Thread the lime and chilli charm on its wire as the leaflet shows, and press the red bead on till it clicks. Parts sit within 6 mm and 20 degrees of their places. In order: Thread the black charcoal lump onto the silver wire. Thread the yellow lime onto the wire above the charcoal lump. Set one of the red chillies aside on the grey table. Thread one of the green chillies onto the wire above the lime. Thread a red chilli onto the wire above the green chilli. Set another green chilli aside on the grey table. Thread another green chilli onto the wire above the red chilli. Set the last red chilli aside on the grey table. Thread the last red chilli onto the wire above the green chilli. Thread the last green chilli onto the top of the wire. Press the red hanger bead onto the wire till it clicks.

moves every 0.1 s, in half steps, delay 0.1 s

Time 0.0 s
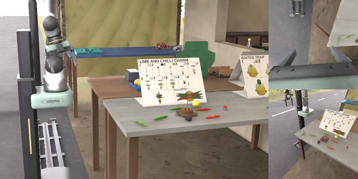C515 R416587663530595487587479546110e383502755

hold
B500496500
B500486500
B500472500
B500459500
B500449500
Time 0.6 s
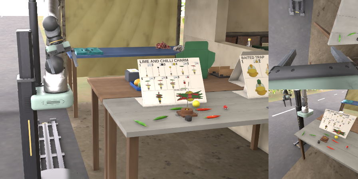C515 R419587652530594487587479546110e386502744

B500443500
B500441500
B500442500
B500446500
B500453500
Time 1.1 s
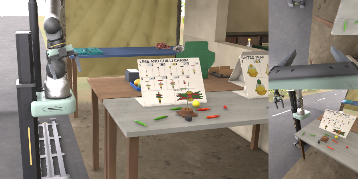C515 R428587621530595487587479545110e395502713

B500463500
B500475500
B500490500
hold
hold
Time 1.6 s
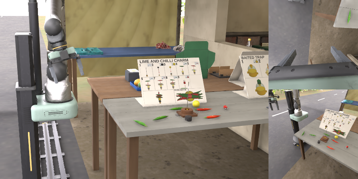C515 R431587610530595487587479546110e398502702

hold
hold
hold
R509502505502492501460
R522506511503482502460
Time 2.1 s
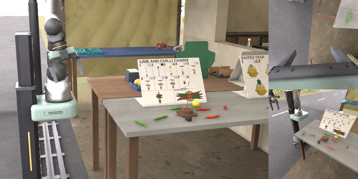C515 R432587611530595488585479548105e398502702

R536510517504470505460
R547514523506460506482
R552514527506454506500
R553516528506454506500
R553516528505454508500
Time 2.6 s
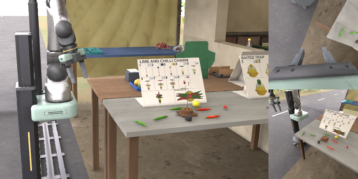C515 R444591617526596504563480575056e400503695

R553516528504452509500
R553516528504452509500
R553514525502454508500
R553516525501454510500
R553516525499454509500
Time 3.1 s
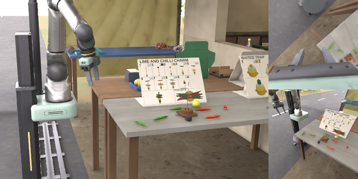C515 R459595625512598515525482595056e405504686

R554516526499454509500
R553516525498452511500
R554516523497452510500
R554516526495454509500e525512471
R553516525495454509500
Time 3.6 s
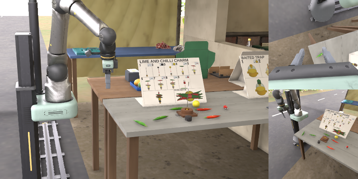C515 R474600632496599515481485597056e413507678

R554516523494452506500
R554516526494452506500
R553516525493454508500
R554518523491452506500
R557518522491452504500
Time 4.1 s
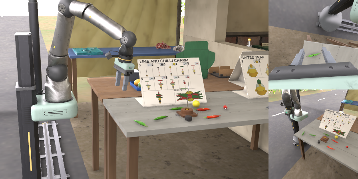C515 R489604638484599503440488579056e423512673

R555516524491452504500
R555516524491452504500
R555518524492452502500e533516492
R557516522490452501500e533516492
R557516522490452501500e532516498
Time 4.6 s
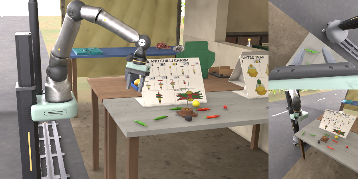C515 R505609645484598487411491545056e433516671

R557518525491452499500e532516501
R557518525489452498500e528514503
R555516524489452498500e528512503
R557516525490452497500e526512504
R555518524490452497500e524514503
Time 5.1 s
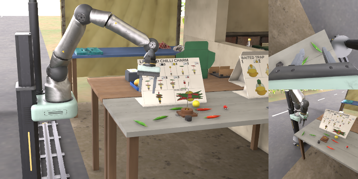C515 R521614652495596472400494500056e442520671

R557516525491452495500
R559516526491452495500
R557516525491452495500
R557516525492452493500
R555516524494452491500
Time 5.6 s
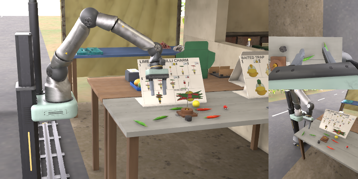C515 R537618659513593466411497455056e448524672

R557516525494452491500e516516489
R557518525494452491500e517520484
R557518525494452491500e518520485
R556518527495452492500
R559522526496452491500
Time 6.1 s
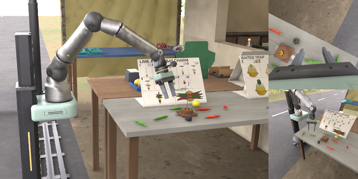C515 R553623666535590473441498419056e453530668

R560526525496452491500
R559528526496452491500
R558536524499456490500
R554542519501462491500
R539542512499474495500e524548475
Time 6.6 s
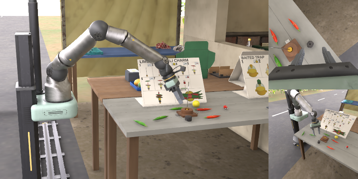C515 R570633673551586490480500402056e461541662

R522534506499488497500
R509520501501496498500
R503506499
hold
hold
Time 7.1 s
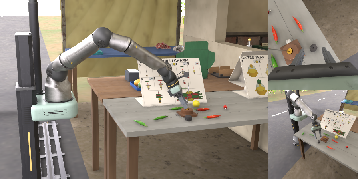C515 R573637674552585492486500401056e463546660

R503514499
R507528500500498500500
R510538499500496500500
R511538497
R510540499500498500500
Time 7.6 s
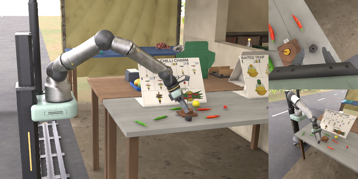C515 R574644673552585493487500401056e466549660

R510540499500498500500
R508536498500498500500
R508528498
R505522499
R505514499
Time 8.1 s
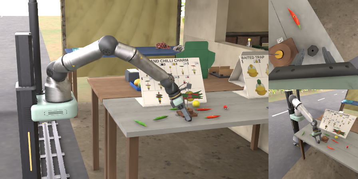C515 R577654673552585494489500401056e471556660

Re501508494
hold
R498500499
R500500500500500500471
hold
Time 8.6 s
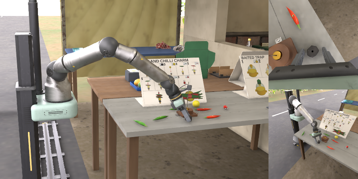C515 R577654673552585494489500401044e471558659

R500500500
hold
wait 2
R500486500500500500490
R499468502500498500500
R495442509500496500500
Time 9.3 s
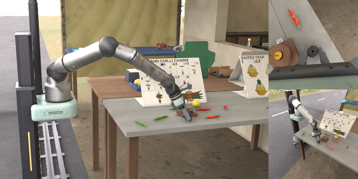C515 R577651673553585494490500401034e470556659

R493422515500492500500
R489406522500488500500e466464487
R486402527500484500500
R487400529500482500500
R488400532502482501500
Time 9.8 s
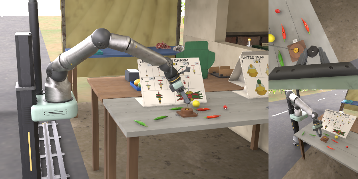C515 R574626679553585500502499400034e461545657

R493404538502482501500e477478495
R502406543500482500500e490486501
R514422550500484500500e506496513
R523438554500484500500
R526466551500488500500
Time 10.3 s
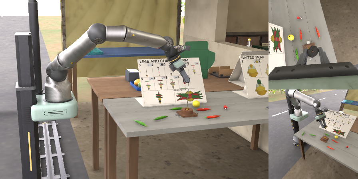C515 R575604690552585509517500401034e458541658

R519490537500492500500
R513506522
R506514509501498498500
R502512504
hold
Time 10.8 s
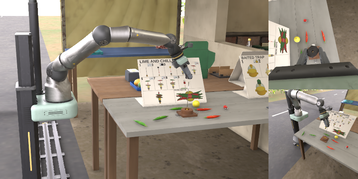C515 R579603698552585512523500403034e463544662

hold
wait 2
R500504500
R500510500
R501512498
R501512498
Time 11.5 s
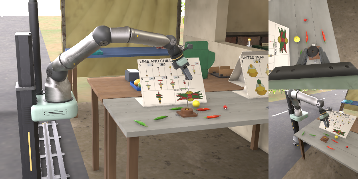C515 R579605698552585512522500403034e463544661

R500510500
R500510500
R500510500
R500510500
R500510500
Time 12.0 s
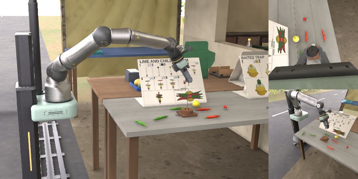C515 R579608698552585512522500403034e464545661

R500510500
hold
hold
hold
R500516500
R498534499
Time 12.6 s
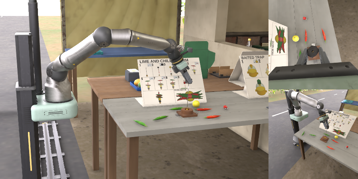C515 R579609698552585512522500403034e464546661

R500546500e508518491
R499550502
R500556500
R500556500
R499558502
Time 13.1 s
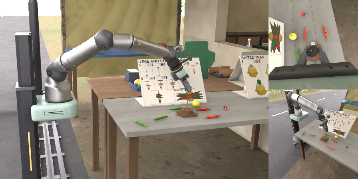C515 R579623698552585512522500403034e467550660

R500558500
R500554500e514524497
R498550499
R498544499
R500540500
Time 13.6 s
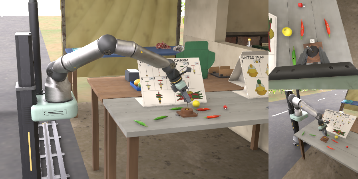C515 R579638698552585512523500403034e470556660

R500532500
R500524500
R500516500
R500508500499500502518
R500502500
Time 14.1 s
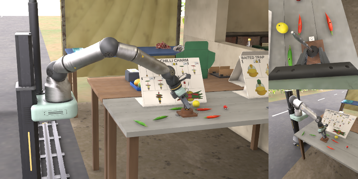C515 R579645698552585512523500403034e472558660

R500502500500500500500
hold
hold
hold
R493490500
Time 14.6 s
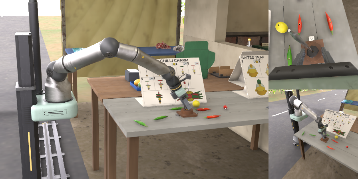C515 R579645698552585512523500403052e472558660

R485480502
R471470513
R462468528
R468472541500498500500e484464511
R482480552500496500511e497480517
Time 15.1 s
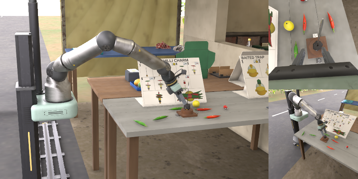C515 R571638703552585512523500403052e467549662

R506488560500496500500e515498530
R529490569500496500500e531516537
R552494569500494500500
R565492567500494500500
R567494564500494500500
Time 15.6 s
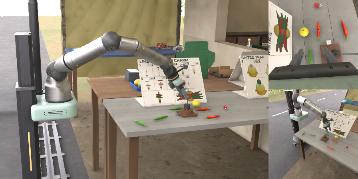C515 R581635721551585515528500404063e476555672

R565496558500494500500
R556508546500494500500
R543518533
R527520517
R512516507
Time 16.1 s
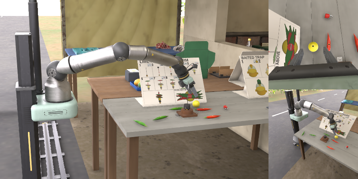C515 R594638733550585517532500405063e485568685

R504508500
hold
R500502500
hold
hold
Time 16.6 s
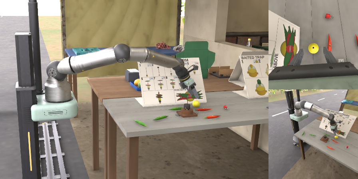C515 R595639733550585517531500405063e486569685

hold
R503510502e504514498
R506522501
R509532501
R510532503
R510534503
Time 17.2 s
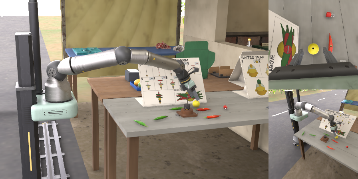C515 R596645733550585517531500405063e487574686

R510530503
R508528502
R506526501
R504518500
R503512502
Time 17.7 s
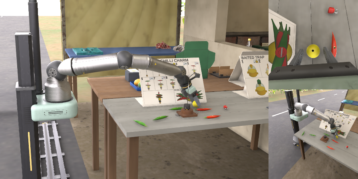C515 R598653734550585517531500405063e489579689

hold
hold
R500500500500500500472
R500500500
hold
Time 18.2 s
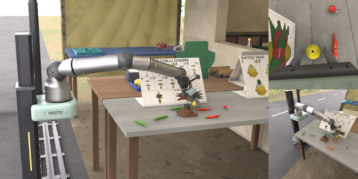C515 R599654734550585517532500405042e489580689

hold
hold
hold
R501488498500500500493
R499472497500498500504
R494450487500494500500
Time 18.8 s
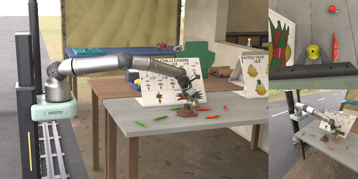C515 R599652734550585517532500405039e489578689

R490430478499490502500
R485420467499486502500e481466458
R479418457499484502500e477468446
R475418448502482501500e474466442
R473422448502480501500e472466446
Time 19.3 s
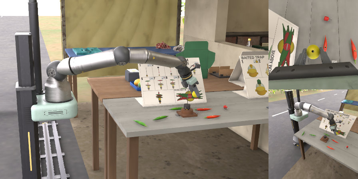C515 R595634727548585521541499409039e485570679

R469426446500480500500e471470447
R469426444500482500500
R467426443500482500500
R466430444500480500500
R467440450502482501500
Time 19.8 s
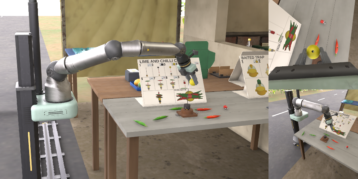C515 R586610710543585530559499419039e474560662

R471450455502486501500
R476470462500488500500
R483488471500490500500
R490506485
R495514492
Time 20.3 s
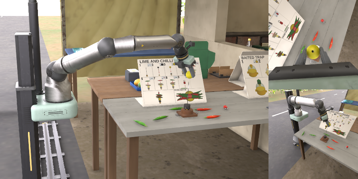C515 R579601699539585536568500427039e469558656

R499510497
hold
hold
hold
R500504500e501510494
R500506500e501510494
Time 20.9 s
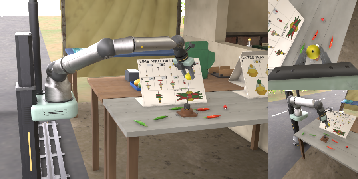C515 R579603699539585536568500427039e469559655

R500506500
R501506503
R502510501
R500510500
R498510499
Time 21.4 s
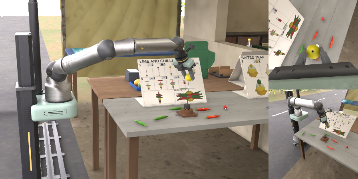C515 R579605699539585536568500427039e469560654

R498510499
R500510500
R500508500
R500506500
hold
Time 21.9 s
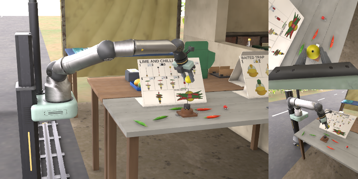C515 R579608699539585536568500427039e469561654

hold
hold
R500514500
R500532500
R501544498
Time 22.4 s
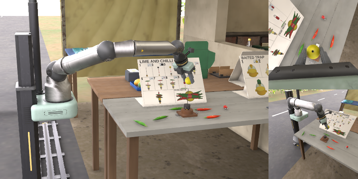C515 R579612699539585536568500427039e469562653

R500548500
R500552500
R500554500
R500552500e505526491
R500550500e505528491
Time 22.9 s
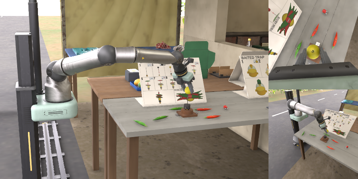C515 R579626699539585536568500427039e470568651

R500546500
R500542500
R500534500
R500524500
R500516500
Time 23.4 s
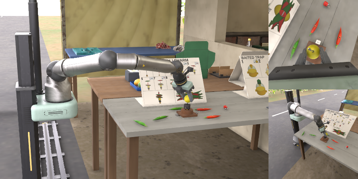C515 R579636699539585536568500427039e471573650

R500510500500498500521
R500504500
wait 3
R500500500
hold
hold
R497488498500502500500
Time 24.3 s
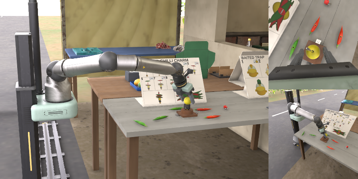C515 R579638699538585536569500427060e472574650

R498472496499504502500
R506452501498508503500
R519438511495514504500
R538436523493522508500e528472561
R555448533495526509474
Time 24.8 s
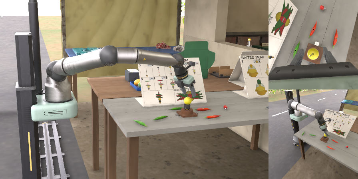C515 R583624701539587529560500420060e474566658

R565474539496526507500
R567494540497528505500
R562522540499530502500
R553544539499530497500
R534556532500532493500
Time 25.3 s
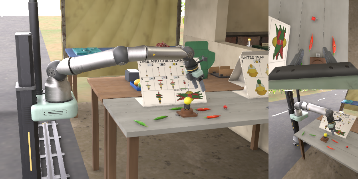C515 R600625712542589517536501407043e487573684

R518566528502530489500
R507566519502524489500
R504562512501518494500e503514499
R504544509500510496500e502520497
R502528504e503512499
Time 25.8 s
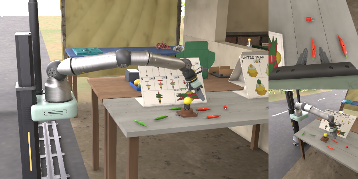C515 R603641717550586508516500401034e488577685

R502510501
hold
R500502500
hold
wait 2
R503512499
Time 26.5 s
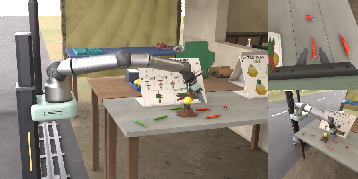C515 R603643717551586508516500401034e488577686

R507524500
R509534501
R509534501
R509532501
R509528501
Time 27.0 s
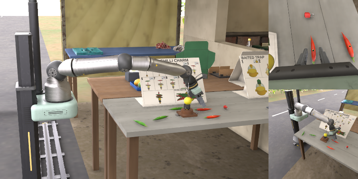C515 R605650717551586508516500401034e490582688

R506524501
R504516500
hold
hold
R500500500500502500475
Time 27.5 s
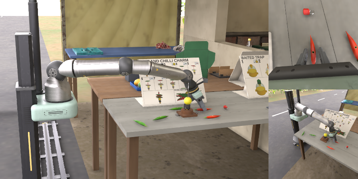C515 R606655717551586508516500401034e491587690

hold
hold
hold
hold
hold
R497488501500502500490
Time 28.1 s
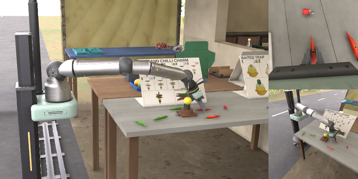C515 R606655717551586508516500401015e491587690

R493474503500506500500
R484466504502516501500
R473466507501526503500
R465472507500532504500
R461480507500536504500e488450512
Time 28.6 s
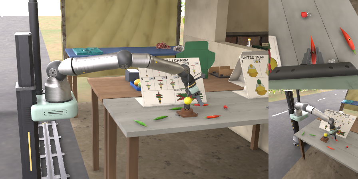C515 R601647719550587499497500400014e488574690

R461486507500536504500e490456517
R461488507501536503500e490460517
R459490506501538503500
R460492501500538504500
R460490504501536503500
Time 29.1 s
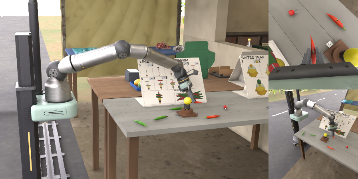C515 R589644720544588482462500407014e485563695

R460492501501536503500
R458492500501536503500
R458494500501536503500
R457492497501536503500
R456492495502536501500e492482505
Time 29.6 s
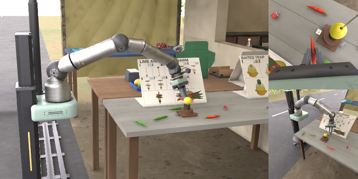C515 R578641720534589469433500426014e483556701

R456494492502536501500
R457494490501536503500
R456494492501536503500
R457494490502538501500
R455496489502538501500
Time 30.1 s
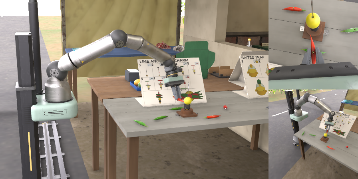C515 R565640717521590460411500455014e480551702

R458498489500536500500
R456498487500536500500
R457498486499536502500e496492495
R458498484499536502500
R458502484499536502500
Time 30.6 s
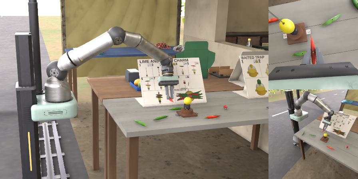C515 R553639714505589456401500488014e478547702

R460502485498536499500
R459504487498536499500
R460504485499536502500
R461506483499536502500
R461508483497536501500
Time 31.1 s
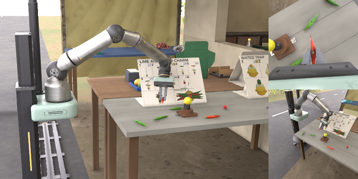C515 R542640709489589455403500523014e476545701

R461508483497536501500e500500488
R463510484498536503500
R463512484498536503500
R463514484497536501500
R463514484497536501500
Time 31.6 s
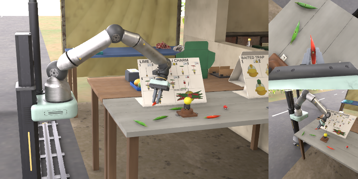C515 R531643705473587460417500556014e476545698

R464518483498536503500
R465520484498536503500
R469524486498532503500
R476526490499524502500e503506502
R485526493499516502500e504506512
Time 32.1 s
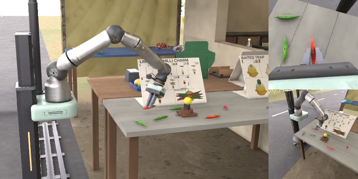C515 R523649701460586468436500577014e476545696

R493520496e504504512
R498518499500502500500e504504512
R498516499e503504514
R500512500e502504513
R500508500500500500519e502502513
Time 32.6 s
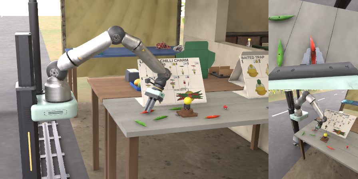C515 R521654700458586470441500580014e478547700

hold
hold
hold
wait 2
R508488502e497496512
R515476502501500498500e495490520
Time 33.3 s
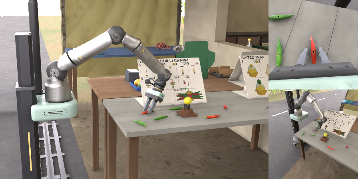C515 R522654700458586470441500581033e478547702

R524464491503500495500
R535458472505500491500
R546458451510500487500
R551460435512500484500
R548464433511500486500
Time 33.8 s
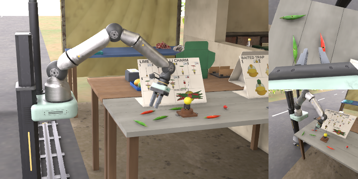C515 R531644693466590475441500581033e475544700

R541472443510500487500
R530492458507500488500
R520508467505498491500
R509518482
R501520491e503508488
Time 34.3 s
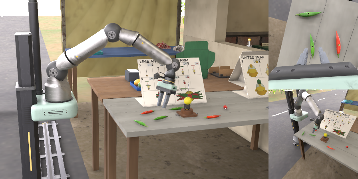C515 R540641680475595482440500580033e474544690

R498512496
hold
hold
hold
hold
R498512499
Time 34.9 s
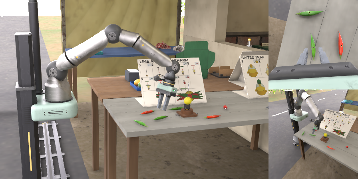C515 R540643679475595482440500580033e475544689

R497526498
R497534498
R497536498500502500500
R498536496
R497530498
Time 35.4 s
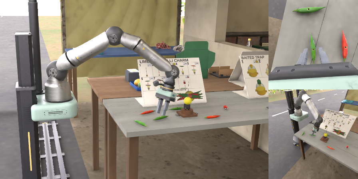C515 R539652678475595482441500581033e477548689

R497522498
R497516498
hold
hold
R503500499501500498476
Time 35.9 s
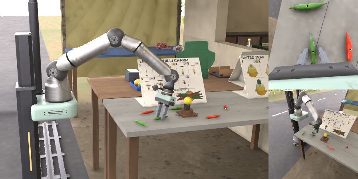C515 R538655678475595482441500581033e478549689

hold
R500500500
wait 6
R499498502
hold
R500500500
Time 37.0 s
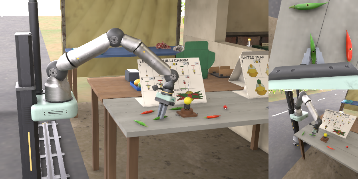C515 R538655678475595482441500581015e477549689

hold
R500498500
R502488501500496500500
R503476502500492500500
R509466505499484502500
R512460507499474502500
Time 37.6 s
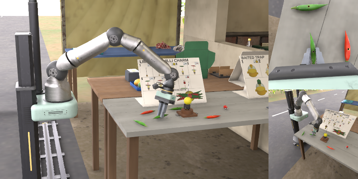C515 R539652679476595481437500578015e476547690

R516460508498468499500e487482502
R516466508500464500500
R516472508500464500500
R518472509500464500500
R517472510500464500500
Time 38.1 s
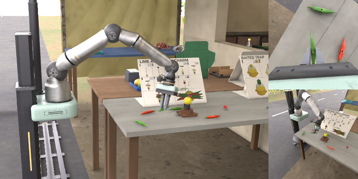C515 R543642681484595474416500554015e473542691

R517476510500464500500
R518476509500464500500
R518476509500464500500
R516478508500464500500
R516478508500464500500
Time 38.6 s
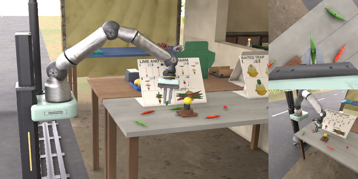C515 R548635684493595470402500521015e471539692

R518476509500466500500e491490492
R517476510500466500500e489490491
R516478508500464500500e490490494
R515478509500464500500e490490494
R518478509500464500500
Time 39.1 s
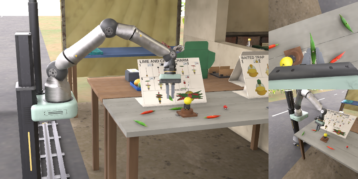C515 R553629686504595469401500486015e468536690

R518476509500464500500
R517476510500464500500
R515478509501464498500
R516478508501464498500
R518476509500464500500
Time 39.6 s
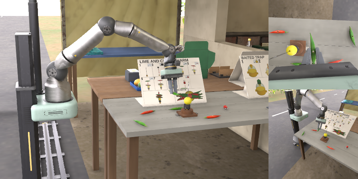C515 R558622688515595473412500453015e466534688

R520478510500464500500
R518478509500466500500
R518478509500466500500
R518478509500464500500e497502482
R518478509500464500500e496504479
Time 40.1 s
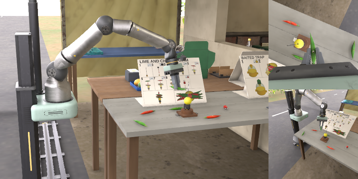C515 R563616691523595479433500426015e465534684

R518478509500464500500e499504483
R519478511500464500500e500506484
R520478510500464500500
R519480507500464500500
R518480509501464498500
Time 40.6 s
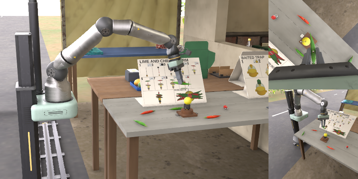C515 R568610693529595488463500407015e465536680

R518480509501464498500
R520480510500464500500
R522482511500464500500
R521484508500466500500
R519488507500466500500
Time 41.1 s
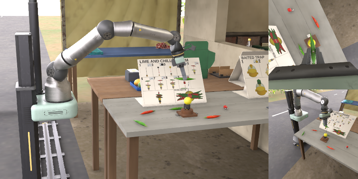C515 R574604696531595499498500400015e468540677

R518490509500466500500
R516496508500470500500
R515502507500476500500
R511510504498484499500
R505514503498490499500
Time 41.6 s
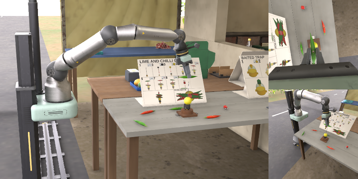C515 R578603698530595508525500403015e472546676

hold
hold
hold
R500500500
hold
R500504500
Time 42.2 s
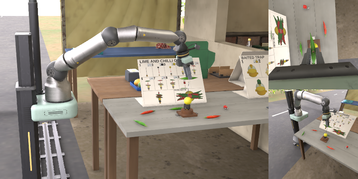C515 R579605698530595508528499404015e472547676

R500506500
R501508498e501508491
R499508497
R499510497
R500510500
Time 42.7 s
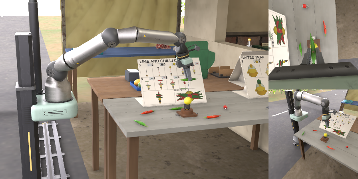C515 R579607698530595508528499404015e472548675

R500510500
R500510500
R500510500
R500510500
hold
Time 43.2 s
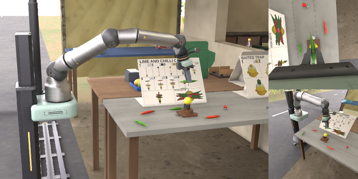C515 R579610698530595508528499404015e473548674

hold
R500500500
hold
R500502500
R500516500
R500532500
R502544501
R502548501
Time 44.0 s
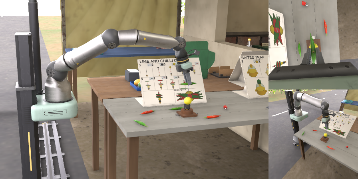C515 R579613698530595508528499404015e473549674

R500548500
R500548500
R500542500
R499534502
R500522500
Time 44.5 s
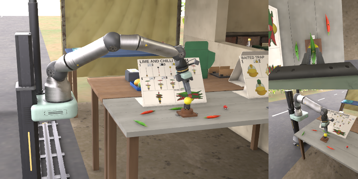C515 R579627698530595508528499404015e475553672

R500512500502500501519
R500506500
hold
hold
hold
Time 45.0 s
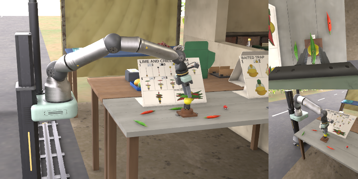C515 R579630698529595509528500404034e476554672

hold
R494488499
R482478499499498497500
R459474498499494497500e464462474
R437478497501490498500
R417490499502488497500
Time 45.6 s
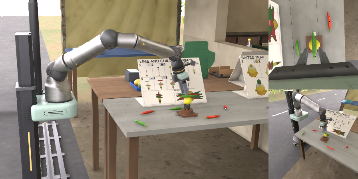C515 R570625698531595510532500405034e468546667

R405502503503484495500
R402514504503482495500
R402524504503482495500e434462462
R404528505503482495500e439470465
R404530505505484496500e444474473
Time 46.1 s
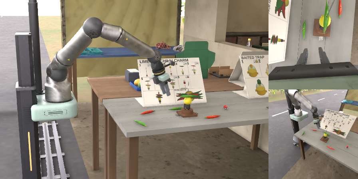C515 R543629699534592517547499412034e449533658

R405534506504484498500e449480476
R413536506502484497500e457486479
R430540507502486497500e473494486
R452542506503490499500
R476536504
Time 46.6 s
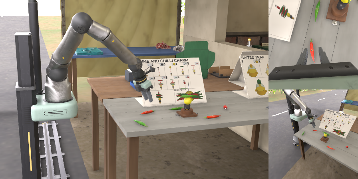C515 R522640700535591524558500418034e440529654

R492524502500498500500
R498512503
hold
hold
hold
R504512500
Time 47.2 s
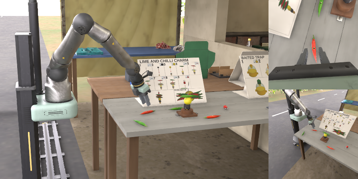C515 R521643701534591525559500419034e441530654

R508526502
R508532502
R507532504
R507532504
R507530504
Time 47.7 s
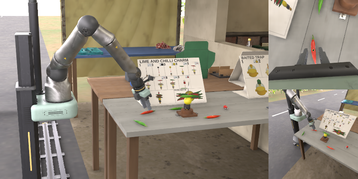C515 R523650702534591525559500419034e446532656

R503522502
R502514501
R502508501
hold
hold
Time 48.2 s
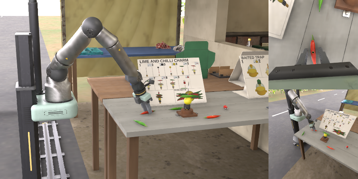C515 R524655702534591525559500419034e451534658

R500500500500500500476
R500500500
hold
hold
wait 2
R503486499500500500490
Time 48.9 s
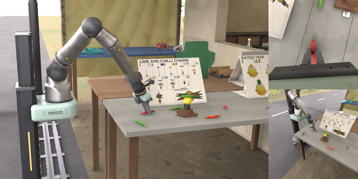C515 R524655702534591525559500419015e451534658

R507468500500502500500
R523446500500506500500
R542428500500510500500
R559420498502516501500
R570422500503520499500e503494511
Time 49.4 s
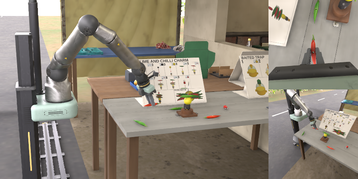C515 R533639702536591522552500414014e447531658

R576424502501520498500e512496519
R578424503498520499500e519496526
R580424504498520499500
R579426501501522498500
R581428498501522498500
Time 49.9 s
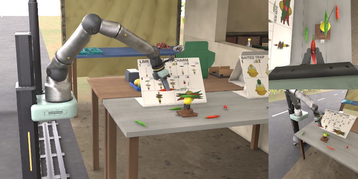C515 R554618702540590515534500406014e452531664

R581430493500522500500
R581438490500522500500
R577448486498520499500
R565470485498516499500
R549490488500514500500
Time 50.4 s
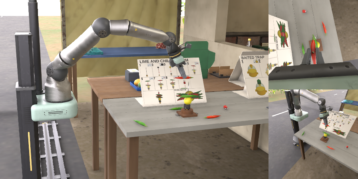C515 R575603699541591507515500401014e464537674

R530506493
R514514497498504499500
R504510498
hold
R500500500
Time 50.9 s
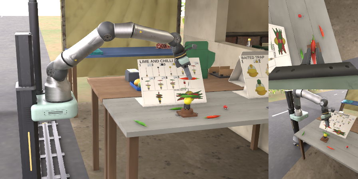C515 R580604698542591504511500401014e467540676

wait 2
R500502500
R500506500e501508491
R500508500e501508491
R498508499e499502497
R499508502
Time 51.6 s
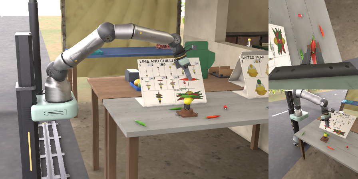C515 R580606698542591504511500401014e468541674

R500510500
R500510500
R500508500
R501510498
R501510498
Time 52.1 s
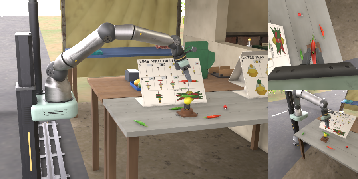C515 R580609698542591504511500401014e468542674

hold
hold
hold
R500514500
R499528502
R499538502
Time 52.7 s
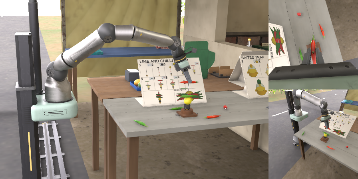C515 R580611698542591504511500401014e469543674

R497540501
R500542500
R500542500
R500536500
R500526500
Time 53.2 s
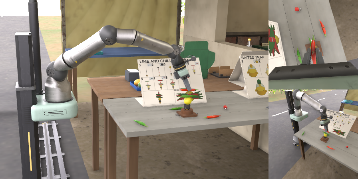C515 R579623698542591504511500401014e470545674

R500518500
R500512500500500500519
hold
hold
hold
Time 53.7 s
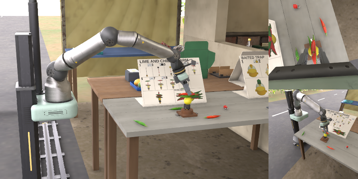C515 R579626698542591504511500401033e471546674

R500500500
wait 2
R495492501
R486482501501498503500
R471474506500496512500
R459474513498496520500
R459484525496494526500
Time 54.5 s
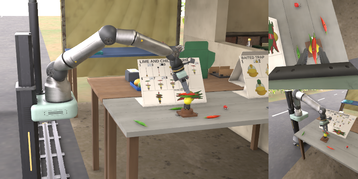C515 R575622699537593505512500401033e469543674

R468498534496490530500e522520518
R479514546495490532500
R488522551493490531500
R496530553493488531500
R501540549494490529500
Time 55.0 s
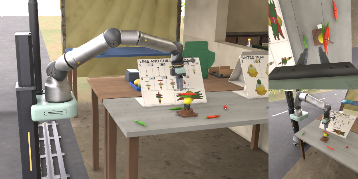C515 R568623709512599503520500402033e476550681

R500552542492492528500
R496558533493492526500
R496560521495494520500
R496554511494496513500
R497538505496498507500
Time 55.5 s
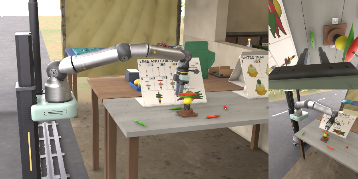C515 R568639720485599496529501404033e489574700

R500524500
R501510498
R500504500
hold
hold
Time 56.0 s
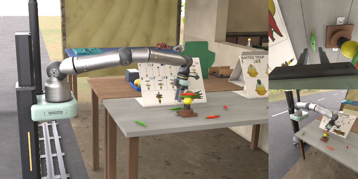C515 R567643720484599495529500404033e490576701

R500512500
R500526500
R500534500501500498500
R500534500
R501534498501500498500
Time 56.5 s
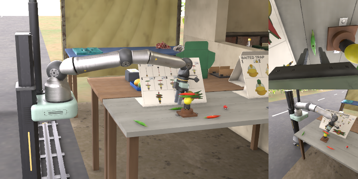C515 R567649720484599495529500404033e490578700

R500532500
R500522500
R500516500
hold
hold
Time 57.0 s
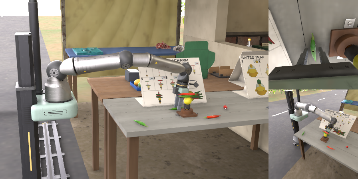C515 R567656720485599496529500404033e490580700

R500500500500500500476
R500500500
hold
hold
hold
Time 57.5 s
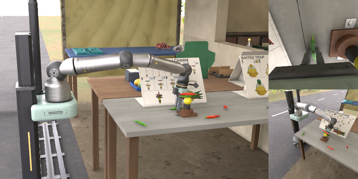C515 R567656720485599496529500404014e490580700

hold
R498490499500502500500
R497480498500508500500e496488488
R492476498500518500500
R488480497500526500500
R483484497500532500500
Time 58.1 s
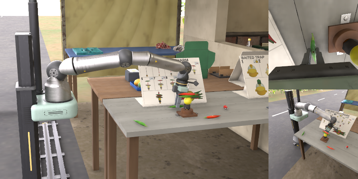C515 R566651720485599497517500401014e489576696

R483488494500534500500
R483492494500536500500
R483494494502536501500
R484496495502534501500
R484496495500536500500
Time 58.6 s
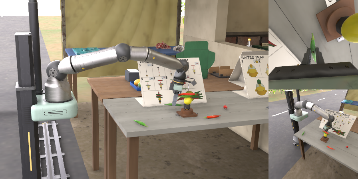C515 R561649718484599503483500402014e486568690

R481498496500536500500
R481498496500534500500e488478477
R483498494500534500500
R484498495500536500500
R484498495502536501500
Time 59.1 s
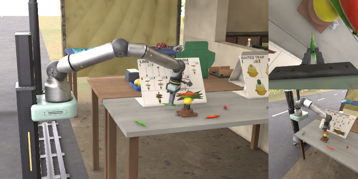C515 R556649717487599508450500413014e483561685

R484498495502536501500
R483498494500536500500
R484498495500534500500
R483498497500534500500
R481498496500536500500
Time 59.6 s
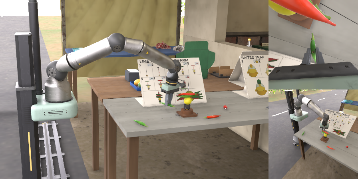C515 R552648716490599512426500433014e479555683

R483498494500536500500e483478490
R484498492500534500500e485480491
R484498495500534500500e484476495
R483498497500536500500
R483500494500536500500
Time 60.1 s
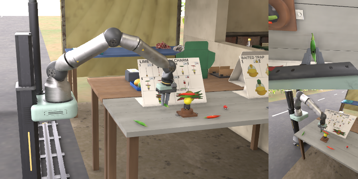C515 R547648714495599515406500466014e474546681

R483498494500534500500
R484498495500534500500
R483498497502536501500
R483498494500536500500
R483498494500536500500
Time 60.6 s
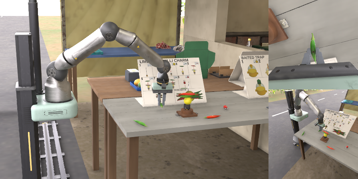C515 R542647713500599516400500500014e469539682

R484500495500534500500
R484500495500534500500e485482505
R483500497499536502500e485482505
R483498497500536500500
R483502497500534500500
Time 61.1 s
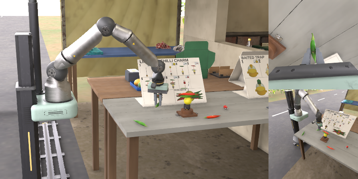C515 R537647711505599515406500534014e465534685

R483504494500534500500
R483506494500536500500
R484506495500534500500
R487512494500530500500
R489518496500524500500
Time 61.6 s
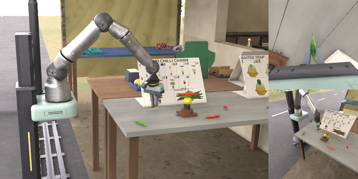C515 R533649710510599512422500562014e462530689

R492518498500514500500
R496518500500508500500
R497518501
R500516500
R501512498
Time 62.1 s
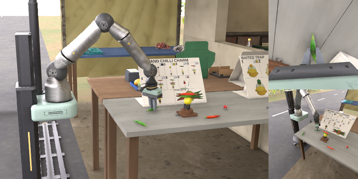C515 R531654710511599512427500568014e464531691

R500508500500500500519
hold
hold
hold
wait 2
R498490496499498502500
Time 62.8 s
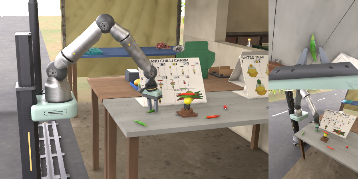C515 R531655710511599512427500568033e464531691

R495478490498494503500
R490470478495484504500
R485470467492476505500
R483474462489470507500e484490483
R483482459488468509500
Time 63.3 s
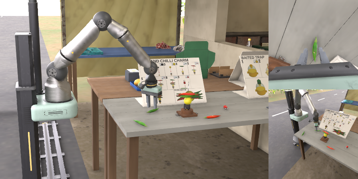C515 R528648703505600507416500554033e460528688

R483486459489468507500
R483488459487468506500
R483490459485468505500
R483490459485468505500
R481488458486468503500
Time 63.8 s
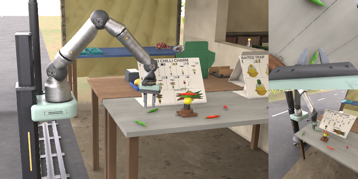C515 R523645691499600495403500526033e457526687

R483490459486466503500
R483490459486466503500
R484490460486468501500
R483490459484468500500
R483490459484468500500e479484496
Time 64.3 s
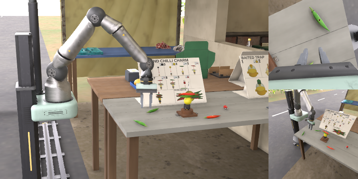C515 R518642680501598481400500493033e452522687

R484490460487468499500
R483490459488468497500
R484490460486468496500
R484492457486468496500
R485494458487468494500
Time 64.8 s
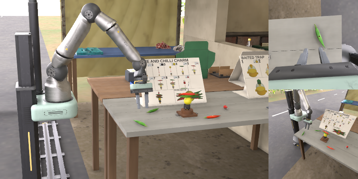C515 R514639668512595470407500463033e445517686

R484498460488468493500
R487506464490472494500
R493514470491478495500
R498516480495486497500
R499516490497494498500
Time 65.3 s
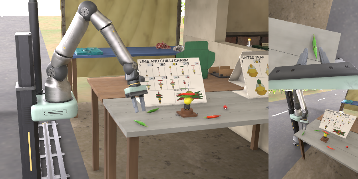C515 R511641659524591466419500442033e443516687

R500512496
hold
hold
hold
R501512498
R503526495
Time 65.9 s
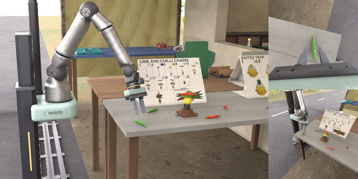C515 R511643659525591466419500441033e445517688

R504532493
R504532493e526518495
R504532493
R504530493
R502522497
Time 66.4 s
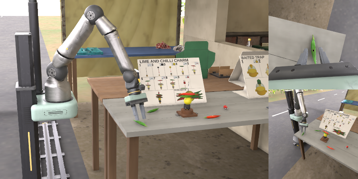C515 R512652657525591466419500441033e453522688

R501516498
hold
hold
hold
R500500500500500500476
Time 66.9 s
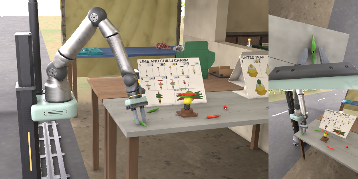C515 R513655656525591466419500441033e454523688

hold
hold
hold
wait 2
R500488500500502500490
R501478503500508500500
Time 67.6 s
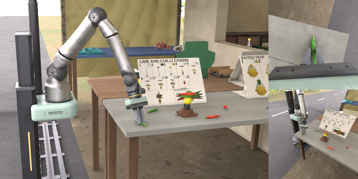C515 R513654656525591466419500442015e454523688

R501476505500518500500
R501478510500528500500
R500484512500534500500
R501490514500536500500
R502496515501538503500
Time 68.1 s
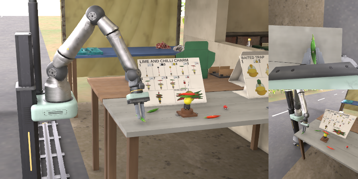C515 R513649659515591460406500466014e452521689

R502496513499538502500
R502498513500536500500
R501498514500536500500
R502498513500536500500e513512501
R502498513500536500500e514512499
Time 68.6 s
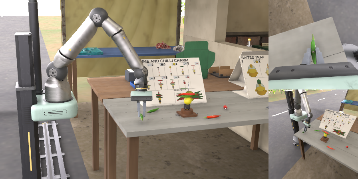C515 R513648663499591458400500501014e457524691

R501496514500538500500e514512504
R501498514500538500500
R502498513500536500500
R502498513500536500500
R501498514500536500500
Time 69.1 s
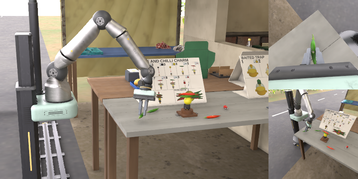C515 R513647667485591461407500537014e461528693

R501498514500536500500
R502498513500538500500
R502500513500538500500
R501504514500536500500
R501506514500534500500e516516493
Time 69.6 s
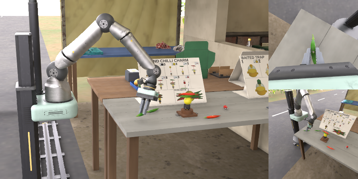C515 R514647670473591468424500564014e464531694

R502512513500530500500
R502516508500526500500
R500520504500518500500
R501522503500508500500
R499518502
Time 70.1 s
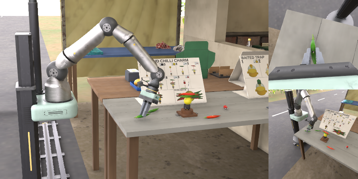C515 R514652673466591475441500581014e469536693

R499516502
R500512500
R500508500500500500519
hold
hold
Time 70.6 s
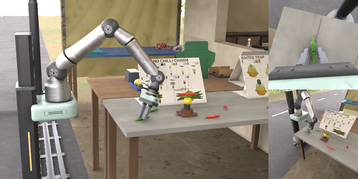C515 R514655673466591475441500581033e470538693

hold
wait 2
R503490502501500498500
R507480504505500496500
R505476503510500487500
R502476501514500480500
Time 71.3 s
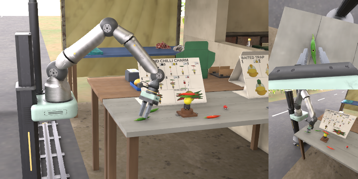C515 R515652674468592477441500581033e469536693

R500476500517500475500
R498480499518500474500
R498482496521500473500
R498484496521500473500e449470457
R497484498521500473500
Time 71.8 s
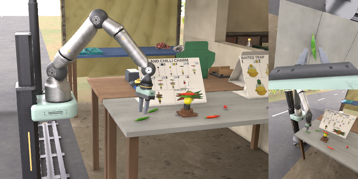C515 R514646673494600496441500581033e453524683

R497484498521500473500
R498484499521500473500
R498484499521502473500
R497484498519502472500
R498488496518500474500
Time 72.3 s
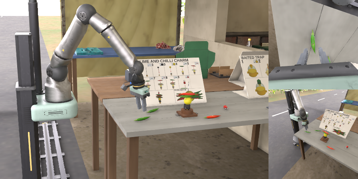C515 R513641673521597515442500581033e440519672

R499496497515500479500
R500504500513500482500
R501510503509500489500
R502512501506500494500
R503510502
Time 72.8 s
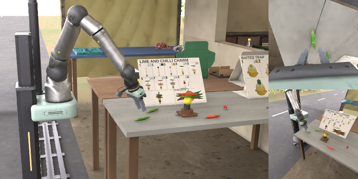C515 R514642673534591525441500581033e434521661

hold
hold
hold
R501512503
R504526505
R504534505
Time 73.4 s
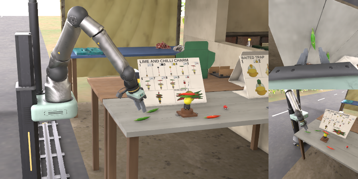C515 R514645673534591525441500581033e436523659

R504534505
R505532508
R507530504
R503524502
R502516501
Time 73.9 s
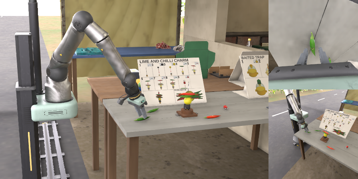C515 R515654675534591525441499581033e441528656

hold
hold
R502500501500500500476
hold
R500500500
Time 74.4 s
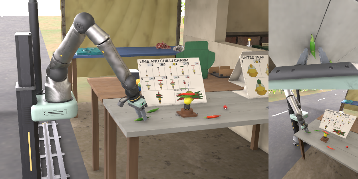C515 R516655675534591525441500581021e442529656

hold
hold
hold
R502486501
R508472502
R526454511500502500500e493478526
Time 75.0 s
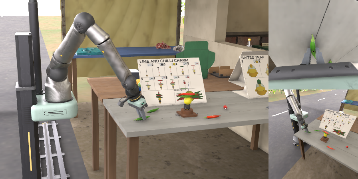C515 R516653675534591525441500581015e441527658

R548440517e500476539
R562434526500502500500e510478548
R571434529e518484548
R576436529498502499500e522492544
R576438532498504499500e525498541
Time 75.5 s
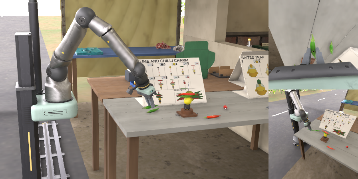C515 R532636681535591524443500582015e444522670

R575436534500504500500
R575434534
R576436532500502500500
R576438529
R577438528501502498500
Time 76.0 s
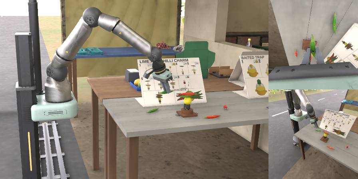C515 R551620689535591523445500583015e451523678

R578438529501504498500
R578446526
R574454524498502499500e549540516
R562472517
R547490512501502498500
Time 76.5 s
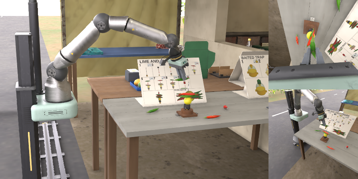C515 R574603697535591522447500585015e465534685

R528506508
R514512504
R504510500
hold
hold
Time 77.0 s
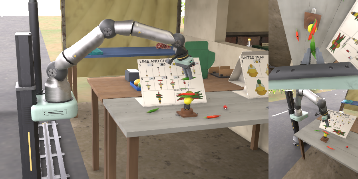C515 R579605699536591522448500585015e469538686

hold
R500502500
R500508500
R500512500
R500510500
R500510500
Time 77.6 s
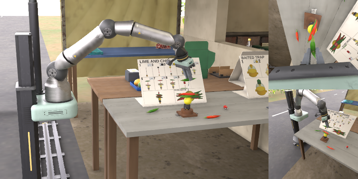C515 R579607699536591522448500585015e469538686

R500510500
R500510500
R500510500
R500508500
hold
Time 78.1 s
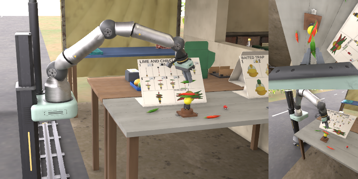C515 R579609699536591522448500585015e469538686

hold
R500516500
R500530500
R500540500
R498540499
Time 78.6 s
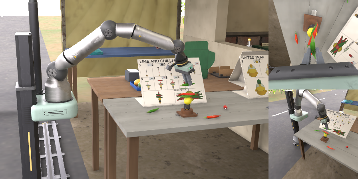C515 R579615699536591522447500585015e470540685

R499538497500502500500
R501534498
R502524501
R499514502500500500519
hold
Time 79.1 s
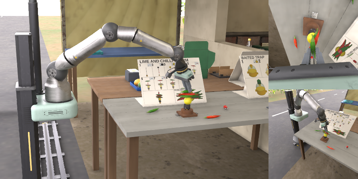C515 R579623699536591522448500586023e472542685

R500502500
hold
hold
hold
R495488497
R487476490502500497500
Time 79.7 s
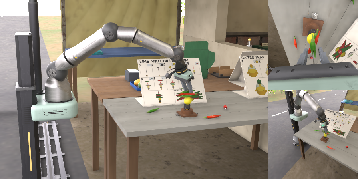C515 R579622698536591522448500586034e471541685

R481466477506502490500
R480468464510502483500
R492480460513504478500
R511498458516506474500e475504433
R538516460517506473500e497534428
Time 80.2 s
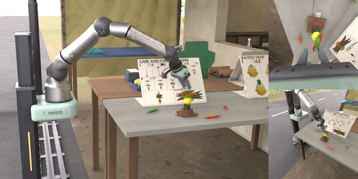C515 R577616689552580529451500587034e462536673

R558530462515508472500e514558431
R568544469515508472500
R567556475514508473500
R562566482512510472500
R556570492511508474500
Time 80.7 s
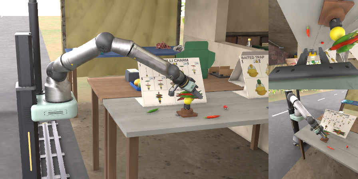C515 R594629681573560534458500591034e468558655

R544568496509506482500
R534560502506504487500
R521542508
R510528503
R505512503
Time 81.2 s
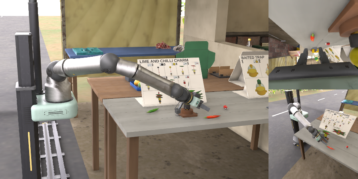C515 R602643681579550534461500592034e473577650

hold
R499500502
hold
R500502500
R503512502
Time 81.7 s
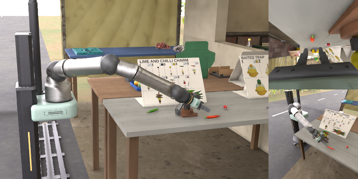C515 R602644682579550534461500592034e473578651

R509522505
R511528504
R510528503
R510528503
R510526506
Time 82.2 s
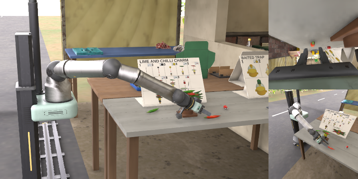C515 R605651683579550534461500592034e476584652

R507520504
R504512500
R503506499
hold
hold
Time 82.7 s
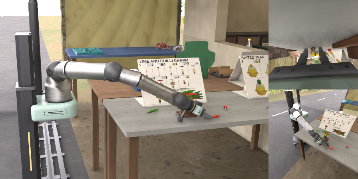C515 R606654683579550534461500592034e477587654

R500500500501500498475
hold
hold
R500498500500500500495
hold
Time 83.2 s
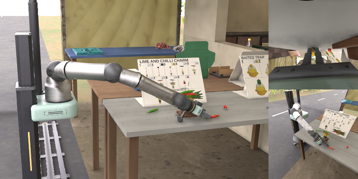C515 R606654684580550534461500592011e477588653

hold
R500500500500502500504
hold
hold
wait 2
R502488501
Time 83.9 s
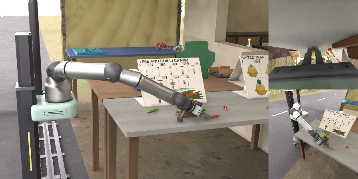C515 R606654683580550533462500592011e477588653

R504472500499500502500
R512448503498500503500
R525428506497504505500
R538418511498508508500
R547418519498510508500
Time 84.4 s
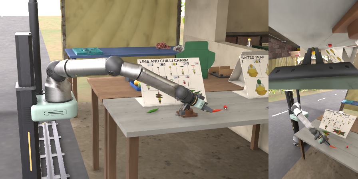C515 R610641684579553531463500593011e480575664

R552424534496512507500
R551430547497516505500e531488600
R546444567498520503500
R538462579500522500500
R531484589500522496500
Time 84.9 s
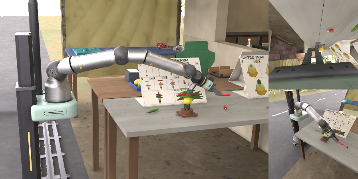C515 R623622698580557519477500597011e488572692

R523508589500520493500
R518536583500518488500
R514556574502514485500e507534581
R509572559502510485500e505546569
R504582544499508486500e505552550
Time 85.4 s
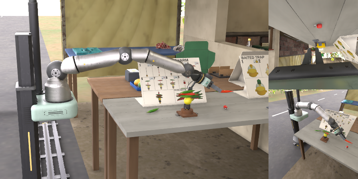C515 R629630720587549507493499600011e490580715

R501580529500506488500
R500568516500502493500
R500546507
R501528503501500498500
R499512502
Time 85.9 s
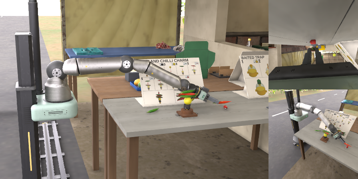C515 R629647726591542504496500600011e491591718

hold
hold
hold
R500508500
R500512500
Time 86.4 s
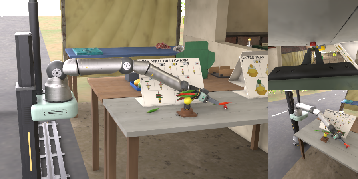C515 R629649726591542504496500600011e491592718

R503512499
R501508498
R494508499
R486506496499500502500
R480504495
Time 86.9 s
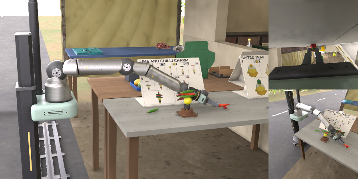C515 R628651726591542504496500600011e491593717

R476502497501500503500e499458478
R476502497500500504500e496462479
R473502498
R471502499501500503500
R470500496
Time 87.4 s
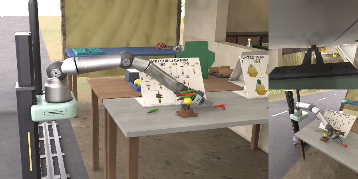C515 R620652725590544503496500600011e490580710

R473502495
R477502495501500503500
R484500500
R488500500
R494496499
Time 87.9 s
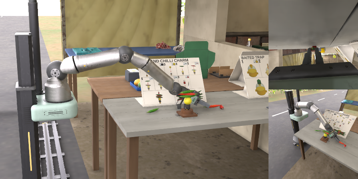C515 R614652724589545504496500600011e489574707

R498490499
R509486501
R517486503
R532488505499500497500
R546488505
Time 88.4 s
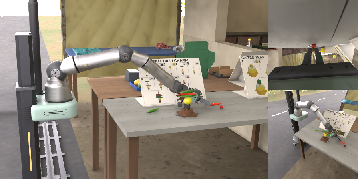C515 R618648725589545504496500600011e489575709

R551494505
R545496504
R532498505
R517500506
R508500502
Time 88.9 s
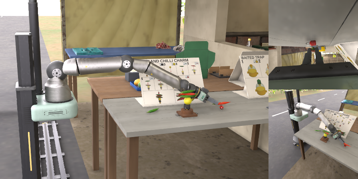C515 R628648726589545504496500600011e491590719

R503500499
hold
hold
R500506500500502500500
R498512499500504500500
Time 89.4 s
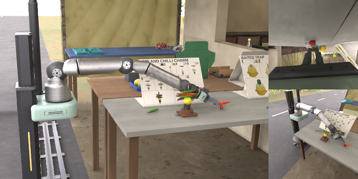C515 R629648726590544503497500600011e491592720

R499510502
R498504499
R495504497
R488504497499500502500
R479502496501500503500
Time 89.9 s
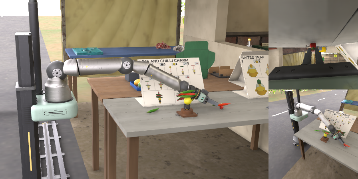C515 R627650726589545502498500600011e491590720

R471502499501500503500
R464502497500500504500
R462504498500500504500
R463504496500500504500
R463504496501500505500
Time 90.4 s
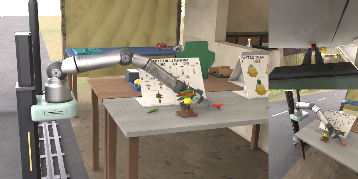C515 R618650725588547501498500600011e489576712

R461506495
R461506495500500504500
R463504496500500504500e491466492
R463504496500500504500e490468494
R466502494500500504500e490472489
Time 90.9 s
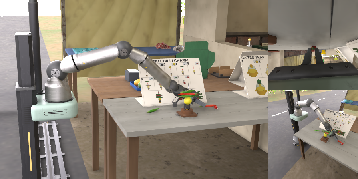C515 R607651724587550502498500600011e487566708

R471502494e492478490
R479502496
R487500499499500502500
R494494499
R497488501
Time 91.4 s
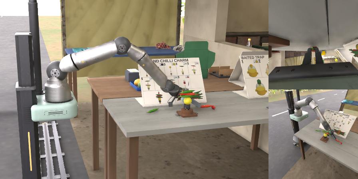C515 R602651723586551501498500600011e485561706

R502486501
R503486499
R503490499
hold
hold
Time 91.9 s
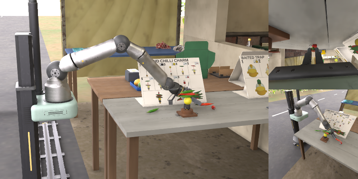C515 R602648723586552501498501600011e484560707

hold
R511502493502510501500
R523502486501520503500
R529504483498524503500
R534502479499524502500
R531502484500518500500
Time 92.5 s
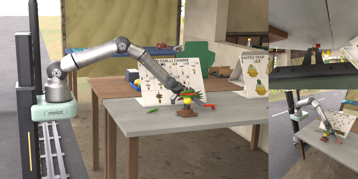C515 R607649719584553490512500599011e485566723

R523502488500512500500e496552580
R518508485502508501500e493568585
R516506496e489572575
R513506501499502502500e496558542
R507510500e501534514
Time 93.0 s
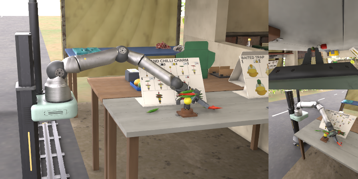C515 R613650717582554483520499598011e483583741

R502516497e502516501
R500512500e503504495
R496506502500498500500e501492494
R492506502e503476483
R488508500500496500500e510450448
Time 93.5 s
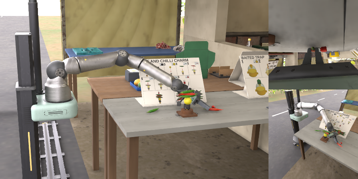C515 R613653717582555483520500598011e484582740

R488506504501492503500e517438414
R486508508500488504500e516446395
R488498516501486503500e511458392
R490494517502484501500e505472419
R489494514503484499500e500480446
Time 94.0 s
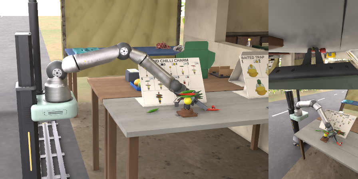C515 R610654719583555490511501599011e487569715

R488500512501484498500
R489500510500488500500
R490500508500492500500
R489500510
R493500508500498500500
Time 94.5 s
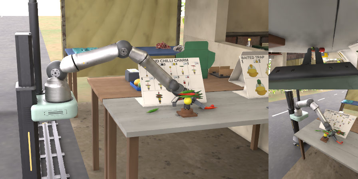C515 R607653722584555499500500600011e487566707

R495498504
R498494499500502500500
R500492496
R499494497500502500500
R499498497
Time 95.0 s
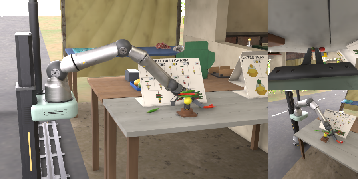C515 R606652722584555499501500600011e486565708

hold
hold
R510504499502498501500
R519508500501496503500
R517506499499496502500
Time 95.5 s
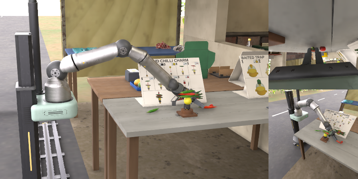C515 R608653722583556500500500600011e487567708

R512502500500496500500
R503502502500496500500
R497502505500494500500
R493498508501494498500
R491500506500492500500
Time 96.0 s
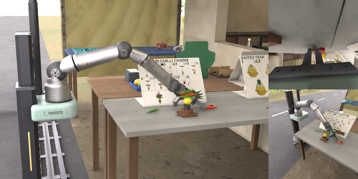C515 R609653723583556504495500600011e488568705

R492500509500492500500
R491500511500492500500
R489500510500490500500
R489500510500490500500
R491500511500490500500
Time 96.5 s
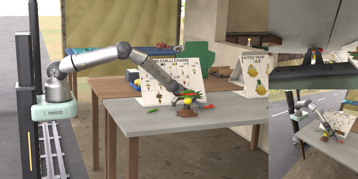C515 R606653726582556511487500599011e487567699

R491500511500492500500
R490500508500492500500
R492500509500492500500
R494500506502494501500
R496498502
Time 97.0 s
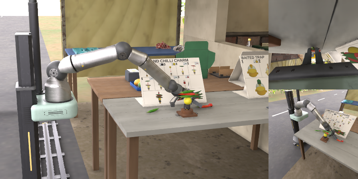C515 R604653728581556517480500598011e487567694

R498496499
R501492498500502500500
hold
R500498500
hold
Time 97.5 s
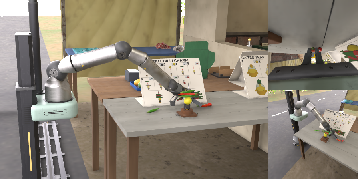C515 R603652728581556517480500598011e486566694

hold
R493490500499500497500
R481482500499498497500
R455482496500494496500
R428488492501488494500
R411492486503482490500e463486387
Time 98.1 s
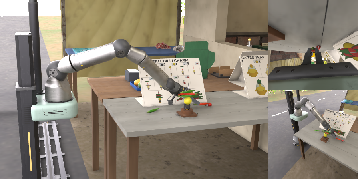C515 R596649727582554519477501597011e482561683

R404496481503476490500
R405500475505472491500
R412500468504468493500
R424498459505464496500
R437494453504462498500
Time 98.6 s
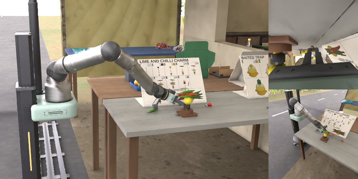C515 R571648721579547540454501589011e467566648

R450492447501462498500
R459492445500462500500
R465492442499462502500
R471492440499462502500
R472492441498464503500
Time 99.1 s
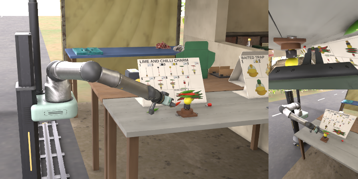C515 R558645706560547565426500567011e448589624

R473494444498464503500e473564479
R473494448496462502500
R473496448496462502500
R472498450496462502500
R472500453496462502500
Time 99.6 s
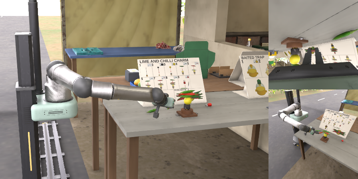C515 R550643691533550580407500537011e445600622

R472504457496462502500
R471506459495464501500e526510516
R468510460495464501500
R469514463495464501500
R473518467495468501500
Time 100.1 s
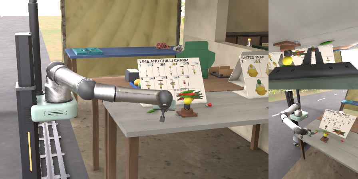C515 R542645679503554584400501503011e451602626

R476524474495474501500
R486526485497482501500
R494524494
R497522498
R498518499
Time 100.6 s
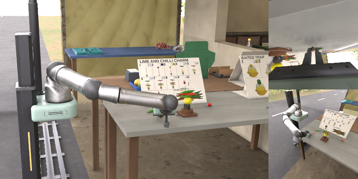C515 R538651674489556582401500486011e455604629

R500512500
R502508501500498500521
hold
hold
hold
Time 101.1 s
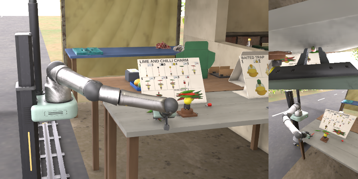C515 R538654674488556582401500485032e456605629

hold
hold
R500492496496500500500
R501482491491500499500
R500478493485500498500e494472494
R499480497476500497500e491462492
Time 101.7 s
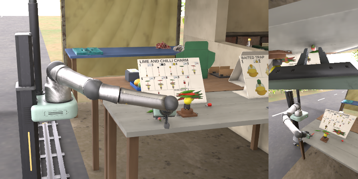C515 R538652673488559580401500486032e455602629

R499482502470500496500
R499484506466498494500
R499488509466498494500
R499490509465500495500
R499490509465500495500
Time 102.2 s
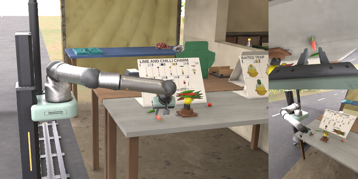C515 R537647674491581558401500485032e454584629

R498490508465498495503e502442515
R499490509466498494500e503444518
R499490509466498494500e505444522
R498490511465500495500e507444527
R499490509465500495500
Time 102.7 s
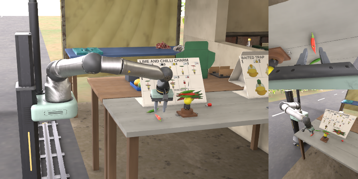C515 R537644676495596528401500484035e455568635

R499490509466498494500
R498488508466498494500
R499490509466498494500
R498490511465500495500e515458544
R497490510465500495500e517464545
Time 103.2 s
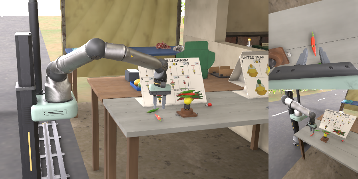C515 R537642679501600495402500483035e459554646

R499492509466498494500e518464548
R499494509466498494500e518470551
R499496509466500494500e519478549
R499502506471500494500
R501506503477500495500
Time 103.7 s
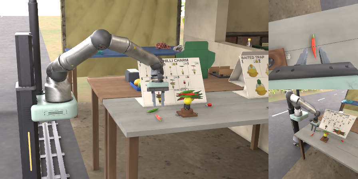C515 R536640681507593464402500482035e464547659

R500512500485498498500
R499516497
R499510497498500499500
hold
hold
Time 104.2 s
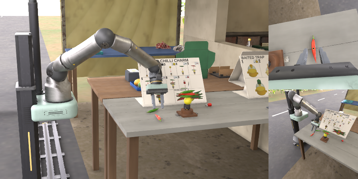C515 R536643681509589455402500481035e466547662

hold
R499514497
R501528494
R502534492
R501534491e512524491
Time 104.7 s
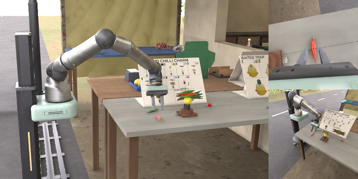C515 R537647680509589455402500481035e467550662

R501534491
R502530492
R501522494
R500516496
hold
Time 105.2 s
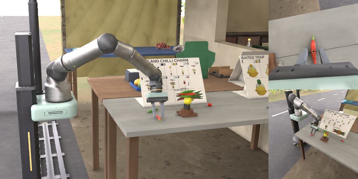C515 R537655678509589455402500481035e469554660

hold
R500498500500500500474
R500500500
hold
hold
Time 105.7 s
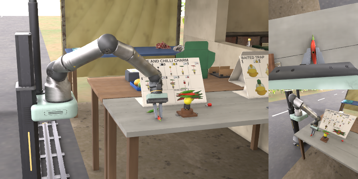C515 R537655678509589455402500481015e469554660

hold
hold
R502486501
R503470502500496500500
R510452506500484500500e483476497
R518442509499474502500e479474496
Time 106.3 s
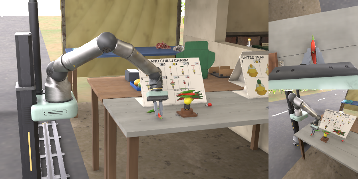C515 R538649679511589456403500476014e467551660

R524440510499468502500e478472498
R528448512500464500500e479476496
R529454510500462500500e481480493
R528458512500462500500e484486492
R529460513498464499500e485488491
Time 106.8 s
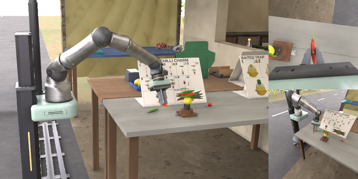C515 R545635682525589462417499444014e462545659

R530462511498464499500
R530464511501462498500
R530464511501462498500
R532466510500464500500
R534466513500464500500e497510486
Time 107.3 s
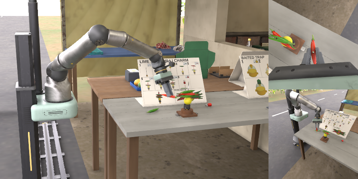C515 R554624685537589473442500419014e459543656

R535466512500464500500e499514483
R533468511500464500500e499514486
R534468513500462500500e501514487
R531468514500462500500e504516489
R531470514500464500500e506520490
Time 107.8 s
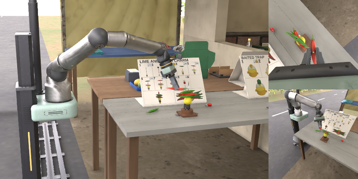C515 R562616688544589486471499404014e459546653

R533470515501464498500
R533470515500462500500
R530470516500462500500
R529474518500464500500
R528474519500464500500
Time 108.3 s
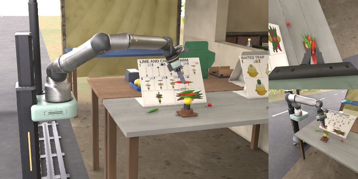C515 R572607693545589504510500401014e463553652

R528476519500464500500
R526480518500464500500e529534510
R525490517500468500500
R520500514500474500500
R511508509500484500500
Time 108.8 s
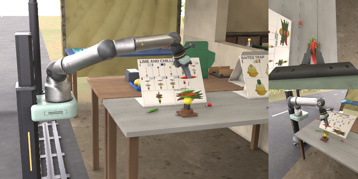C515 R579603698541589518541500409014e470561656

R506514506500492500500
R503512502
hold
hold
hold
R498502499
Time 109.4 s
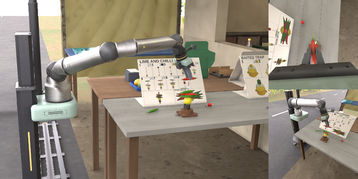C515 R580605699540589520544500410014e471563656

R498506499
R498510499
R500510500
R500510500
R500510500
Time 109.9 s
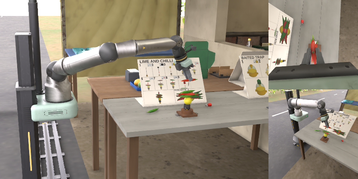C515 R579607699540589520544500410014e471564655

R500510500
R499510502
R499508502
hold
R500500500
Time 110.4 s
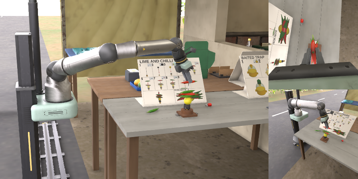C515 R579609699540589520544500410014e471564655

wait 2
R500516500
R502532501
R502538501e503524490
R500538500e502522489
R501530498
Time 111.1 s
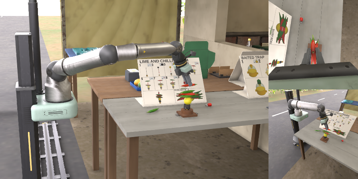C515 R579616699540589520544500410014e472568653

R500518500500500500519
R498510499
hold
hold
hold
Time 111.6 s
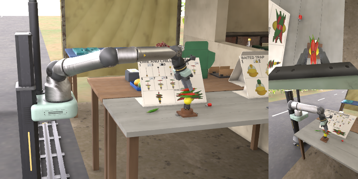C515 R579620699540589520544500410033e472569653

hold
R494490499
R483480497500498500500
R461472495500494500500
R437472497499490502500
R416482503499488502500e446476451
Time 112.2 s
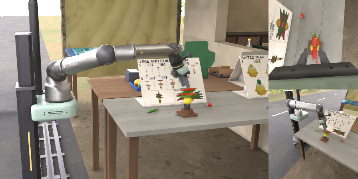C515 R571614698539589521548500412033e465564647

R408502510499484502500e443488447
R408524517499480502500e447496452
R413542524501480503500e457502460
R419556526502480501500e466514463
R424564524500480500500e471522466
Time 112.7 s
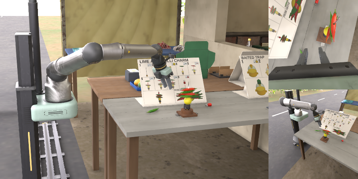C515 R546622703535590527562499421033e452563635

R428566522499482502500e475524471
R434566521501484503500
R450562517502486501500
R469556512500490500500
R486540508
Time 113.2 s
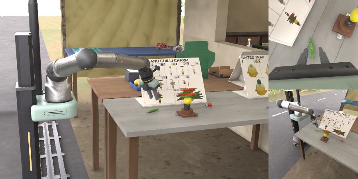C515 R531639708531590531572499431033e448568629

R495524504
R498512503
hold
R500500500
hold
R502502501
R503512502e505514499
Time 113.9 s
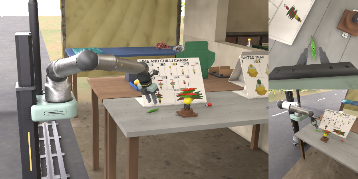C515 R530643708530590531572500431033e449569629

R505524503
R505532503
R506534506
R507534504
R505530503
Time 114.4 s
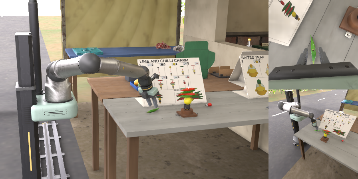C515 R532650710530590532573500431033e452574630

R503522502
R501516503e504514498
hold
R500502500
hold
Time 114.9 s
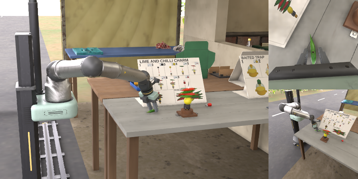C515 R532655710530590532573500431033e453577630

R500500500502500501476
hold
hold
hold
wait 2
R503486499498502499490
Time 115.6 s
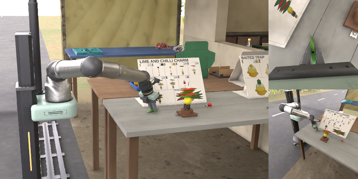C515 R532655710530590532573500431015e453577630

R508470498498504499500
R522448495500508500500
R538432491502516501500e503470514
R552424487500522500500e509468520
R562424486500526500500e516464528
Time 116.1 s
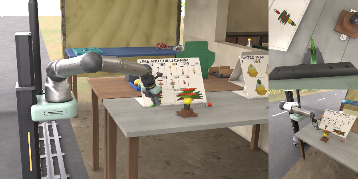C515 R539642709533590529566500425014e454569633

R566426484500528500500e520462533
R567428482500530500500e522466537
R570428481500530500500e525468541
R569426483498530499500e527470544
R569428483498530499500e529474545
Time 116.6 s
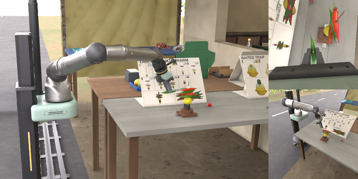C515 R558621704539590519542501409014e460560644

R569430483500528500500e531478549
R566436484500528500500e532484552
R559444484499526497500
R549464488499522497500
R537482489498516499500
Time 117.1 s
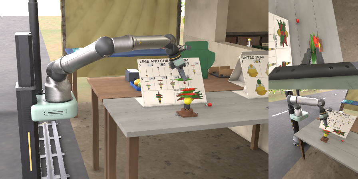C515 R575604699543590508517501402014e469556657

R522502495498510499500
R511512497
R504510498
hold
hold
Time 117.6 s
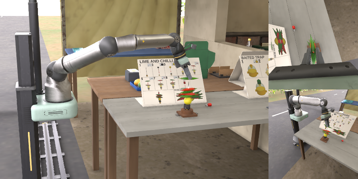C515 R580605698544590505511500401014e471557660

hold
hold
R500504500
R500506500
R499506502
R499506502
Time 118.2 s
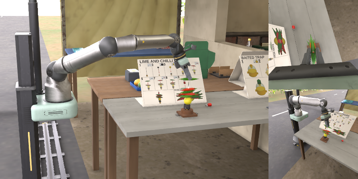C515 R579606698544590505511500401014e471557660

R500508500
R500510500
R500510500
R500510500
R500510500
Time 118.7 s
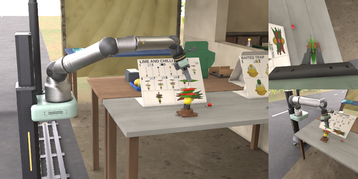C515 R579608698544590505511500401014e471558659

R500510500
hold
hold
hold
R500510500
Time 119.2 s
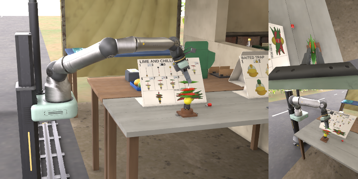C515 R579610698544590505511500401014e471558659

R500522500e503512495
R500528500e502516492
R499524502
R499518502
R501514498500500500519
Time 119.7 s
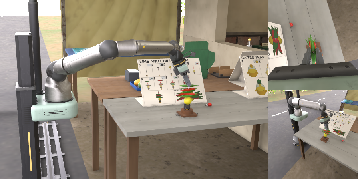C515 R579616698544590505511500401014e471561658

hold
hold
hold
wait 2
R497488501
R501476503501500498500
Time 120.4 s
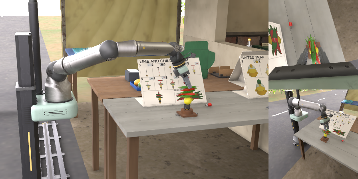C515 R579616698544590505511500401033e471561657

R515466509501498494500
R538466518502496489500
R558474532502496485500e525516532
R567490543502494480505e532526536
R565514555503494476500e529526534
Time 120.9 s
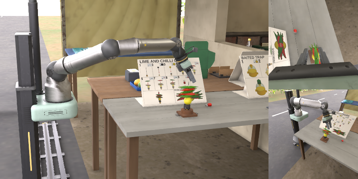C515 R589608704552585508514500401033e476563664

R554532565503496476500e526530530
R545548569503496476500
R539560570505496477500
R535566570505496477500
R537570567504496479500
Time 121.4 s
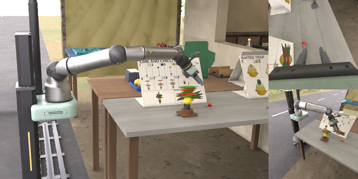C515 R601618720567573512518500402038e482570671

R541570560504496481500e527556540
R543570552504496481500e526564542
R540566538504498486500
R531556526502498492500
R521540512500498496500
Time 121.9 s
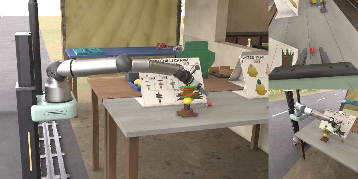C515 R613638736578560517522500402038e490586685

R513526506
hold
R502504501
hold
hold
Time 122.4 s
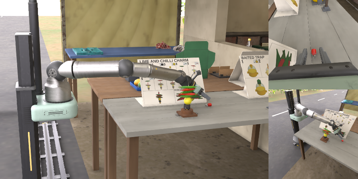C515 R616643737579559518522500403038e490589687

R503512502
R510522503
R514530504
R512532503501498498500
R512530503
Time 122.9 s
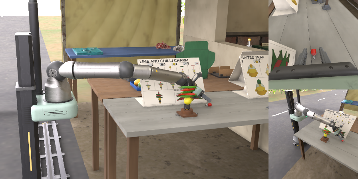C515 R618648738579559518523500403038e491595691

R512528503
R510520503
R506514501
hold
R502502501
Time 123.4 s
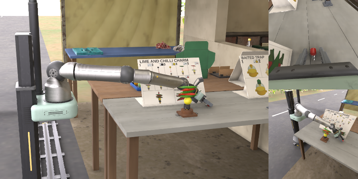C515 R620654738579559519523500403038e492600695

R501502498500500500462
R500502500
hold
hold
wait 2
R497488498499504502500
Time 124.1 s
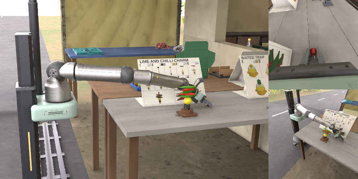C515 R621654738579559519523500403019e492600695

R490476497500508504500
R482468491499516509500e499462490
R472470488499524513500e498456492
R467470485497528517500e495456497
R465474481499532518500
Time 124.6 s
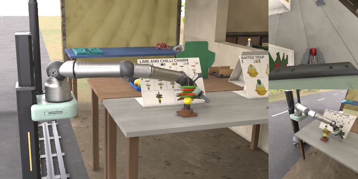C515 R615646736575566505506500400019e491590693

R462476482500534519500
R461478483500532519500
R463480484503532518500
R464480485503532518500
R463480484503532518500
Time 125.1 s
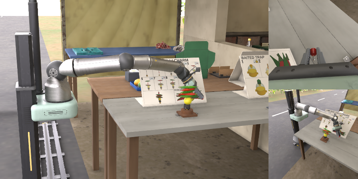C515 R604640731561578484475500403019e490581696

R464480483506534518500
R464480483507534516500
R464482485507532516500
R465480484509532517500
R465478484510532515500e499496509
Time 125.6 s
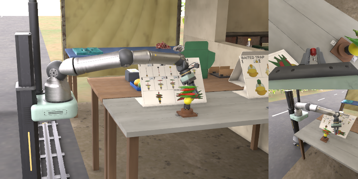C515 R594635726541587474445500416019e490577700

R464478485511532513500e501498503
R465480484511534513500
R467478485511532513500
R466476487513532513500
R467478485514532511500
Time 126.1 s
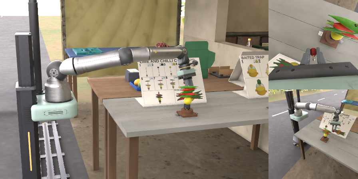C515 R585628722521594474422500437019e489575701

R470478484514532511500
R472476485515532509500
R474476484514534508500
R474476484516532508500
R477478488517532506500
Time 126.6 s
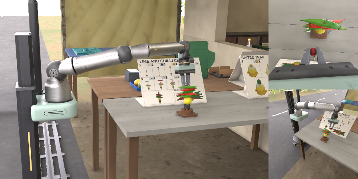C515 R578622718507598482407500462019e489573698

R480476483517532506500
R483478485517532506500
R484478483517532503500e494496464
R486478485518530501500
R490480485521530501500
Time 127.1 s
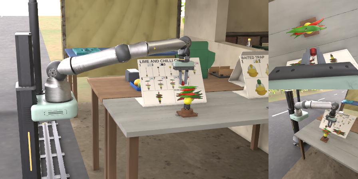C515 R572615713500600500400500495019e486569687

R493480484521532501500
R494480482519532500500
R498480485518530497500
R500480484519530495500
R503482483520530494500
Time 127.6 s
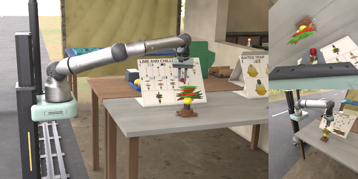C515 R571610709505598518403500525019e482566675

R506482483520530494500
R506482483520530494500e479500450
R508484484520530491500e477502446
R509486482518532490500e474500447
R511486481518530490500e472496453
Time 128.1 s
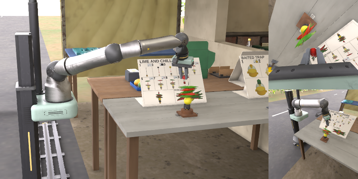C515 R573605704520593532415500553019e476566661

R513488482517530487500e471496455
R514492480515530486500
R516494482515528486500
R514500485514524488500
R512506488511520490500
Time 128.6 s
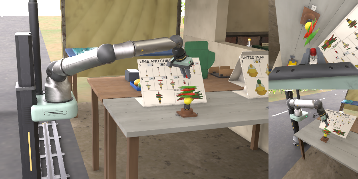C515 R577603699540584537433500574019e468565650

R508512491505514491500
R506514494503508495500
R501508498
hold
R500500500
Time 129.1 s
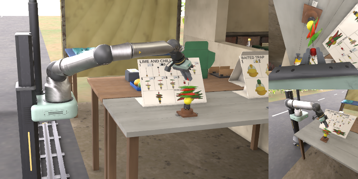C515 R578606698546581537438500578019e466565647

hold
R500502500
R498504499
R499510497
R501512498
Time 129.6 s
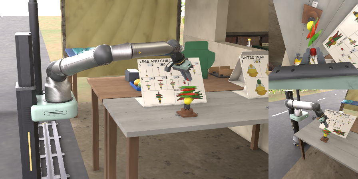C515 R578607698546581537438500578019e466565647

R500510500
R500508500
R500508500
R500510500e500508496
R500508500e500510496
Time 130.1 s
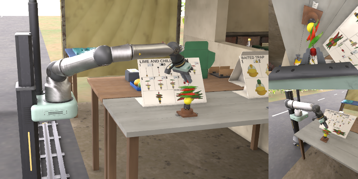C515 R578609698546581537438500578019e466567646

R501506498
R500502500
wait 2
R500502500
R500504500
R500508500
R500512500
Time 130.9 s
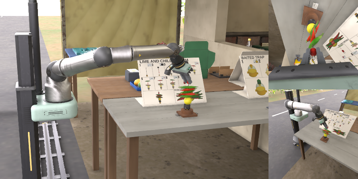C515 R578610698546581537438500578019e466568646

R500514500
R500518500
R501522498
R501524498
R503526499
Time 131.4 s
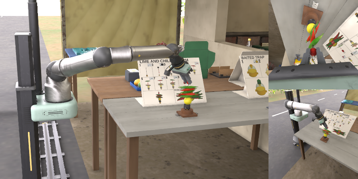C515 R578610698547580538438500578019e465568645

R502530501
R502532501
R503502499499500502500
R503502499498500503500
hold
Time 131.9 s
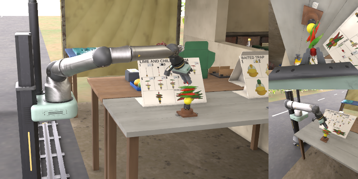C515 R578610698547580538438499578019e466567646

hold
hold
hold
R500500500499500502500
R500498500
R500494500
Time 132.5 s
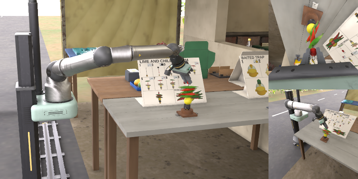C515 R578610698546581537438499578019e466567646

R500492500
R500492500
hold
hold
hold
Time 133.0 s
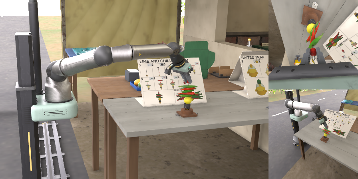C515 R578609698546581537438499578019e466566646

R498502499
R498506499
R500506500
R500504500498500499523
hold
R500502500
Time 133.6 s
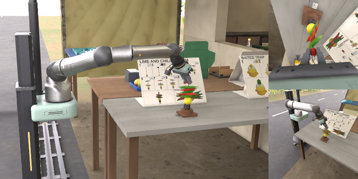C515 R578610698546581537438500578042e466566646

R500502500
R498500499
R495492497
R491480492499500502540
R486460489497500505540e492482502
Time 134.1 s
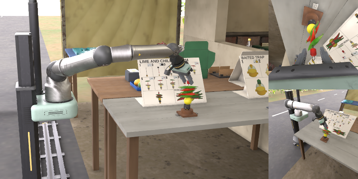C515 R577609697546581536438500578047e465565646

R482442487495500509540e494472510
R482428487491500511528e499458525
R486422489487500513500e507456539
R489430491491500511500e509466536
R490444494496500507500e508476526
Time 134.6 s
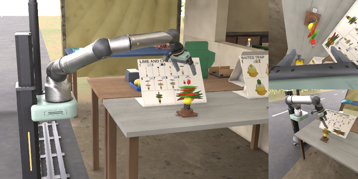C515 R573591694538587530438500578110e465555652

R492462493
R497478498497500501500
R498490499
hold
hold
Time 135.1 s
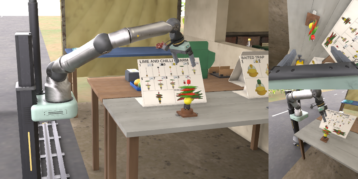C515 R571584693536589528438501578110e465553655

hold
hold
hold
R501500498
hold
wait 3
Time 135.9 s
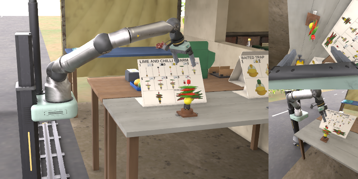C515 R572584693536589528438501578110e465553655

hold
hold
hold
hold
hold
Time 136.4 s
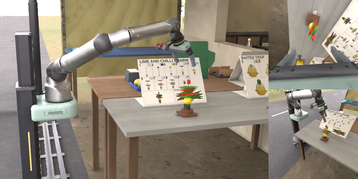C515 R572584693536589528438501578110e465553655

done
